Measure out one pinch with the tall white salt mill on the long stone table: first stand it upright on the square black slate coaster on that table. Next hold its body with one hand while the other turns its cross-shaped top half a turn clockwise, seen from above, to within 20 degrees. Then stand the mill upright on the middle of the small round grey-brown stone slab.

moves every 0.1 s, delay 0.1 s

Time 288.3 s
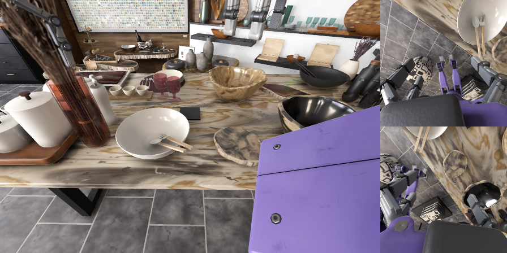C541 R538513342500600500572500570128e602479294 L434523309500600500572500570128e405481232

hold
R492504504501498502500
R480511511502496506500
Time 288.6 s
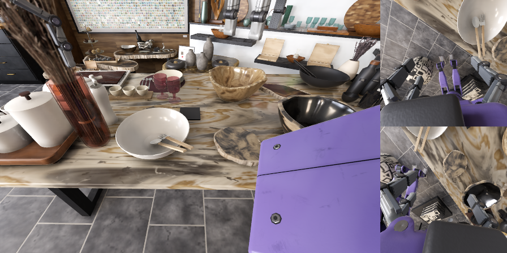C541 R538513342500600500572500570128e602479294 L434523309500600500572500570128e405481232

R467519519503493509500
R457525525504491512500
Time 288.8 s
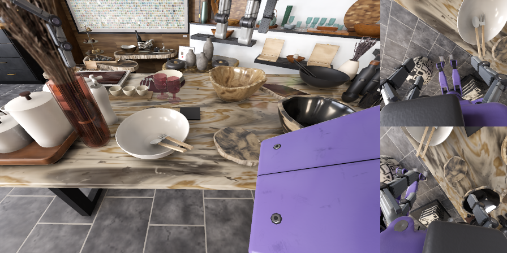C541 R532516346494600502569503573128e601481297 L434523309500600500572500570128e405481232

R451527528505490514500
R450527528506489515500
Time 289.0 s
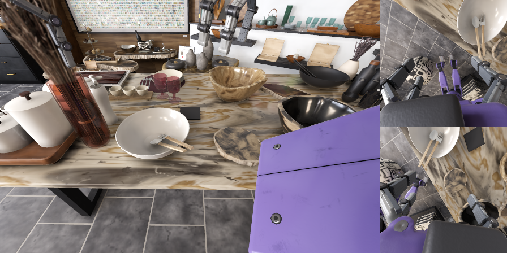C541 R519524353482598505561507579128e599487307 L434523308500600500572500570128e405481232

R450527528506489515500
R450527528505490515500
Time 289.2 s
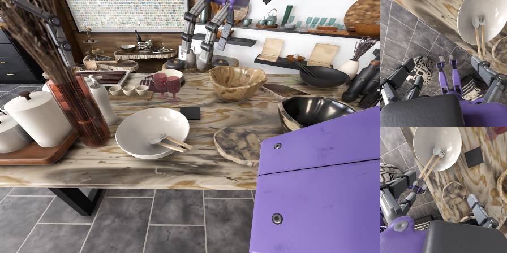C541 R511528357474596506555510583128e598490311 L434523308500600500572500570128e405481232

R449527528505490515500
R450527528506489515500
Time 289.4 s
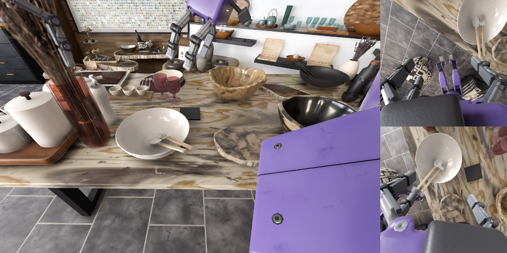C541 R500534364463593507547512587128e595495318 L434523308500600500572500570128e405481232

R450527528506489515500
R450527528506490515500
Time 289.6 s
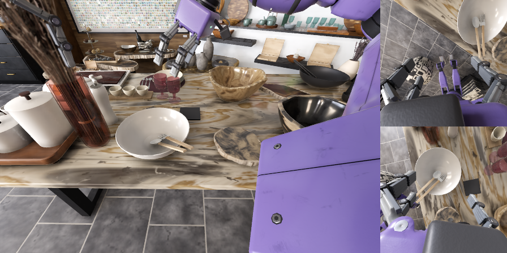C541 R489540370453588507538513592128e592502324 L434523308500600500572500570128e405481232

R450527528506490515500
R451527528506490515500
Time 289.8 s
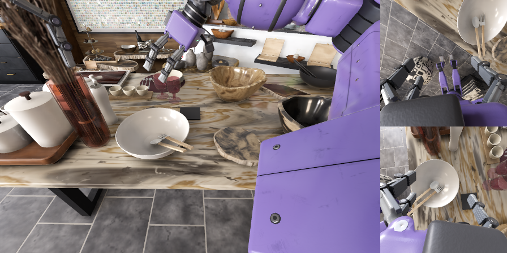C541 R478546376443582506529513595128e587509331 L434523308500600500572500570128e405481232

R451527528506490515500
R451527528506490515500
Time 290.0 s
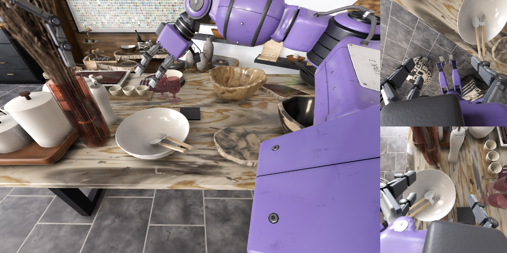C541 R464554383432573503517512598128e578522339 L434523308500600500572500570128e405481232

R450527529506490515500
R450527529506491515500e459544515
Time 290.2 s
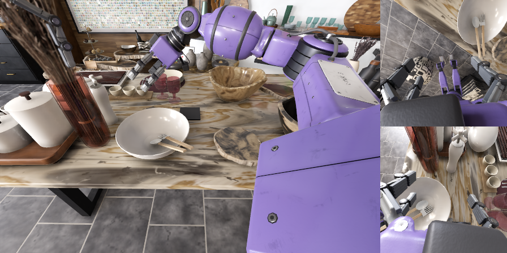C541 R456558388426567500510510599128e574527341 L434523308500600500572500570128e405481232

R452527527506491514500
R454525526505491514500
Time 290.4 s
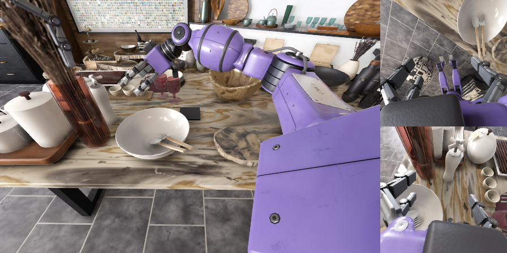C541 R445564394419559497501507600128e564537345 L434523308500600500572500570128e405481232

R461522522504493512500
R471517517504496509500
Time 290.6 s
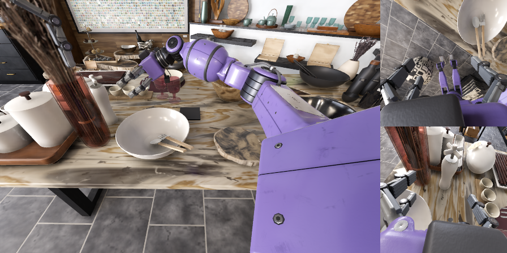C541 R435569400414551492493504600128e552547347 L434523308500600500572500570128e405481232

R483509511503498506500
R494504504
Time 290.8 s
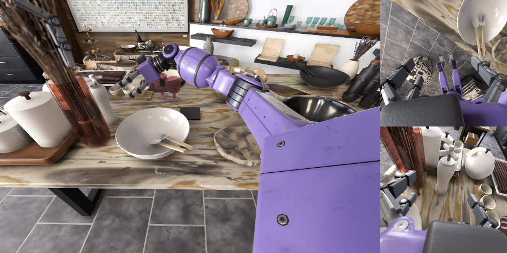C541 R430573403412546490489501599128e543552347 L434523308500600500572500570128e405481232

hold
hold
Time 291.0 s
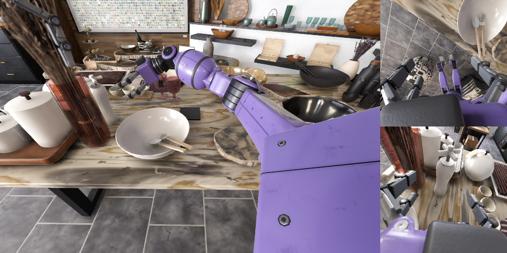C541 R429573403411545490489500599128e540554347 L434523308500600500572500570128e405481232

R499501500500500500460
R491504499
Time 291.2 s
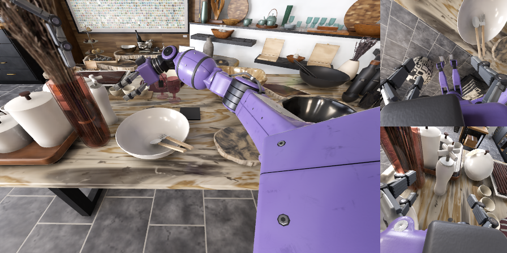C541 R429573403411545491489500599128e540554347 L434523308500600500572500570128e405481232

R483508498
R478512497
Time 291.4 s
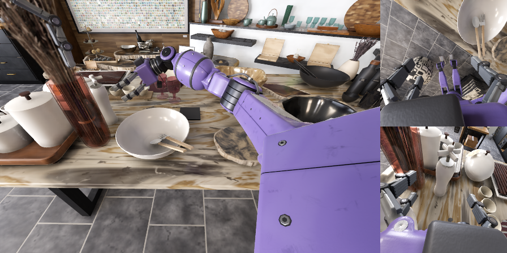C541 R425575403411545490489500599115e536554346 L434523309500600500572500570128e405481232

R476512497
R479510498
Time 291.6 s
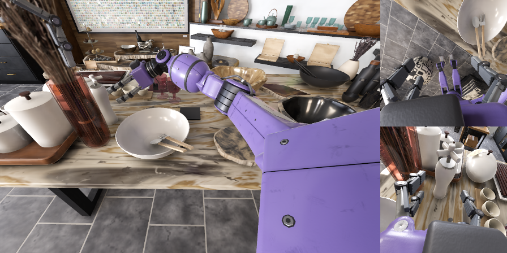C541 R420577402411545490489500599088e531556346 L434523309500600500572500570128e405481232

R485508498
R492504499
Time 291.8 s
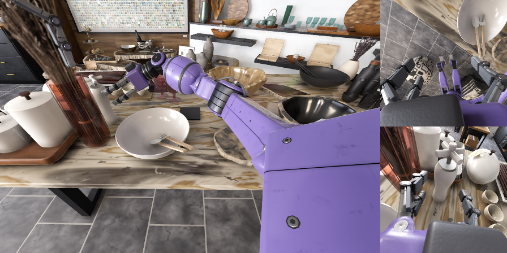C541 R417579402411545490489500599088e529556345 L434523308500600500572500570128e405481232

hold
hold
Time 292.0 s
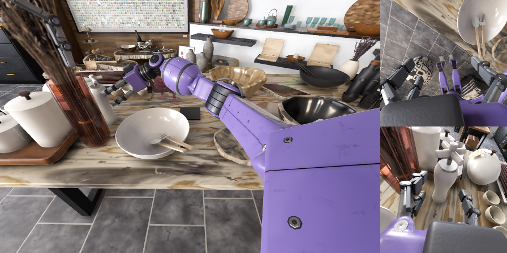C541 R416580402411545490489500599088e527556345 L434523308500600500572500570128e405481232

hold
hold
R489506499
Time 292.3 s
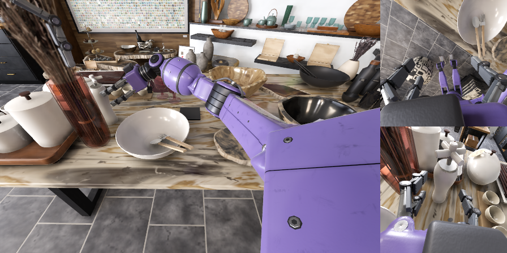C541 R416580402411545490489500599088e527556345 L434523308500600500572500570128e405481232

R477512497
R469516495
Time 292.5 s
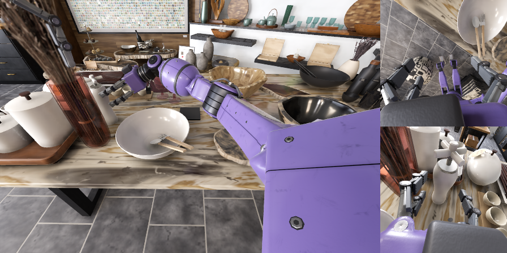C541 R413581401411545490489500599088e525557345 L434523308500600500572500570128e404481232

R470516496
R476512497
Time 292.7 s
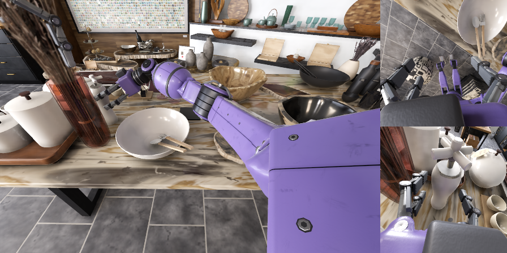C541 R404586400411545490489500599088e514557342 L434523309500600500572500570128e405481232

R484508498501501499460
R492505499501501499460
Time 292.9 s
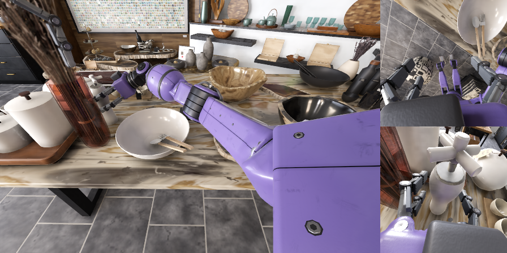C541 R401587400411545490489500599088e511557341 L434523308500600500572500570128e405481232

R497502500500500500460
R499501500500500500460
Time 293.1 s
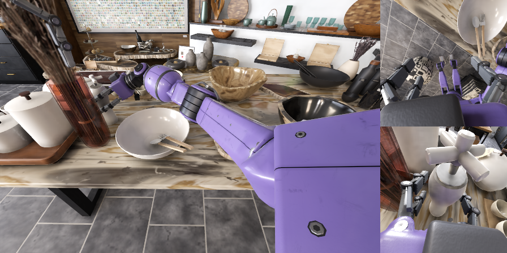C541 R400588400411546491489500599079e509557341 L434523308500600500572500570128e405481232

hold
hold
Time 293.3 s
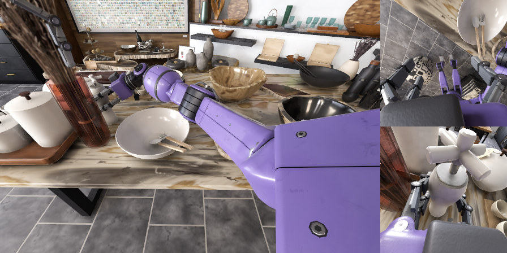C541 R399588400411546491489499599060e508557340 L434523308500600500572500570128e405481232

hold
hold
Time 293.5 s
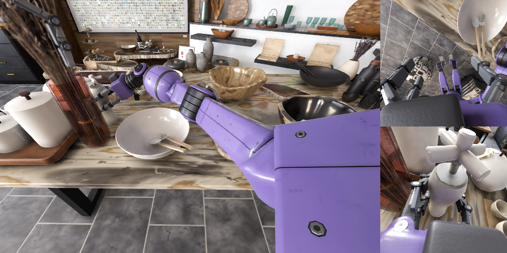C541 R399588400411545491489499599060e508557340 L434523308500600500572500570128e405481232

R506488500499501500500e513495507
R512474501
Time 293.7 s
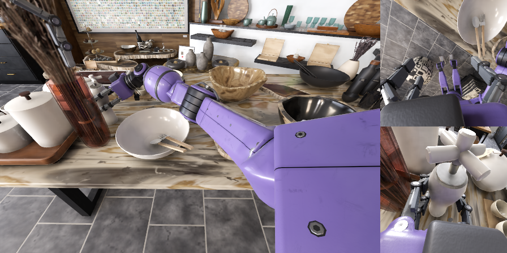C541 R400588399411545491489500599060e508557340 L434523308500600500572500570128e405481232

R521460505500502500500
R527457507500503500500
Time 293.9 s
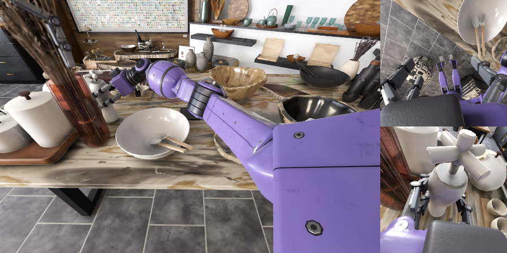C541 R405579400412546493492500600063e518554344 L434523308500600500572500570128e405481232

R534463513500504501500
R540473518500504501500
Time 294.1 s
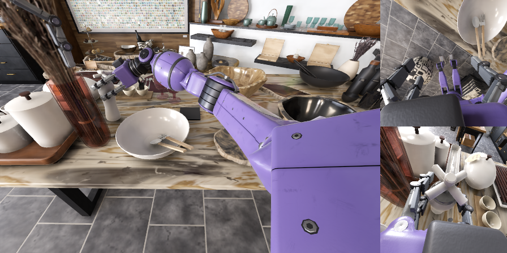C541 R410572402411546495494500600064e522553345 L434523309500600500572500570128e405481232

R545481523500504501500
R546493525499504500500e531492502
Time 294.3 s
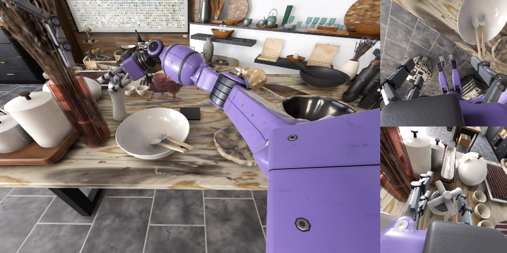C541 R419567407411545498498499600063e530550347 L434523309500600500572500570128e405481232

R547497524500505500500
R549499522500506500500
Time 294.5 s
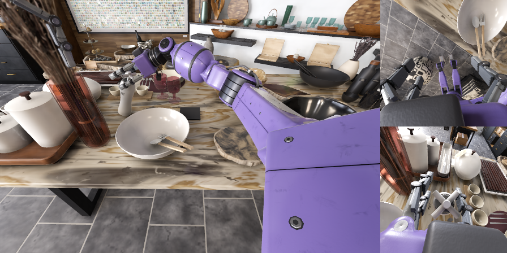C541 R432566413411545503503500600063e541548347 L434523308500600500572500570128e405481232

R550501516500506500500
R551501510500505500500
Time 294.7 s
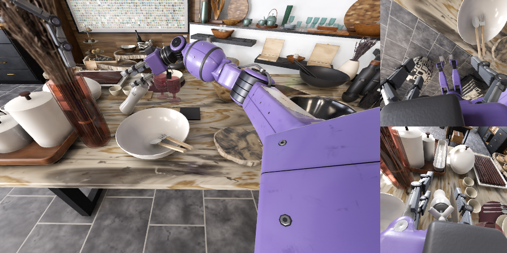C541 R441566417411545506507500600062e545548347 L434523309500600500572500570128e405481232

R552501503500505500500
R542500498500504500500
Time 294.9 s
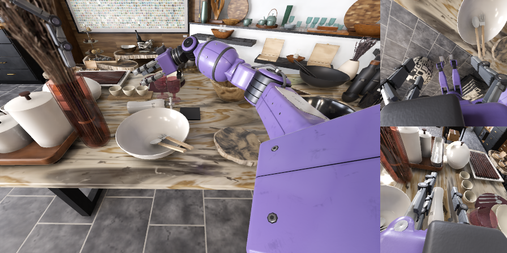C541 R452566418411545510511500599045e555548346 L434523308500600500572500570128e405481232

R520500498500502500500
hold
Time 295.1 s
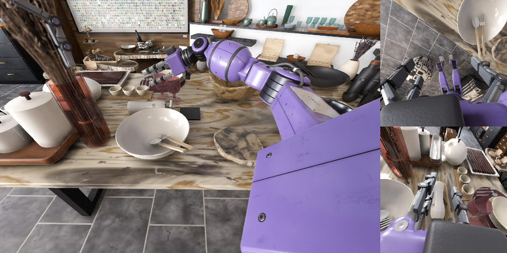C541 R460566417412545513514499599045e565547344 L434523309500600500572500570128e404481232

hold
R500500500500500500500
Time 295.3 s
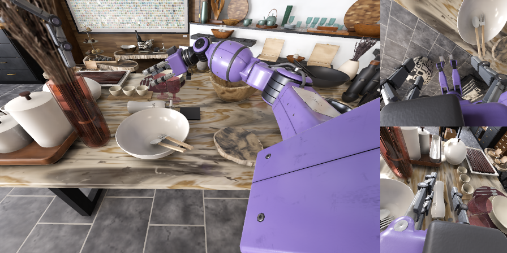C541 R460566417412545512514500599045e567546344 L434523308500600500572500570128e405481232

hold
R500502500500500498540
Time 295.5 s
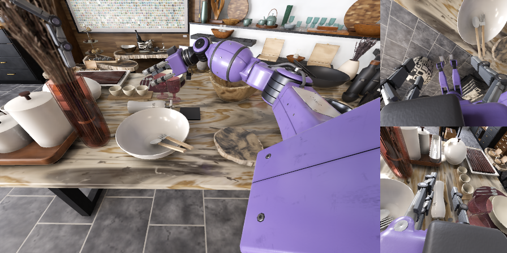C541 R460566417412545513514500599045e567546344 L434523309500600500572500570128e405481232

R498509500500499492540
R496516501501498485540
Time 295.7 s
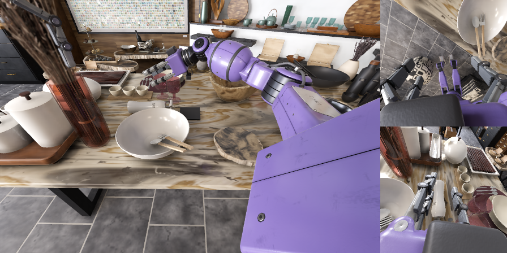C541 R460568417414550512513499599045e565545344 L434523308500600500572500570128e404481232

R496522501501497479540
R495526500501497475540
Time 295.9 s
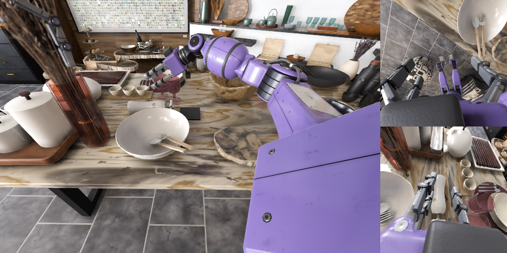C541 R459571418420559511511497599049e563544345 L434523309500600500572500570128e405481232

R495527500501497473534
R495526501501497473500
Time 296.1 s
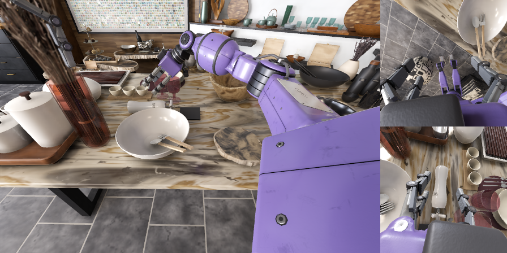C541 R458577418432573509508494600082e555542347 L434523309500600500572500570128e405481232

R495525501501497474500
R496523501501497476500
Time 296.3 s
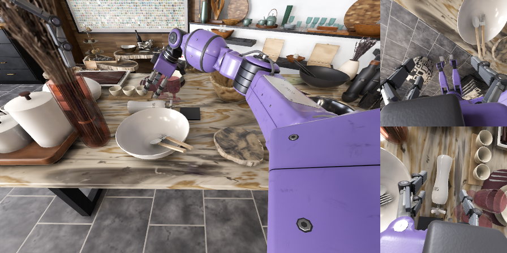C541 R457583418448585508504493600089e546540348 L434523309500600500572500570128e405481232

R497517500501498481500
R498511500501499487500
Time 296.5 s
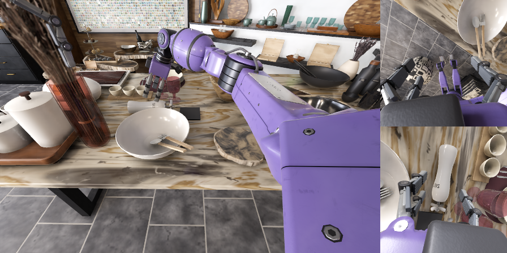C541 R457587418463593507500492600089e535539349 L434523308500600500572500570128e405481232

R499506500
hold
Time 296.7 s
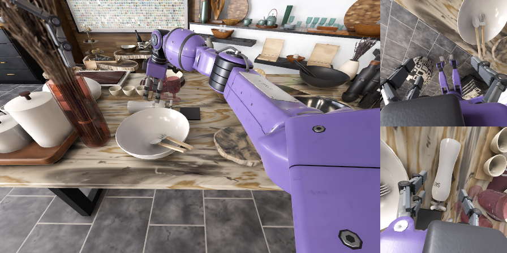C541 R456589418470595508499491600089e528538348 L434523308500600500572500570128e405481232

hold
hold
R497509501
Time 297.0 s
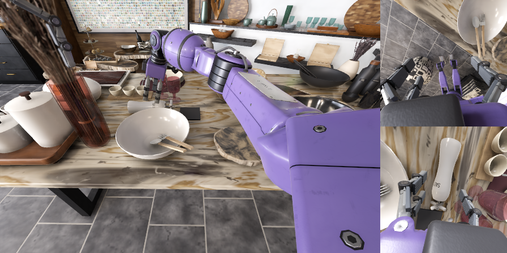C541 R456589418471595508499491600090e527538348 L434523308500600500572500570128e404481232

R494519501500500500496
R492528502
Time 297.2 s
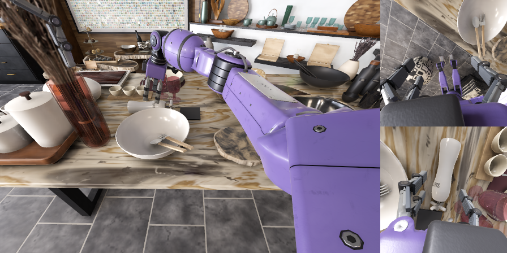C541 R455592418471595508499491600089e525540348 L434523309500600500572500570128e404481232

R491531503500501500500
R491529502
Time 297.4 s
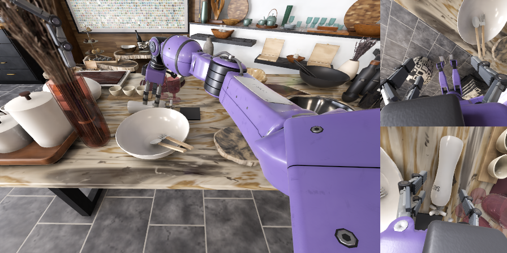C541 R454597419471595508499491600089e524541347 L434523309500600500572500570128e405481232

R492524502
R495518502
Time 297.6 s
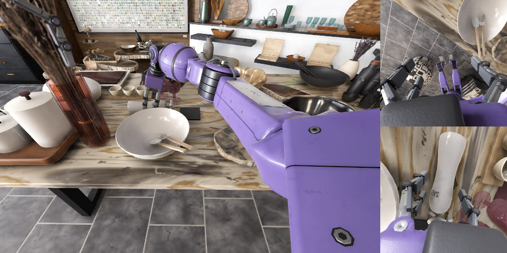C541 R452604419471595508500492600086e520544346 L434523309500600500572500570128e405481232

R496512501501500500460
R498507501
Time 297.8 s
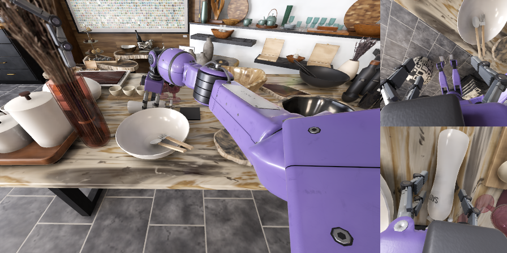C541 R451608420471595508500492600086e517546345 L434523309500600500572500570128e405481232

hold
hold
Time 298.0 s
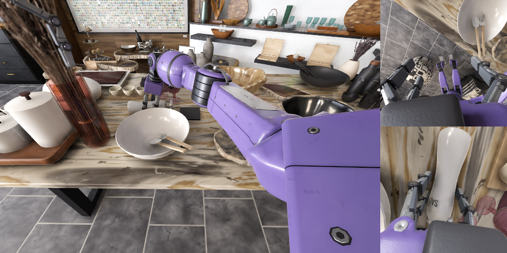C541 R450610420471595508500491600061e516546345 L434523308500600500572500570128e405481232

R500500500
hold
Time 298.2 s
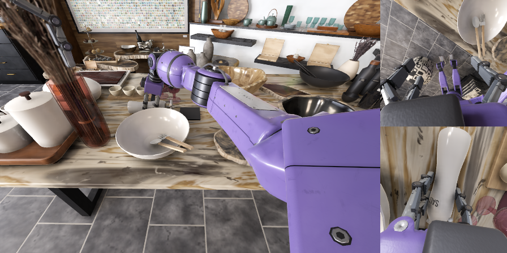C541 R450610420471595508500491600060e516546345 L434523308500600500572500570128e405481232

hold
R500486500
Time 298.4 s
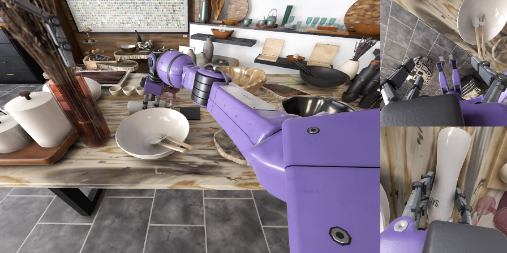C541 R450610420471595508500491600060e516546345 L434523308500600500572500570128e405481232

R500470500500499499500
R500454500502496498500e501475504
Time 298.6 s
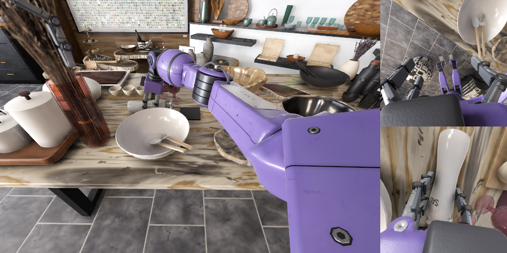C541 R450604420471595508499491600059e517544345 L434523308500600500572500570128e405481231

R500446499504493496500e500470503
R502443500506489494500e497468501
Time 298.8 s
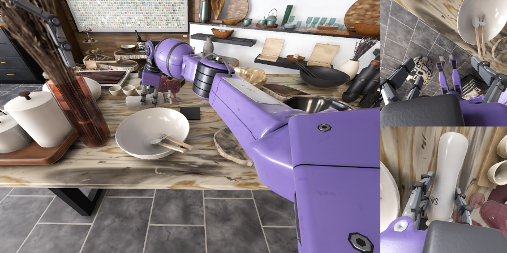C541 R450595420473596509495489599059e517541346 L434523308500600500572500570128e405481232

R504446500507486492500
R511455500509483489500
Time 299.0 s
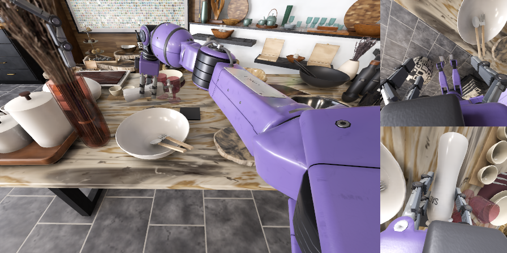C541 R451580420479597513482483597059e516531346 L434523309500600500572500570128e405481232

R517466500510479487500
R522478500510478487500
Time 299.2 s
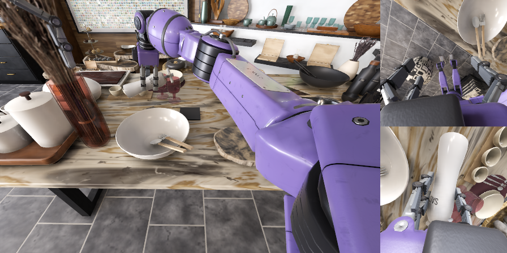C541 R454574420484597516470480593059e517528346 L434523309500600500572500570128e405481232

R524486500509478487500
R525489500509478487500
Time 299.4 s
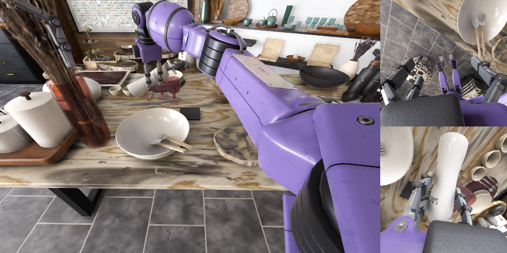C541 R459570420491597522452477584059e521526347 L434523309500600500572500570128e405481232

R524489499509478487500
R524489499509478487500
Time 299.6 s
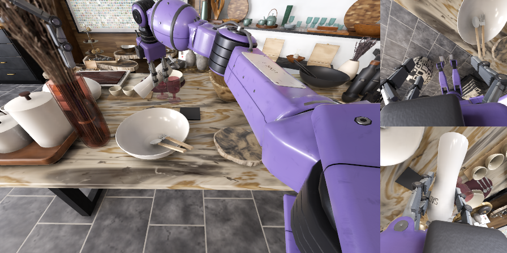C541 R464568420497596528436477573059e527525348 L434523309500600500572500570128e405481232

R524489499509478487500e531491500
R524488500509478487500
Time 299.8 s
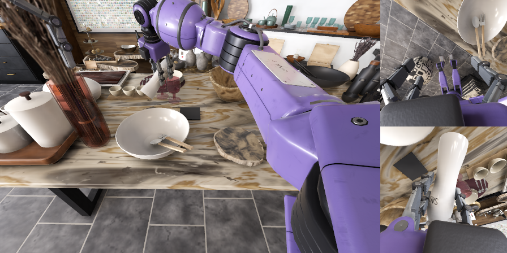C541 R470566420502594535422479559059e533524348 L434523309500600500572500570128e405481232

R524489499509478488500
R523490498510479489500
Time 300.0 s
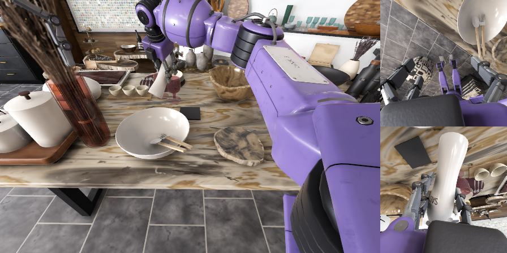C541 R476562419504590544409485538059e544520348 L434523308500600500572500570128e405481232

R523493497512481490500
R521495496513483492500
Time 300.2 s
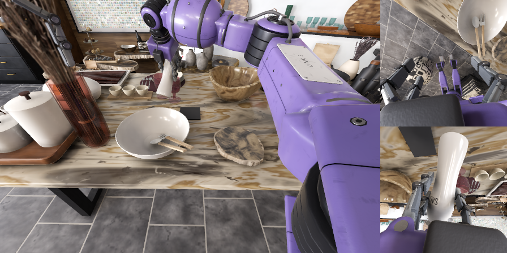C541 R482561419504584553403490523059e553519346 L434523308500600500572500570128e405481232

R520497495514484495500
R518499494515486497500
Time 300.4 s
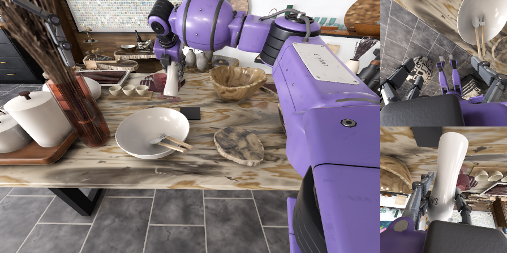C541 R485560418502580560401492513059e557519345 L434523308500600500572500570128e405481232

R517501493515487499500
R515502492515487500500
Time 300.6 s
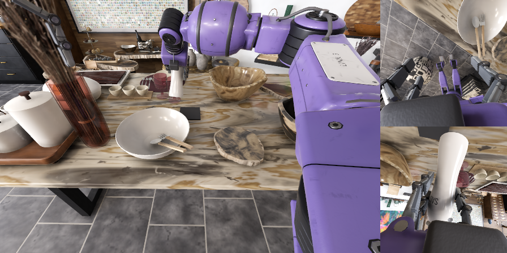C541 R490561416494569572400494498059e571517341 L434523308500600500572500570128e405481232

R515503492515488501500
R515503492515489501500
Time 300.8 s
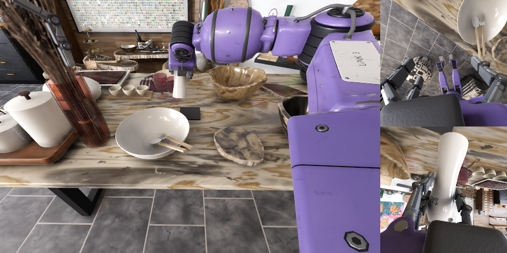C541 R492561415488562577401494490059e576516339 L434523308500600500572500570128e405481232

R515503491515488501500
R514503491515488501500
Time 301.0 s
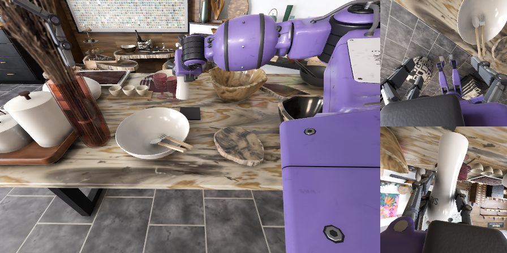C541 R495562413481552583402495481059e583513334 L434523308500600500572500570128e405481232

R513505492515489501500
R510511494512491501500
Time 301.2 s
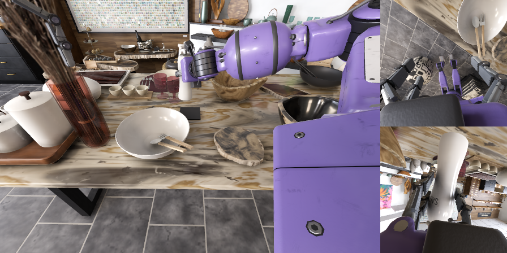C541 R499564411471539587405498469059e591510328 L434523308500600500572500570128e405481232

R507516496509492501500
R503518498506494501500
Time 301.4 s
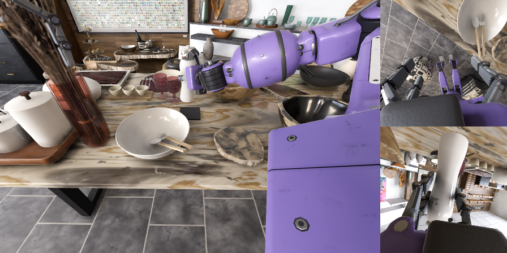C541 R500566410466534588407499464059e592509327 L434523308500600500572500570128e405481232

R501517499504496500500
R500510500502498500500
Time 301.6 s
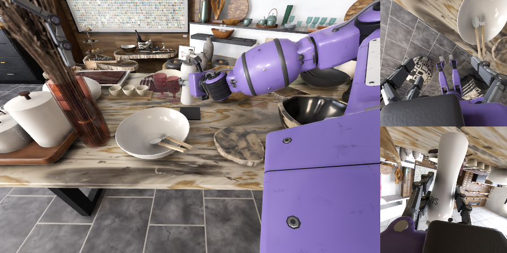C541 R501571410462531587408500460059e592509327 L434523308500600500572500570128e405481232

hold
hold
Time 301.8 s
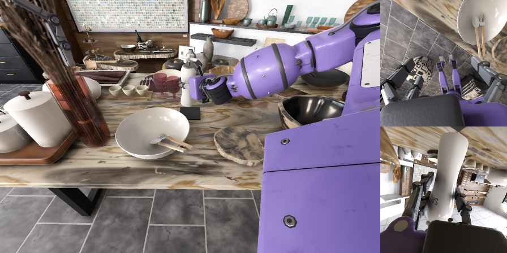C541 R501572410461530587409500459059e591510328 L434523308500600500572500570128e405481232

hold
hold
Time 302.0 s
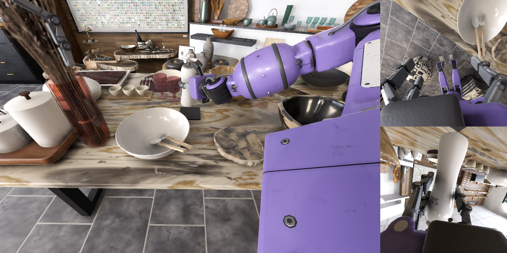C541 R501572410461530587409500459059e591510328 L434523308500600500572500570128e405481232

R500511499498500499500
R500523498496500498500
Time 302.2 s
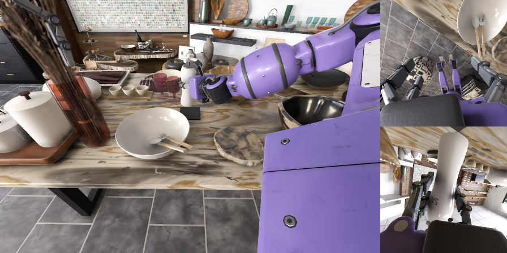C541 R501573410461530587409500459059e591510328 L434523308500600500572500570128e405481232

R500527498496500498500
R500524498497500498500
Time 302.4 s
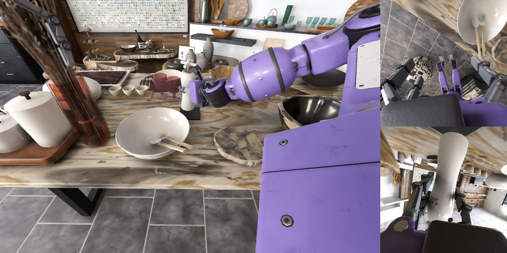C541 R501580409462535586409500459059e590513330 L434523308500600500572500570128e405481232

R500519498497500498500
R501513499498500498540
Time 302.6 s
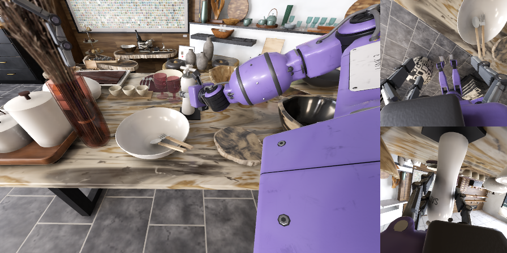C541 R501584409462537585409501459059e589514331 L434523308500600500572500570128e405481232

R501507499499500499540
R500503499499500500540
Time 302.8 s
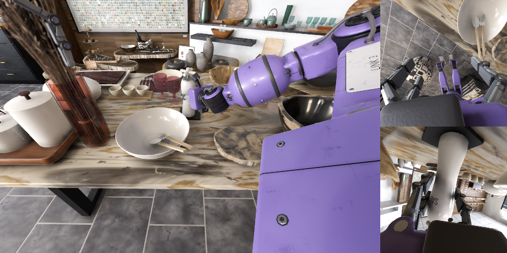C541 R501587409463538585409501459059e588515331 L434523308500600500572500570128e405481232

R500500499500500500540
R500500500500500500540
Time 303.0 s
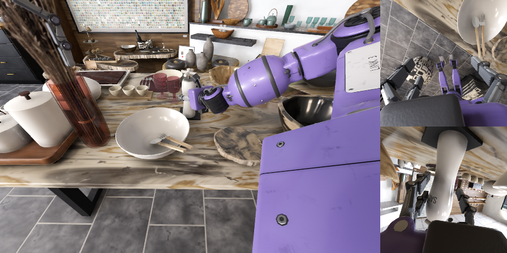C541 R501587409463538584409501459084e588515332 L434523308500600500572500570128e405481232

R500501500500500500535
hold
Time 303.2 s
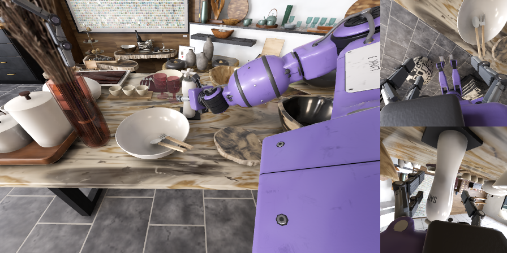C541 R501587409463538585409501459099e588515332 L434523308500600500572500570128e405481232

hold
hold
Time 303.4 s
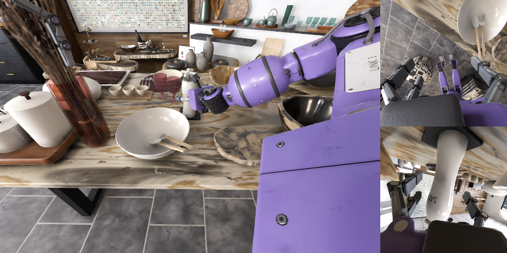C541 R501587409463538585409501459123e588515332 L434523308500600500572500570128e405481232

hold
hold
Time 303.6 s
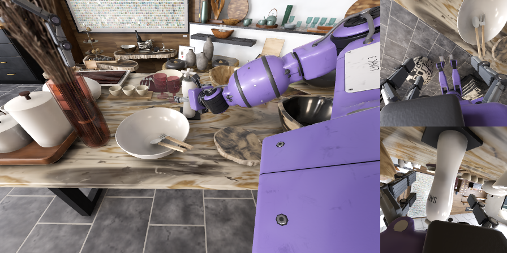C541 R501587409463538585409501459128e588515332 L434523308500600500572500570128e405481232

hold
Le498504502
Le494513506
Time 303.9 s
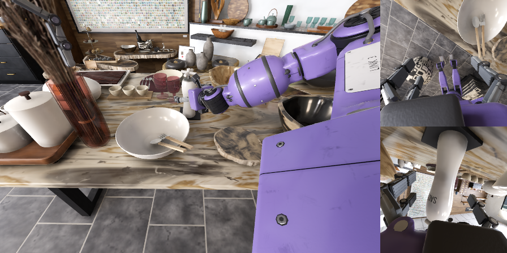C541 R501587409463538585409501459128e588515332 L434523308500600500572500570128e405481232

Le492519508
Le493521510
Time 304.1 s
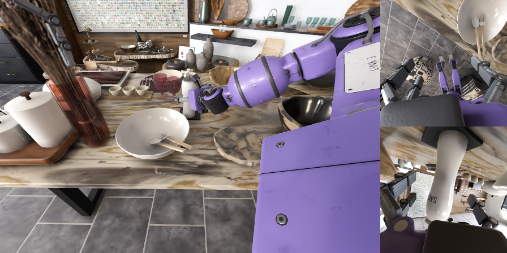C541 R501587409463538585409501459128e588515332 L434523308500600500572500570128e403484233

Le494522511
Le495523512
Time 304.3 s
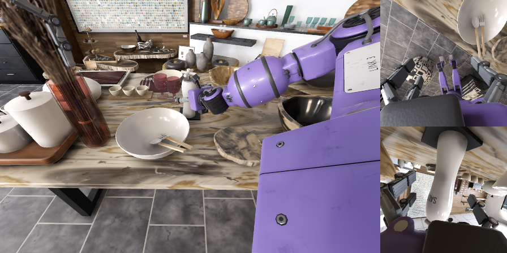C541 R501588409463538585409501459128e588515332 L434523308500600500572500570128e401491236

R501495499499500500500 L502501503500498499500e498518511
R502482496496501498500 L508503510501493494500e501510509
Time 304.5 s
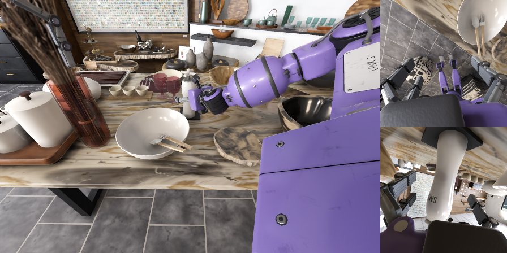C541 R501587409463538584409501459128e588515332 L434523309500600500571499570128e401494238

R503467494492501496500 L514504517502488490500e502506507
R504459494489502495500 L518505522503484487500
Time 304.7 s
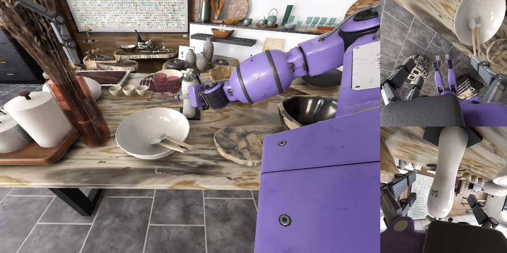C541 R501582408464543583408501460128e589513330 L436524311506600502566495575128e401496239

R503457494486503495500 L519505524503483486500
R502462498483503494500 L520506526503482485500
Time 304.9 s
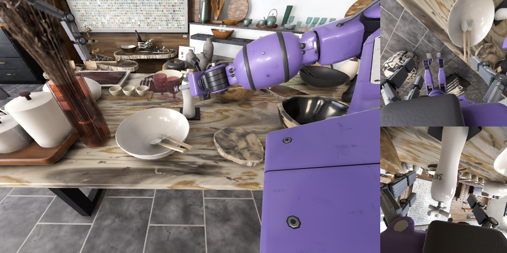C541 R502570406469554578407501463128e593507325 L441525318518598506552485584128e402499243

R501469504481503493500 L521506528504481485500
R499474507479503492500 L521506529504481484500
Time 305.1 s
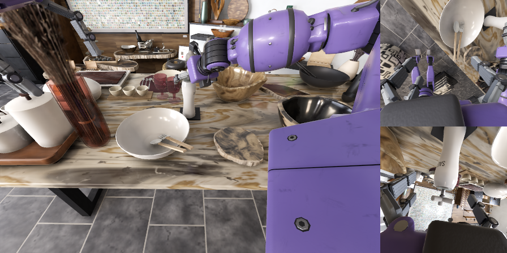C541 R503565406473563573407501464128e594506325 L445526323526596510541480589128e402500244

R498476508476503491500 L523507532505479482500
R497477508474504491500 L525509534505476481500
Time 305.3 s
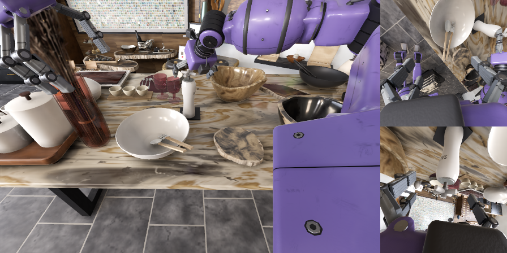C541 R503557408480579558406500467128e588509330 L451528331538590520518472594128e401506246

R497480507473505491500e453515531 L526512536505476480500e495520500
R498483506473505491500e444508529 L527516537505476480500
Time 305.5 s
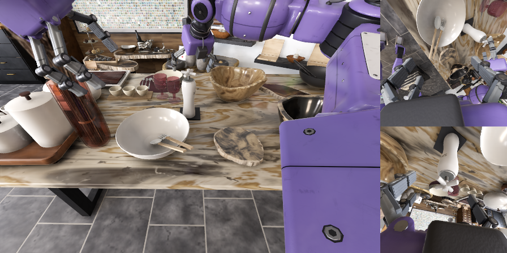C541 R502554410485588545405500469128e583511334 L455530337544585528501469595128e401508247

R499484505474504492500e440505525 L528521538505476480500
R499487504476504492500 L529526538506476480500
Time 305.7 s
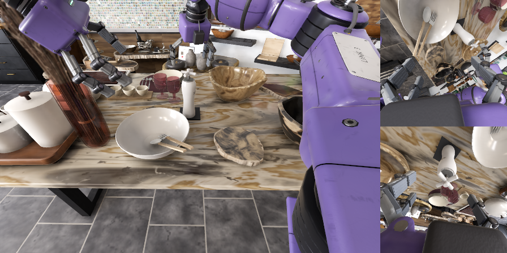C541 R502549411491596526404499472128e572513340 L461533345550577539479467592128e400512247

R499491503481504493500 L528530538506476481500
R499494501487503494500 L527533537505477481500
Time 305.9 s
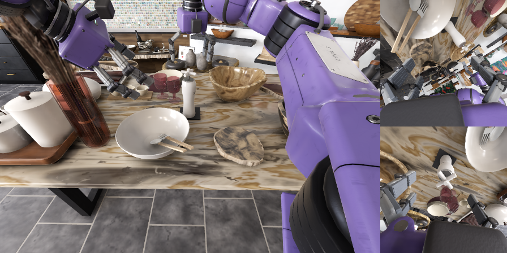C541 R502547411496600509404498474128e558514344 L468540354552568551457469585128e400518248

R501497501493502496500 L527536536505478482500
L526537535505479484500
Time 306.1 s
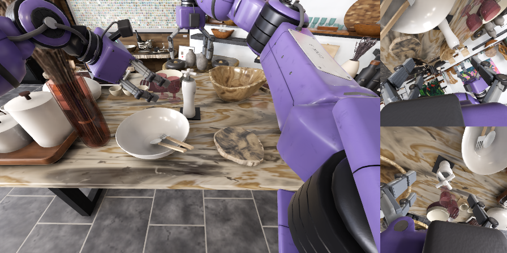C541 R501545411499600500403499475128e549513346 L474547362551559562439474575128e401523251

L526538534505480484500
L526538533505481484500e521542520
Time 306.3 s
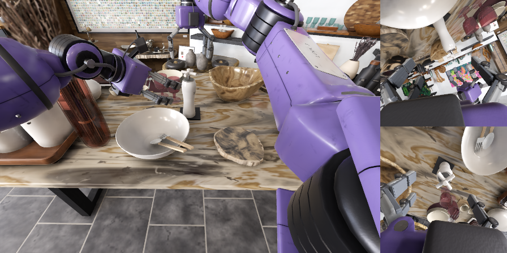C541 R502545412500600499403500476128e546512346 L479555370547551572425480563128e404528254

L524536531505482485500
L521533529504483486500
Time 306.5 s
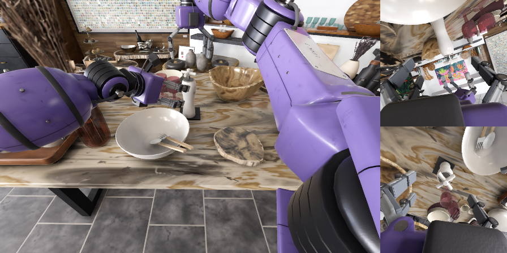C541 R502545412500600500403500476128e546512346 L485564378543544579415489552128e408536259

L517526523504486489500
L512518516503489493500
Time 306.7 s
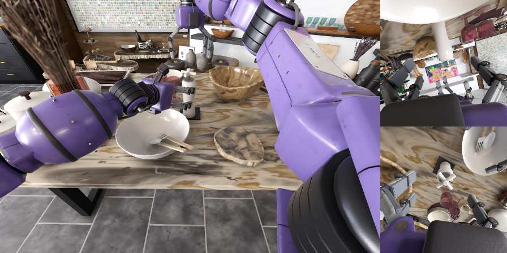C541 R502545412500600500403500476128e546512346 L489571384537538585409497541128e415550262

L506509508502494497500
L502503502
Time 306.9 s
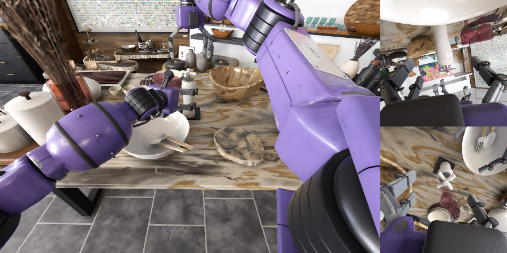C541 R502545412500600500403500476128e546512346 L492574387532535588406500534128e423561264

hold
hold
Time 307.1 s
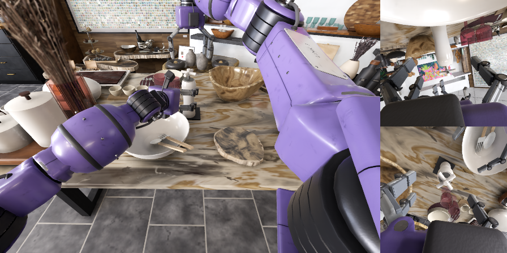C541 R502545412500600500403500476128e546512346 L492574387532535588406500534128e423561264

R500508499500498500460 L504506510
R500516499500495500460 L508513522500500500476
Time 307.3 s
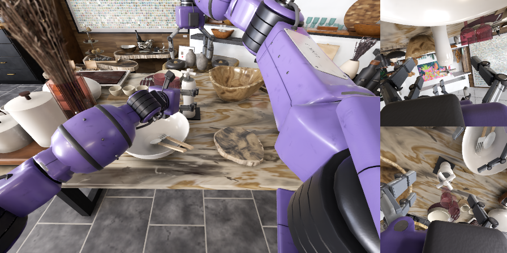C541 R502546412500600500403500476128e546512346 L492574387532534588406500534128e423562264

R501521500500495500460 L512518531e529495518
R500522499500497500500 L514520536e537491521
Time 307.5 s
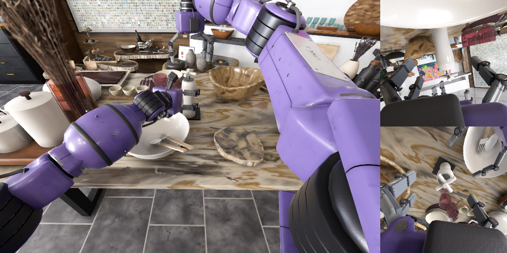C541 R502550411500600500404500472128e548514346 L494578393532534588406500534128e427562267

R500520499 L513517535e539489520
R501517500500499501461 L511514530e538487518
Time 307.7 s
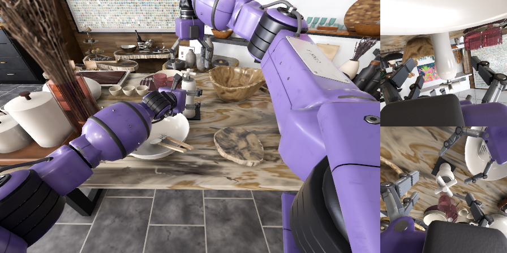C541 R502555411501600500405501470111e550516346 L497583401533534588406500535122e435560271

R500513500 L508509522
R500509500500500500460 L505505515500500500460
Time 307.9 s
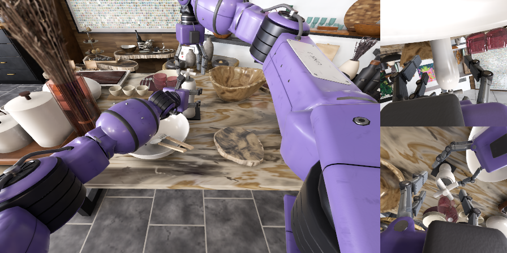C541 R502559411500600500405500469088e552518346 L500585407533534588406500535104e444557276

R499504500500500500460 L501502508500499500460
R500502500500500500467 L500500503500499500460
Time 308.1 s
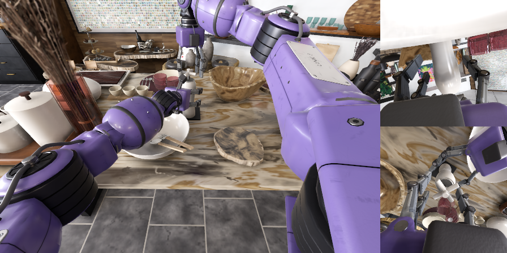C541 R502560411500600500405500469062e552518346 L500586410533534588406500535089e449554278

L500500501500500500465
hold
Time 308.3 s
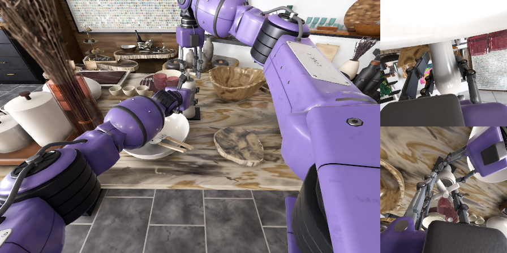C541 R502560411500600500405500469047e552519347 L500586410532534588406501534064e450554278

hold
hold
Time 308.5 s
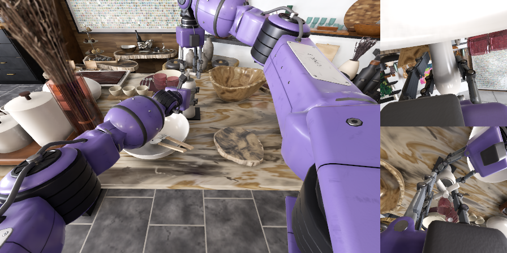C541 R502560411500600500405500469047e552519346 L500586411532534588406500534062e450554278

hold
hold
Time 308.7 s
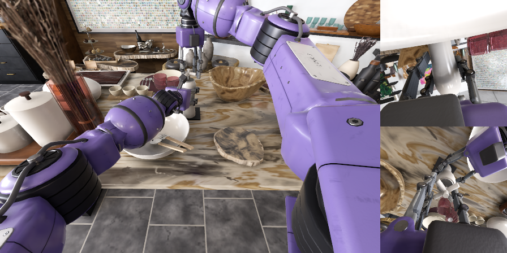C541 R502560411500600500405500470047e552519347 L500586411532534588406500534061e450554278

hold
R500501500500508500500
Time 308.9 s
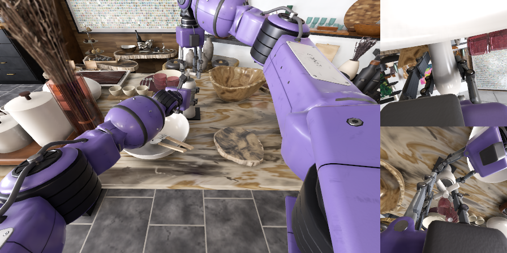C541 R502560411500600500405500470047e552519347 L500586411532534588406500534060e450554278

R500501499500517500500
R500501499500526500500
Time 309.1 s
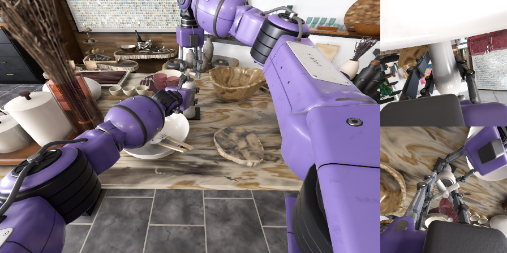C541 R502560411500600500403500478047e552519346 L500586411532534588406500534060e450554278

R500501499500533500500
R500501499500539500500
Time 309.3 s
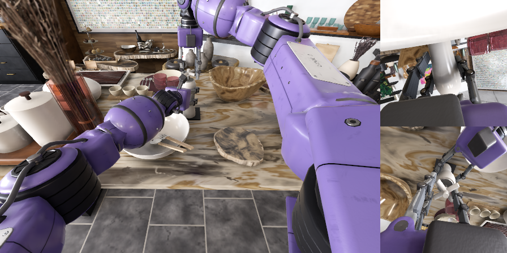C541 R502560411500600500400500499047e552519347 L500586411532534588406500534060e450554278

R500501498500543500500e501497500
R500501498500545500500
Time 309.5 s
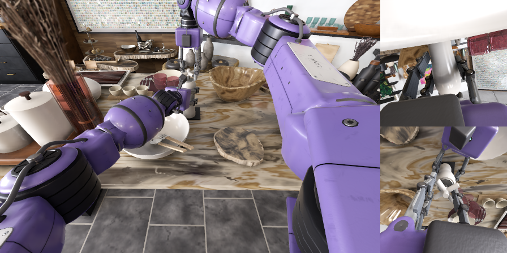C541 R502560410500600500405500530047e553519347 L500586411532534588406500534060e450553278

R499501498500545500500
R499501499499545500500
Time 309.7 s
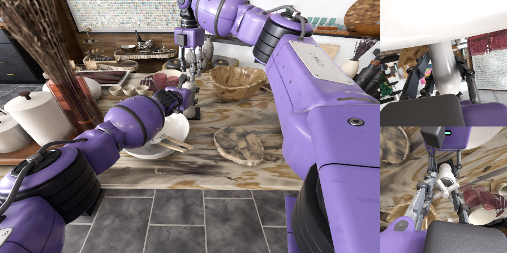C541 R502560410500600501420500560047e553518346 L501586411532534588406500534060e450553278

R498501499499545500500
R498501499500544500500
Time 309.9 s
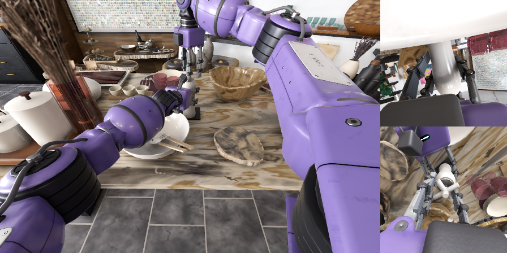C541 R501560410500600500446500584047e553518346 L501586410532535588406500534060e450553278

R498501499500544500500e499498500
R498501500500545500500
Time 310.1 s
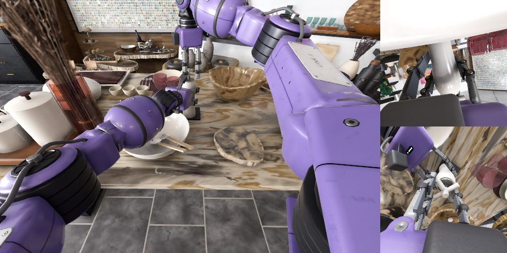C541 R501560409501600500476500597047e553519346 L501586410532534588406500534060e450554278

R498501500500545501500
R498501501500544501500
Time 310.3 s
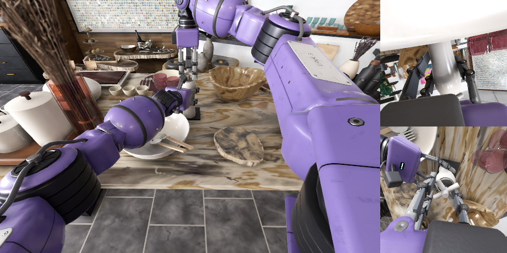C541 R500560409501600500511500599047e553518346 L501586410532534588406500534060e450554278

R498501501500544501500
R498501501500544500500e497497500
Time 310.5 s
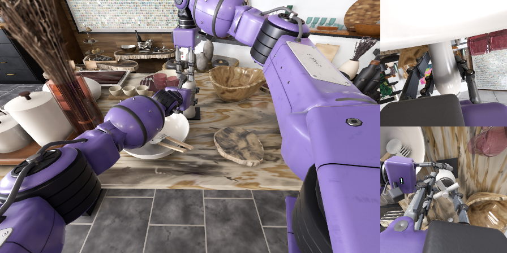C541 R500560410501600500551499586047e552519347 L501586410532534588406500534060e450554278

R498501501500543500500
R499501501500538501500
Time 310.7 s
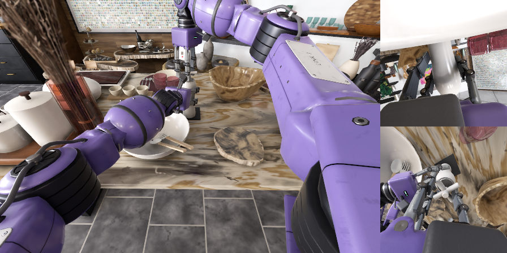C541 R499560410501600500571499570047e552518347 L501586410532534588406500534060e450553278

R499501501500531501500
R499501501500521500500
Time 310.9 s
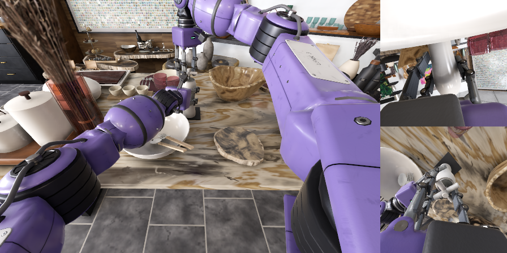C541 R499560410500600500588499548047e551518346 L501586410532534588406499534060e450554278

R499501500500513500523
R500501500500508501500
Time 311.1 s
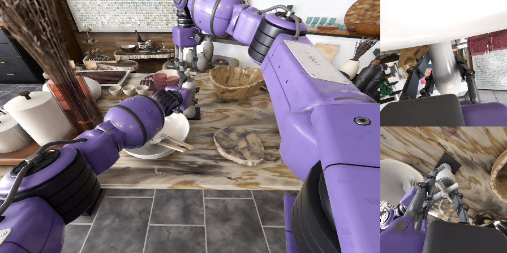C541 R499560410501600500594499534047e551518347 L501586410532534588406500534060e450554278

R500501500500504501500
hold
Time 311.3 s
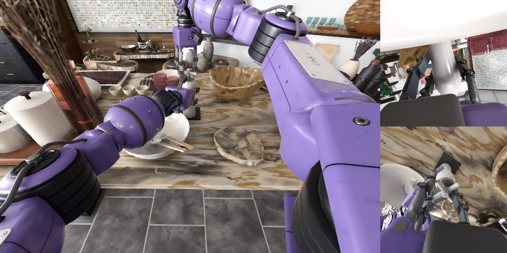C541 R499560410501600500595499531047e551518347 L501586410532534588406499534060e450554278

hold
hold
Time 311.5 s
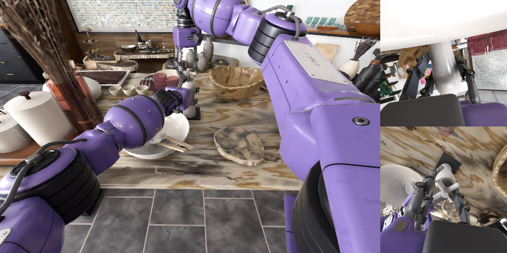C541 R499560410501600500595499530059e551518347 L500586410532534588406500534060e450554278

hold
hold
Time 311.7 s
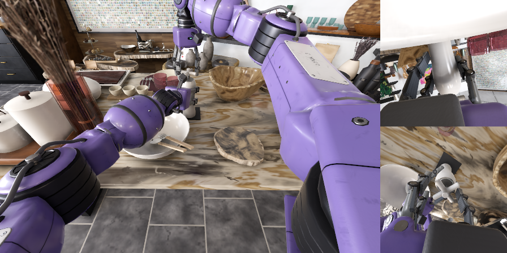C541 R499560410500600500595500530070e551518347 L500586410532534588406500534060e450554278

hold
R500487500
R500472500
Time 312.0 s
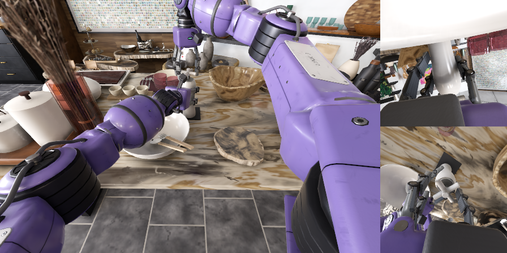C541 R499560410500600500595500531070e551518347 L500586410532534588406500534060e450554278

R501460496 L500500500
R502454491 L501498499
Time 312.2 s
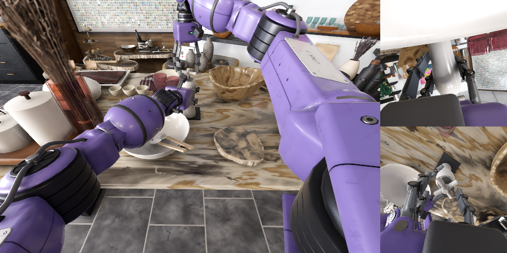C541 R499552410500600500595500531070e548514346 L500586410532534588406500534060e450553278

R504452484e499479497 L504486497500501500500
R505455478e507475494 L507472493500503500500
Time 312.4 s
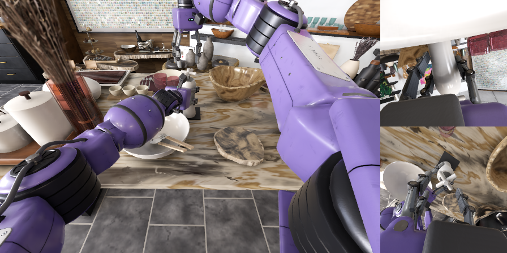C541 R500544408500600500595500531070e548513346 L501586410532534588406500534060e450554278

R506463479e511474492 L513460486500505500500
R505473483e509476492 L520457479500508500500
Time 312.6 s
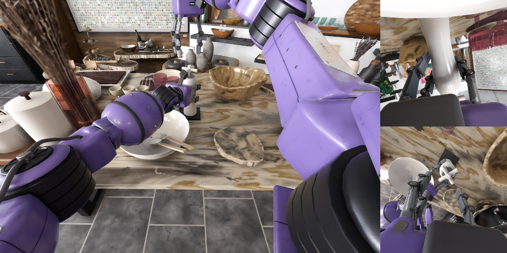C541 R501532403500600501595500531070e551505343 L503578408535535587407500537060e445549278

R503486491 L528463473501511500500
L533475467500514500500
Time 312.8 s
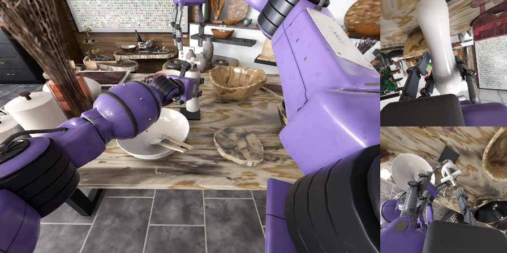C541 R502528400500600501595500531070e552502343 L506571405538535586409500541060e443546278

L537486464500515500500e485485496
L540494462500516500500e489489496
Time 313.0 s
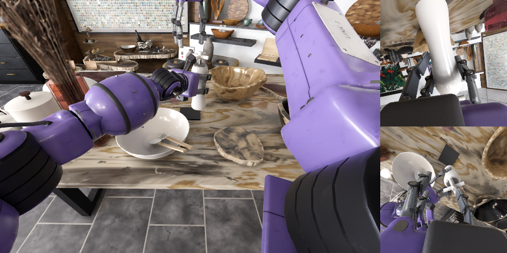C541 R502527399500600501595500531070e553501342 L514565398547535581413500550060e438543277

L541498459500517499500e492491498
L541499459500517499500e495491499
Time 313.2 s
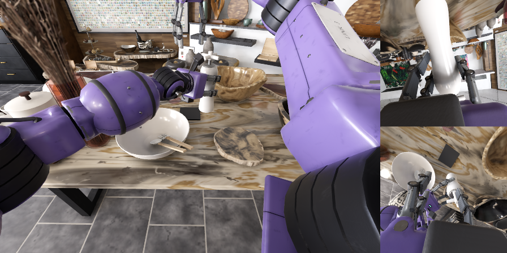C541 R502527399500600500595500531070e553501342 L522564389556535575420500560060e436540276

L540500460500516500500e498496500
L540501460500516500500e501503500
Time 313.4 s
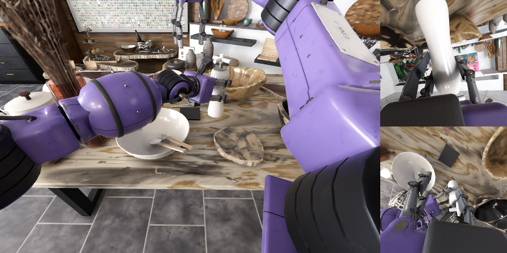C541 R502527399500600500595500531070e552502342 L533564378567534566430500571060e435538276

R500499500 L538503462500515500500
L535505465500513500500
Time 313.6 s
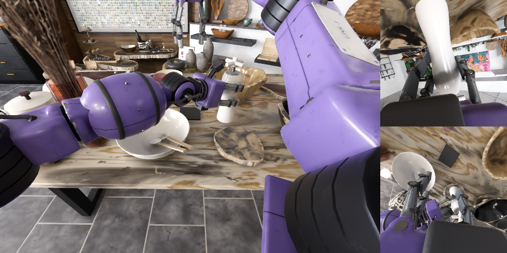C541 R502527399500600500595500531070e552501342 L540564371573535560437500577060e435539276

L527508473500510500500
L518508482500507499500
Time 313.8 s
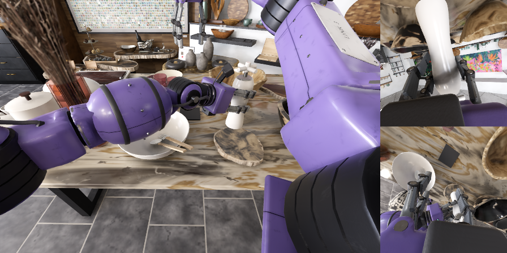C541 R502527400500600500595500531070e552501342 L549566362579535551446500584060e437543276

L508505491
L502501497
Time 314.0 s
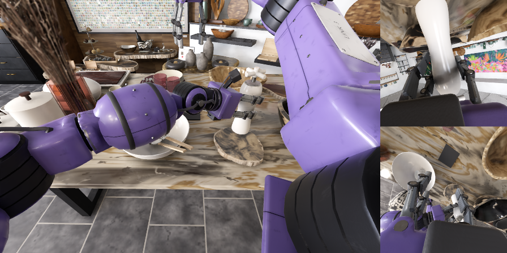C541 R502527399500600500595500531070e552501342 L552568359581534547450500586060e437545276

hold
hold
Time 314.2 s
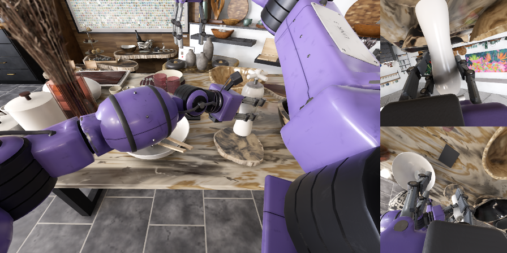C541 R502527399500600500595500531070e552501342 L552568359581534547450501586060e437545276

L500512500
L500524500
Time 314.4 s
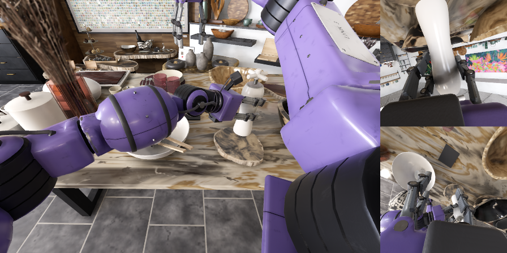C541 R502527399500600500595500531070e552501342 L552570359581535547450500586060e437546276

L501527500
L500524500
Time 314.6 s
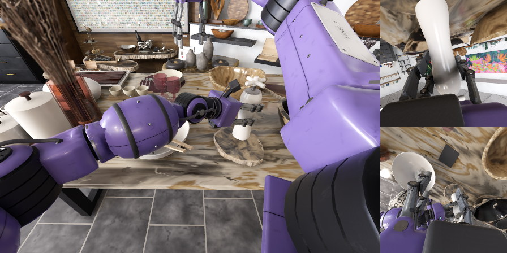C541 R502527399500600500595500531070e552501342 L552576359581534547450501586060e438551275

L500519500
L500513500500500500540
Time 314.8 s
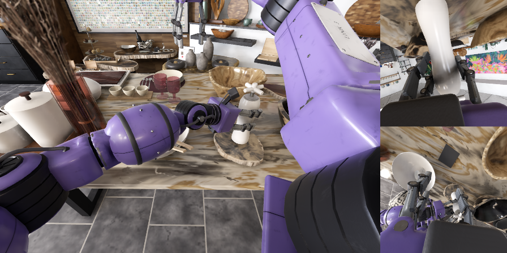C541 R502527399500600500595500531070e552501342 L552580359581534547450501586060e438553275

L500507499500500500540
L500503500500500500540
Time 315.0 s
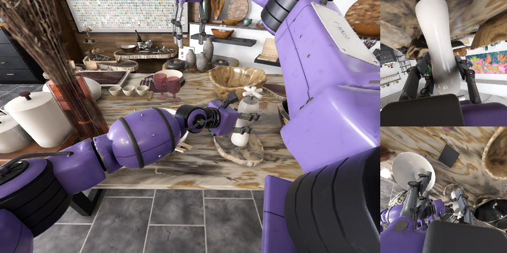C541 R502527399500600500595500531070e552501342 L552583359581534547450501586060e439556274

L500500500500500500540
L499500500500500500540
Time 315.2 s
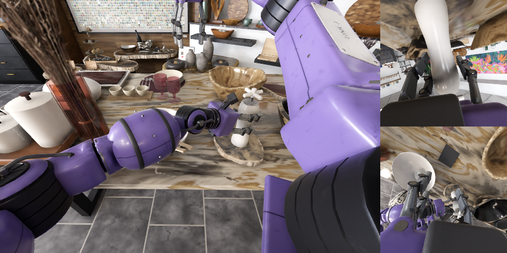C541 R502527399500600500595500531070e552501342 L553583359581534547450500586082e439556274

L499501500500500500527
hold
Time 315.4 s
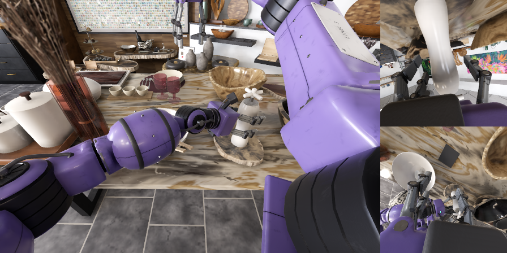C541 R502527399500600500595500531070e552501342 L552583359581534547450500586102e439556274

hold
hold
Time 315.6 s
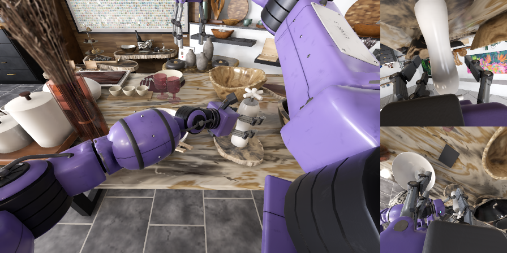C541 R502527399500600500595500531070e552501342 L552583359581534547450500586108e439557274

hold
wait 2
L491492494
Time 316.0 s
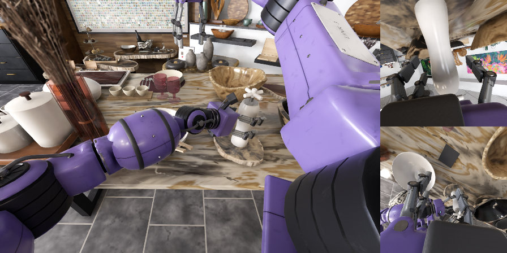C541 R502527399500600500595500531070e552501342 L552583359581534547450500586109e439557274

L480483488
L469475483
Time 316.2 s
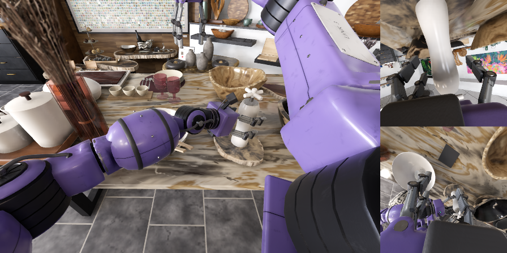C541 R502527399500600500595500531070e552501342 L551582358581534547450501586109e437555273

L464470479e460475485
L462466478e459474481
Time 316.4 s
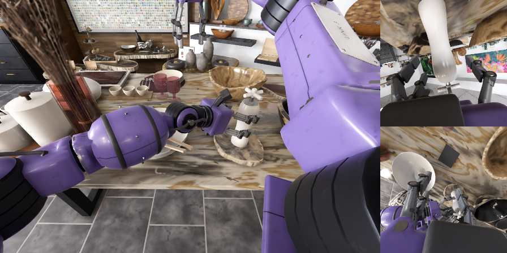C541 R502527399500600500595500531070e552501342 L544576354581534547449500586109e429551271

L465466478e464481479
L471471482
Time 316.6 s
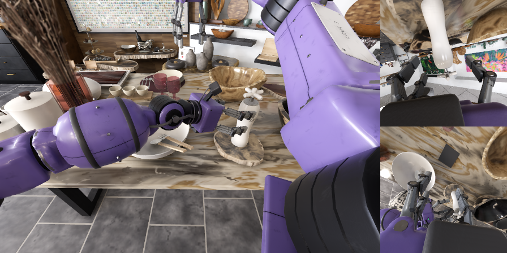C541 R502527399500600500595500531070e552501342 L534567348581534548449500586109e416542265

L478478487
L488488493
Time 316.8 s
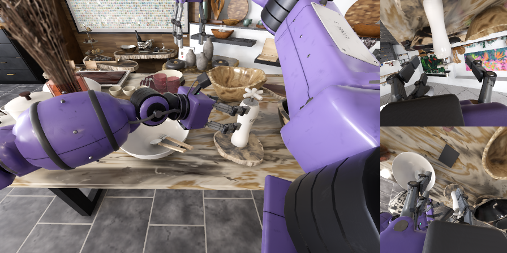C541 R502527400500600500595500531070e552501342 L529562346581534548449500586109e414541263

hold
hold
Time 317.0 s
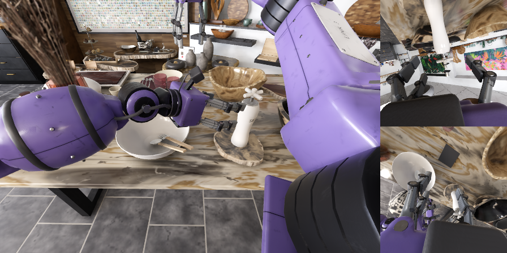C541 R502527399500600500595500531070e552501342 L526559344581534547450500586109e411540261

L501500500
hold
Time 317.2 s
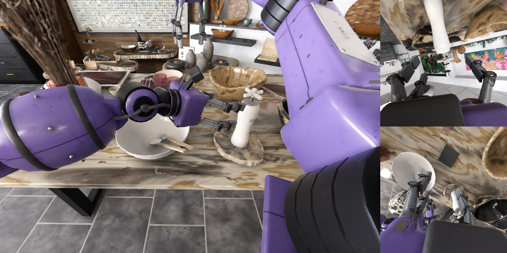C541 R502527399500600500595500531070e552501342 L526559344581534547450500586109e411540261

hold
R500500500
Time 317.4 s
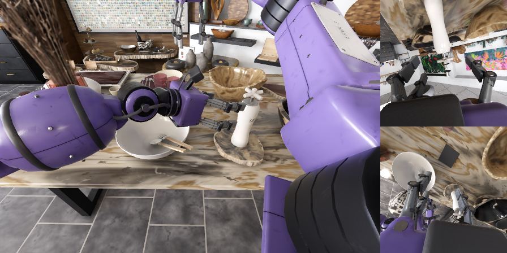C541 R502527399500600500595500531070e552501342 L526559344581534547450500586109e411541261

hold
hold
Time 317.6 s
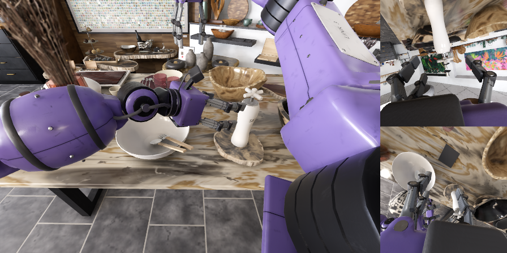C541 R502527399500600500595500531070e552501342 L526559344581534547450500586109e411541261

hold
hold
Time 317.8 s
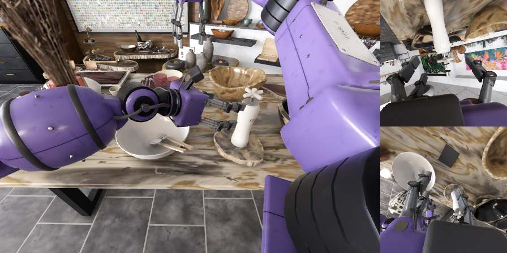C541 R502527399500600500595500531070e552501342 L526559344581534547450500586109e411541261

hold
hold
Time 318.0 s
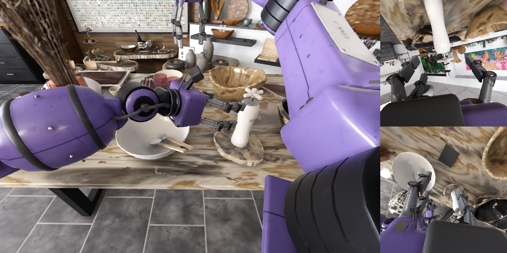C541 R502527399500600500595500531070e552501342 L526559344581534547450500586109e411541261

done
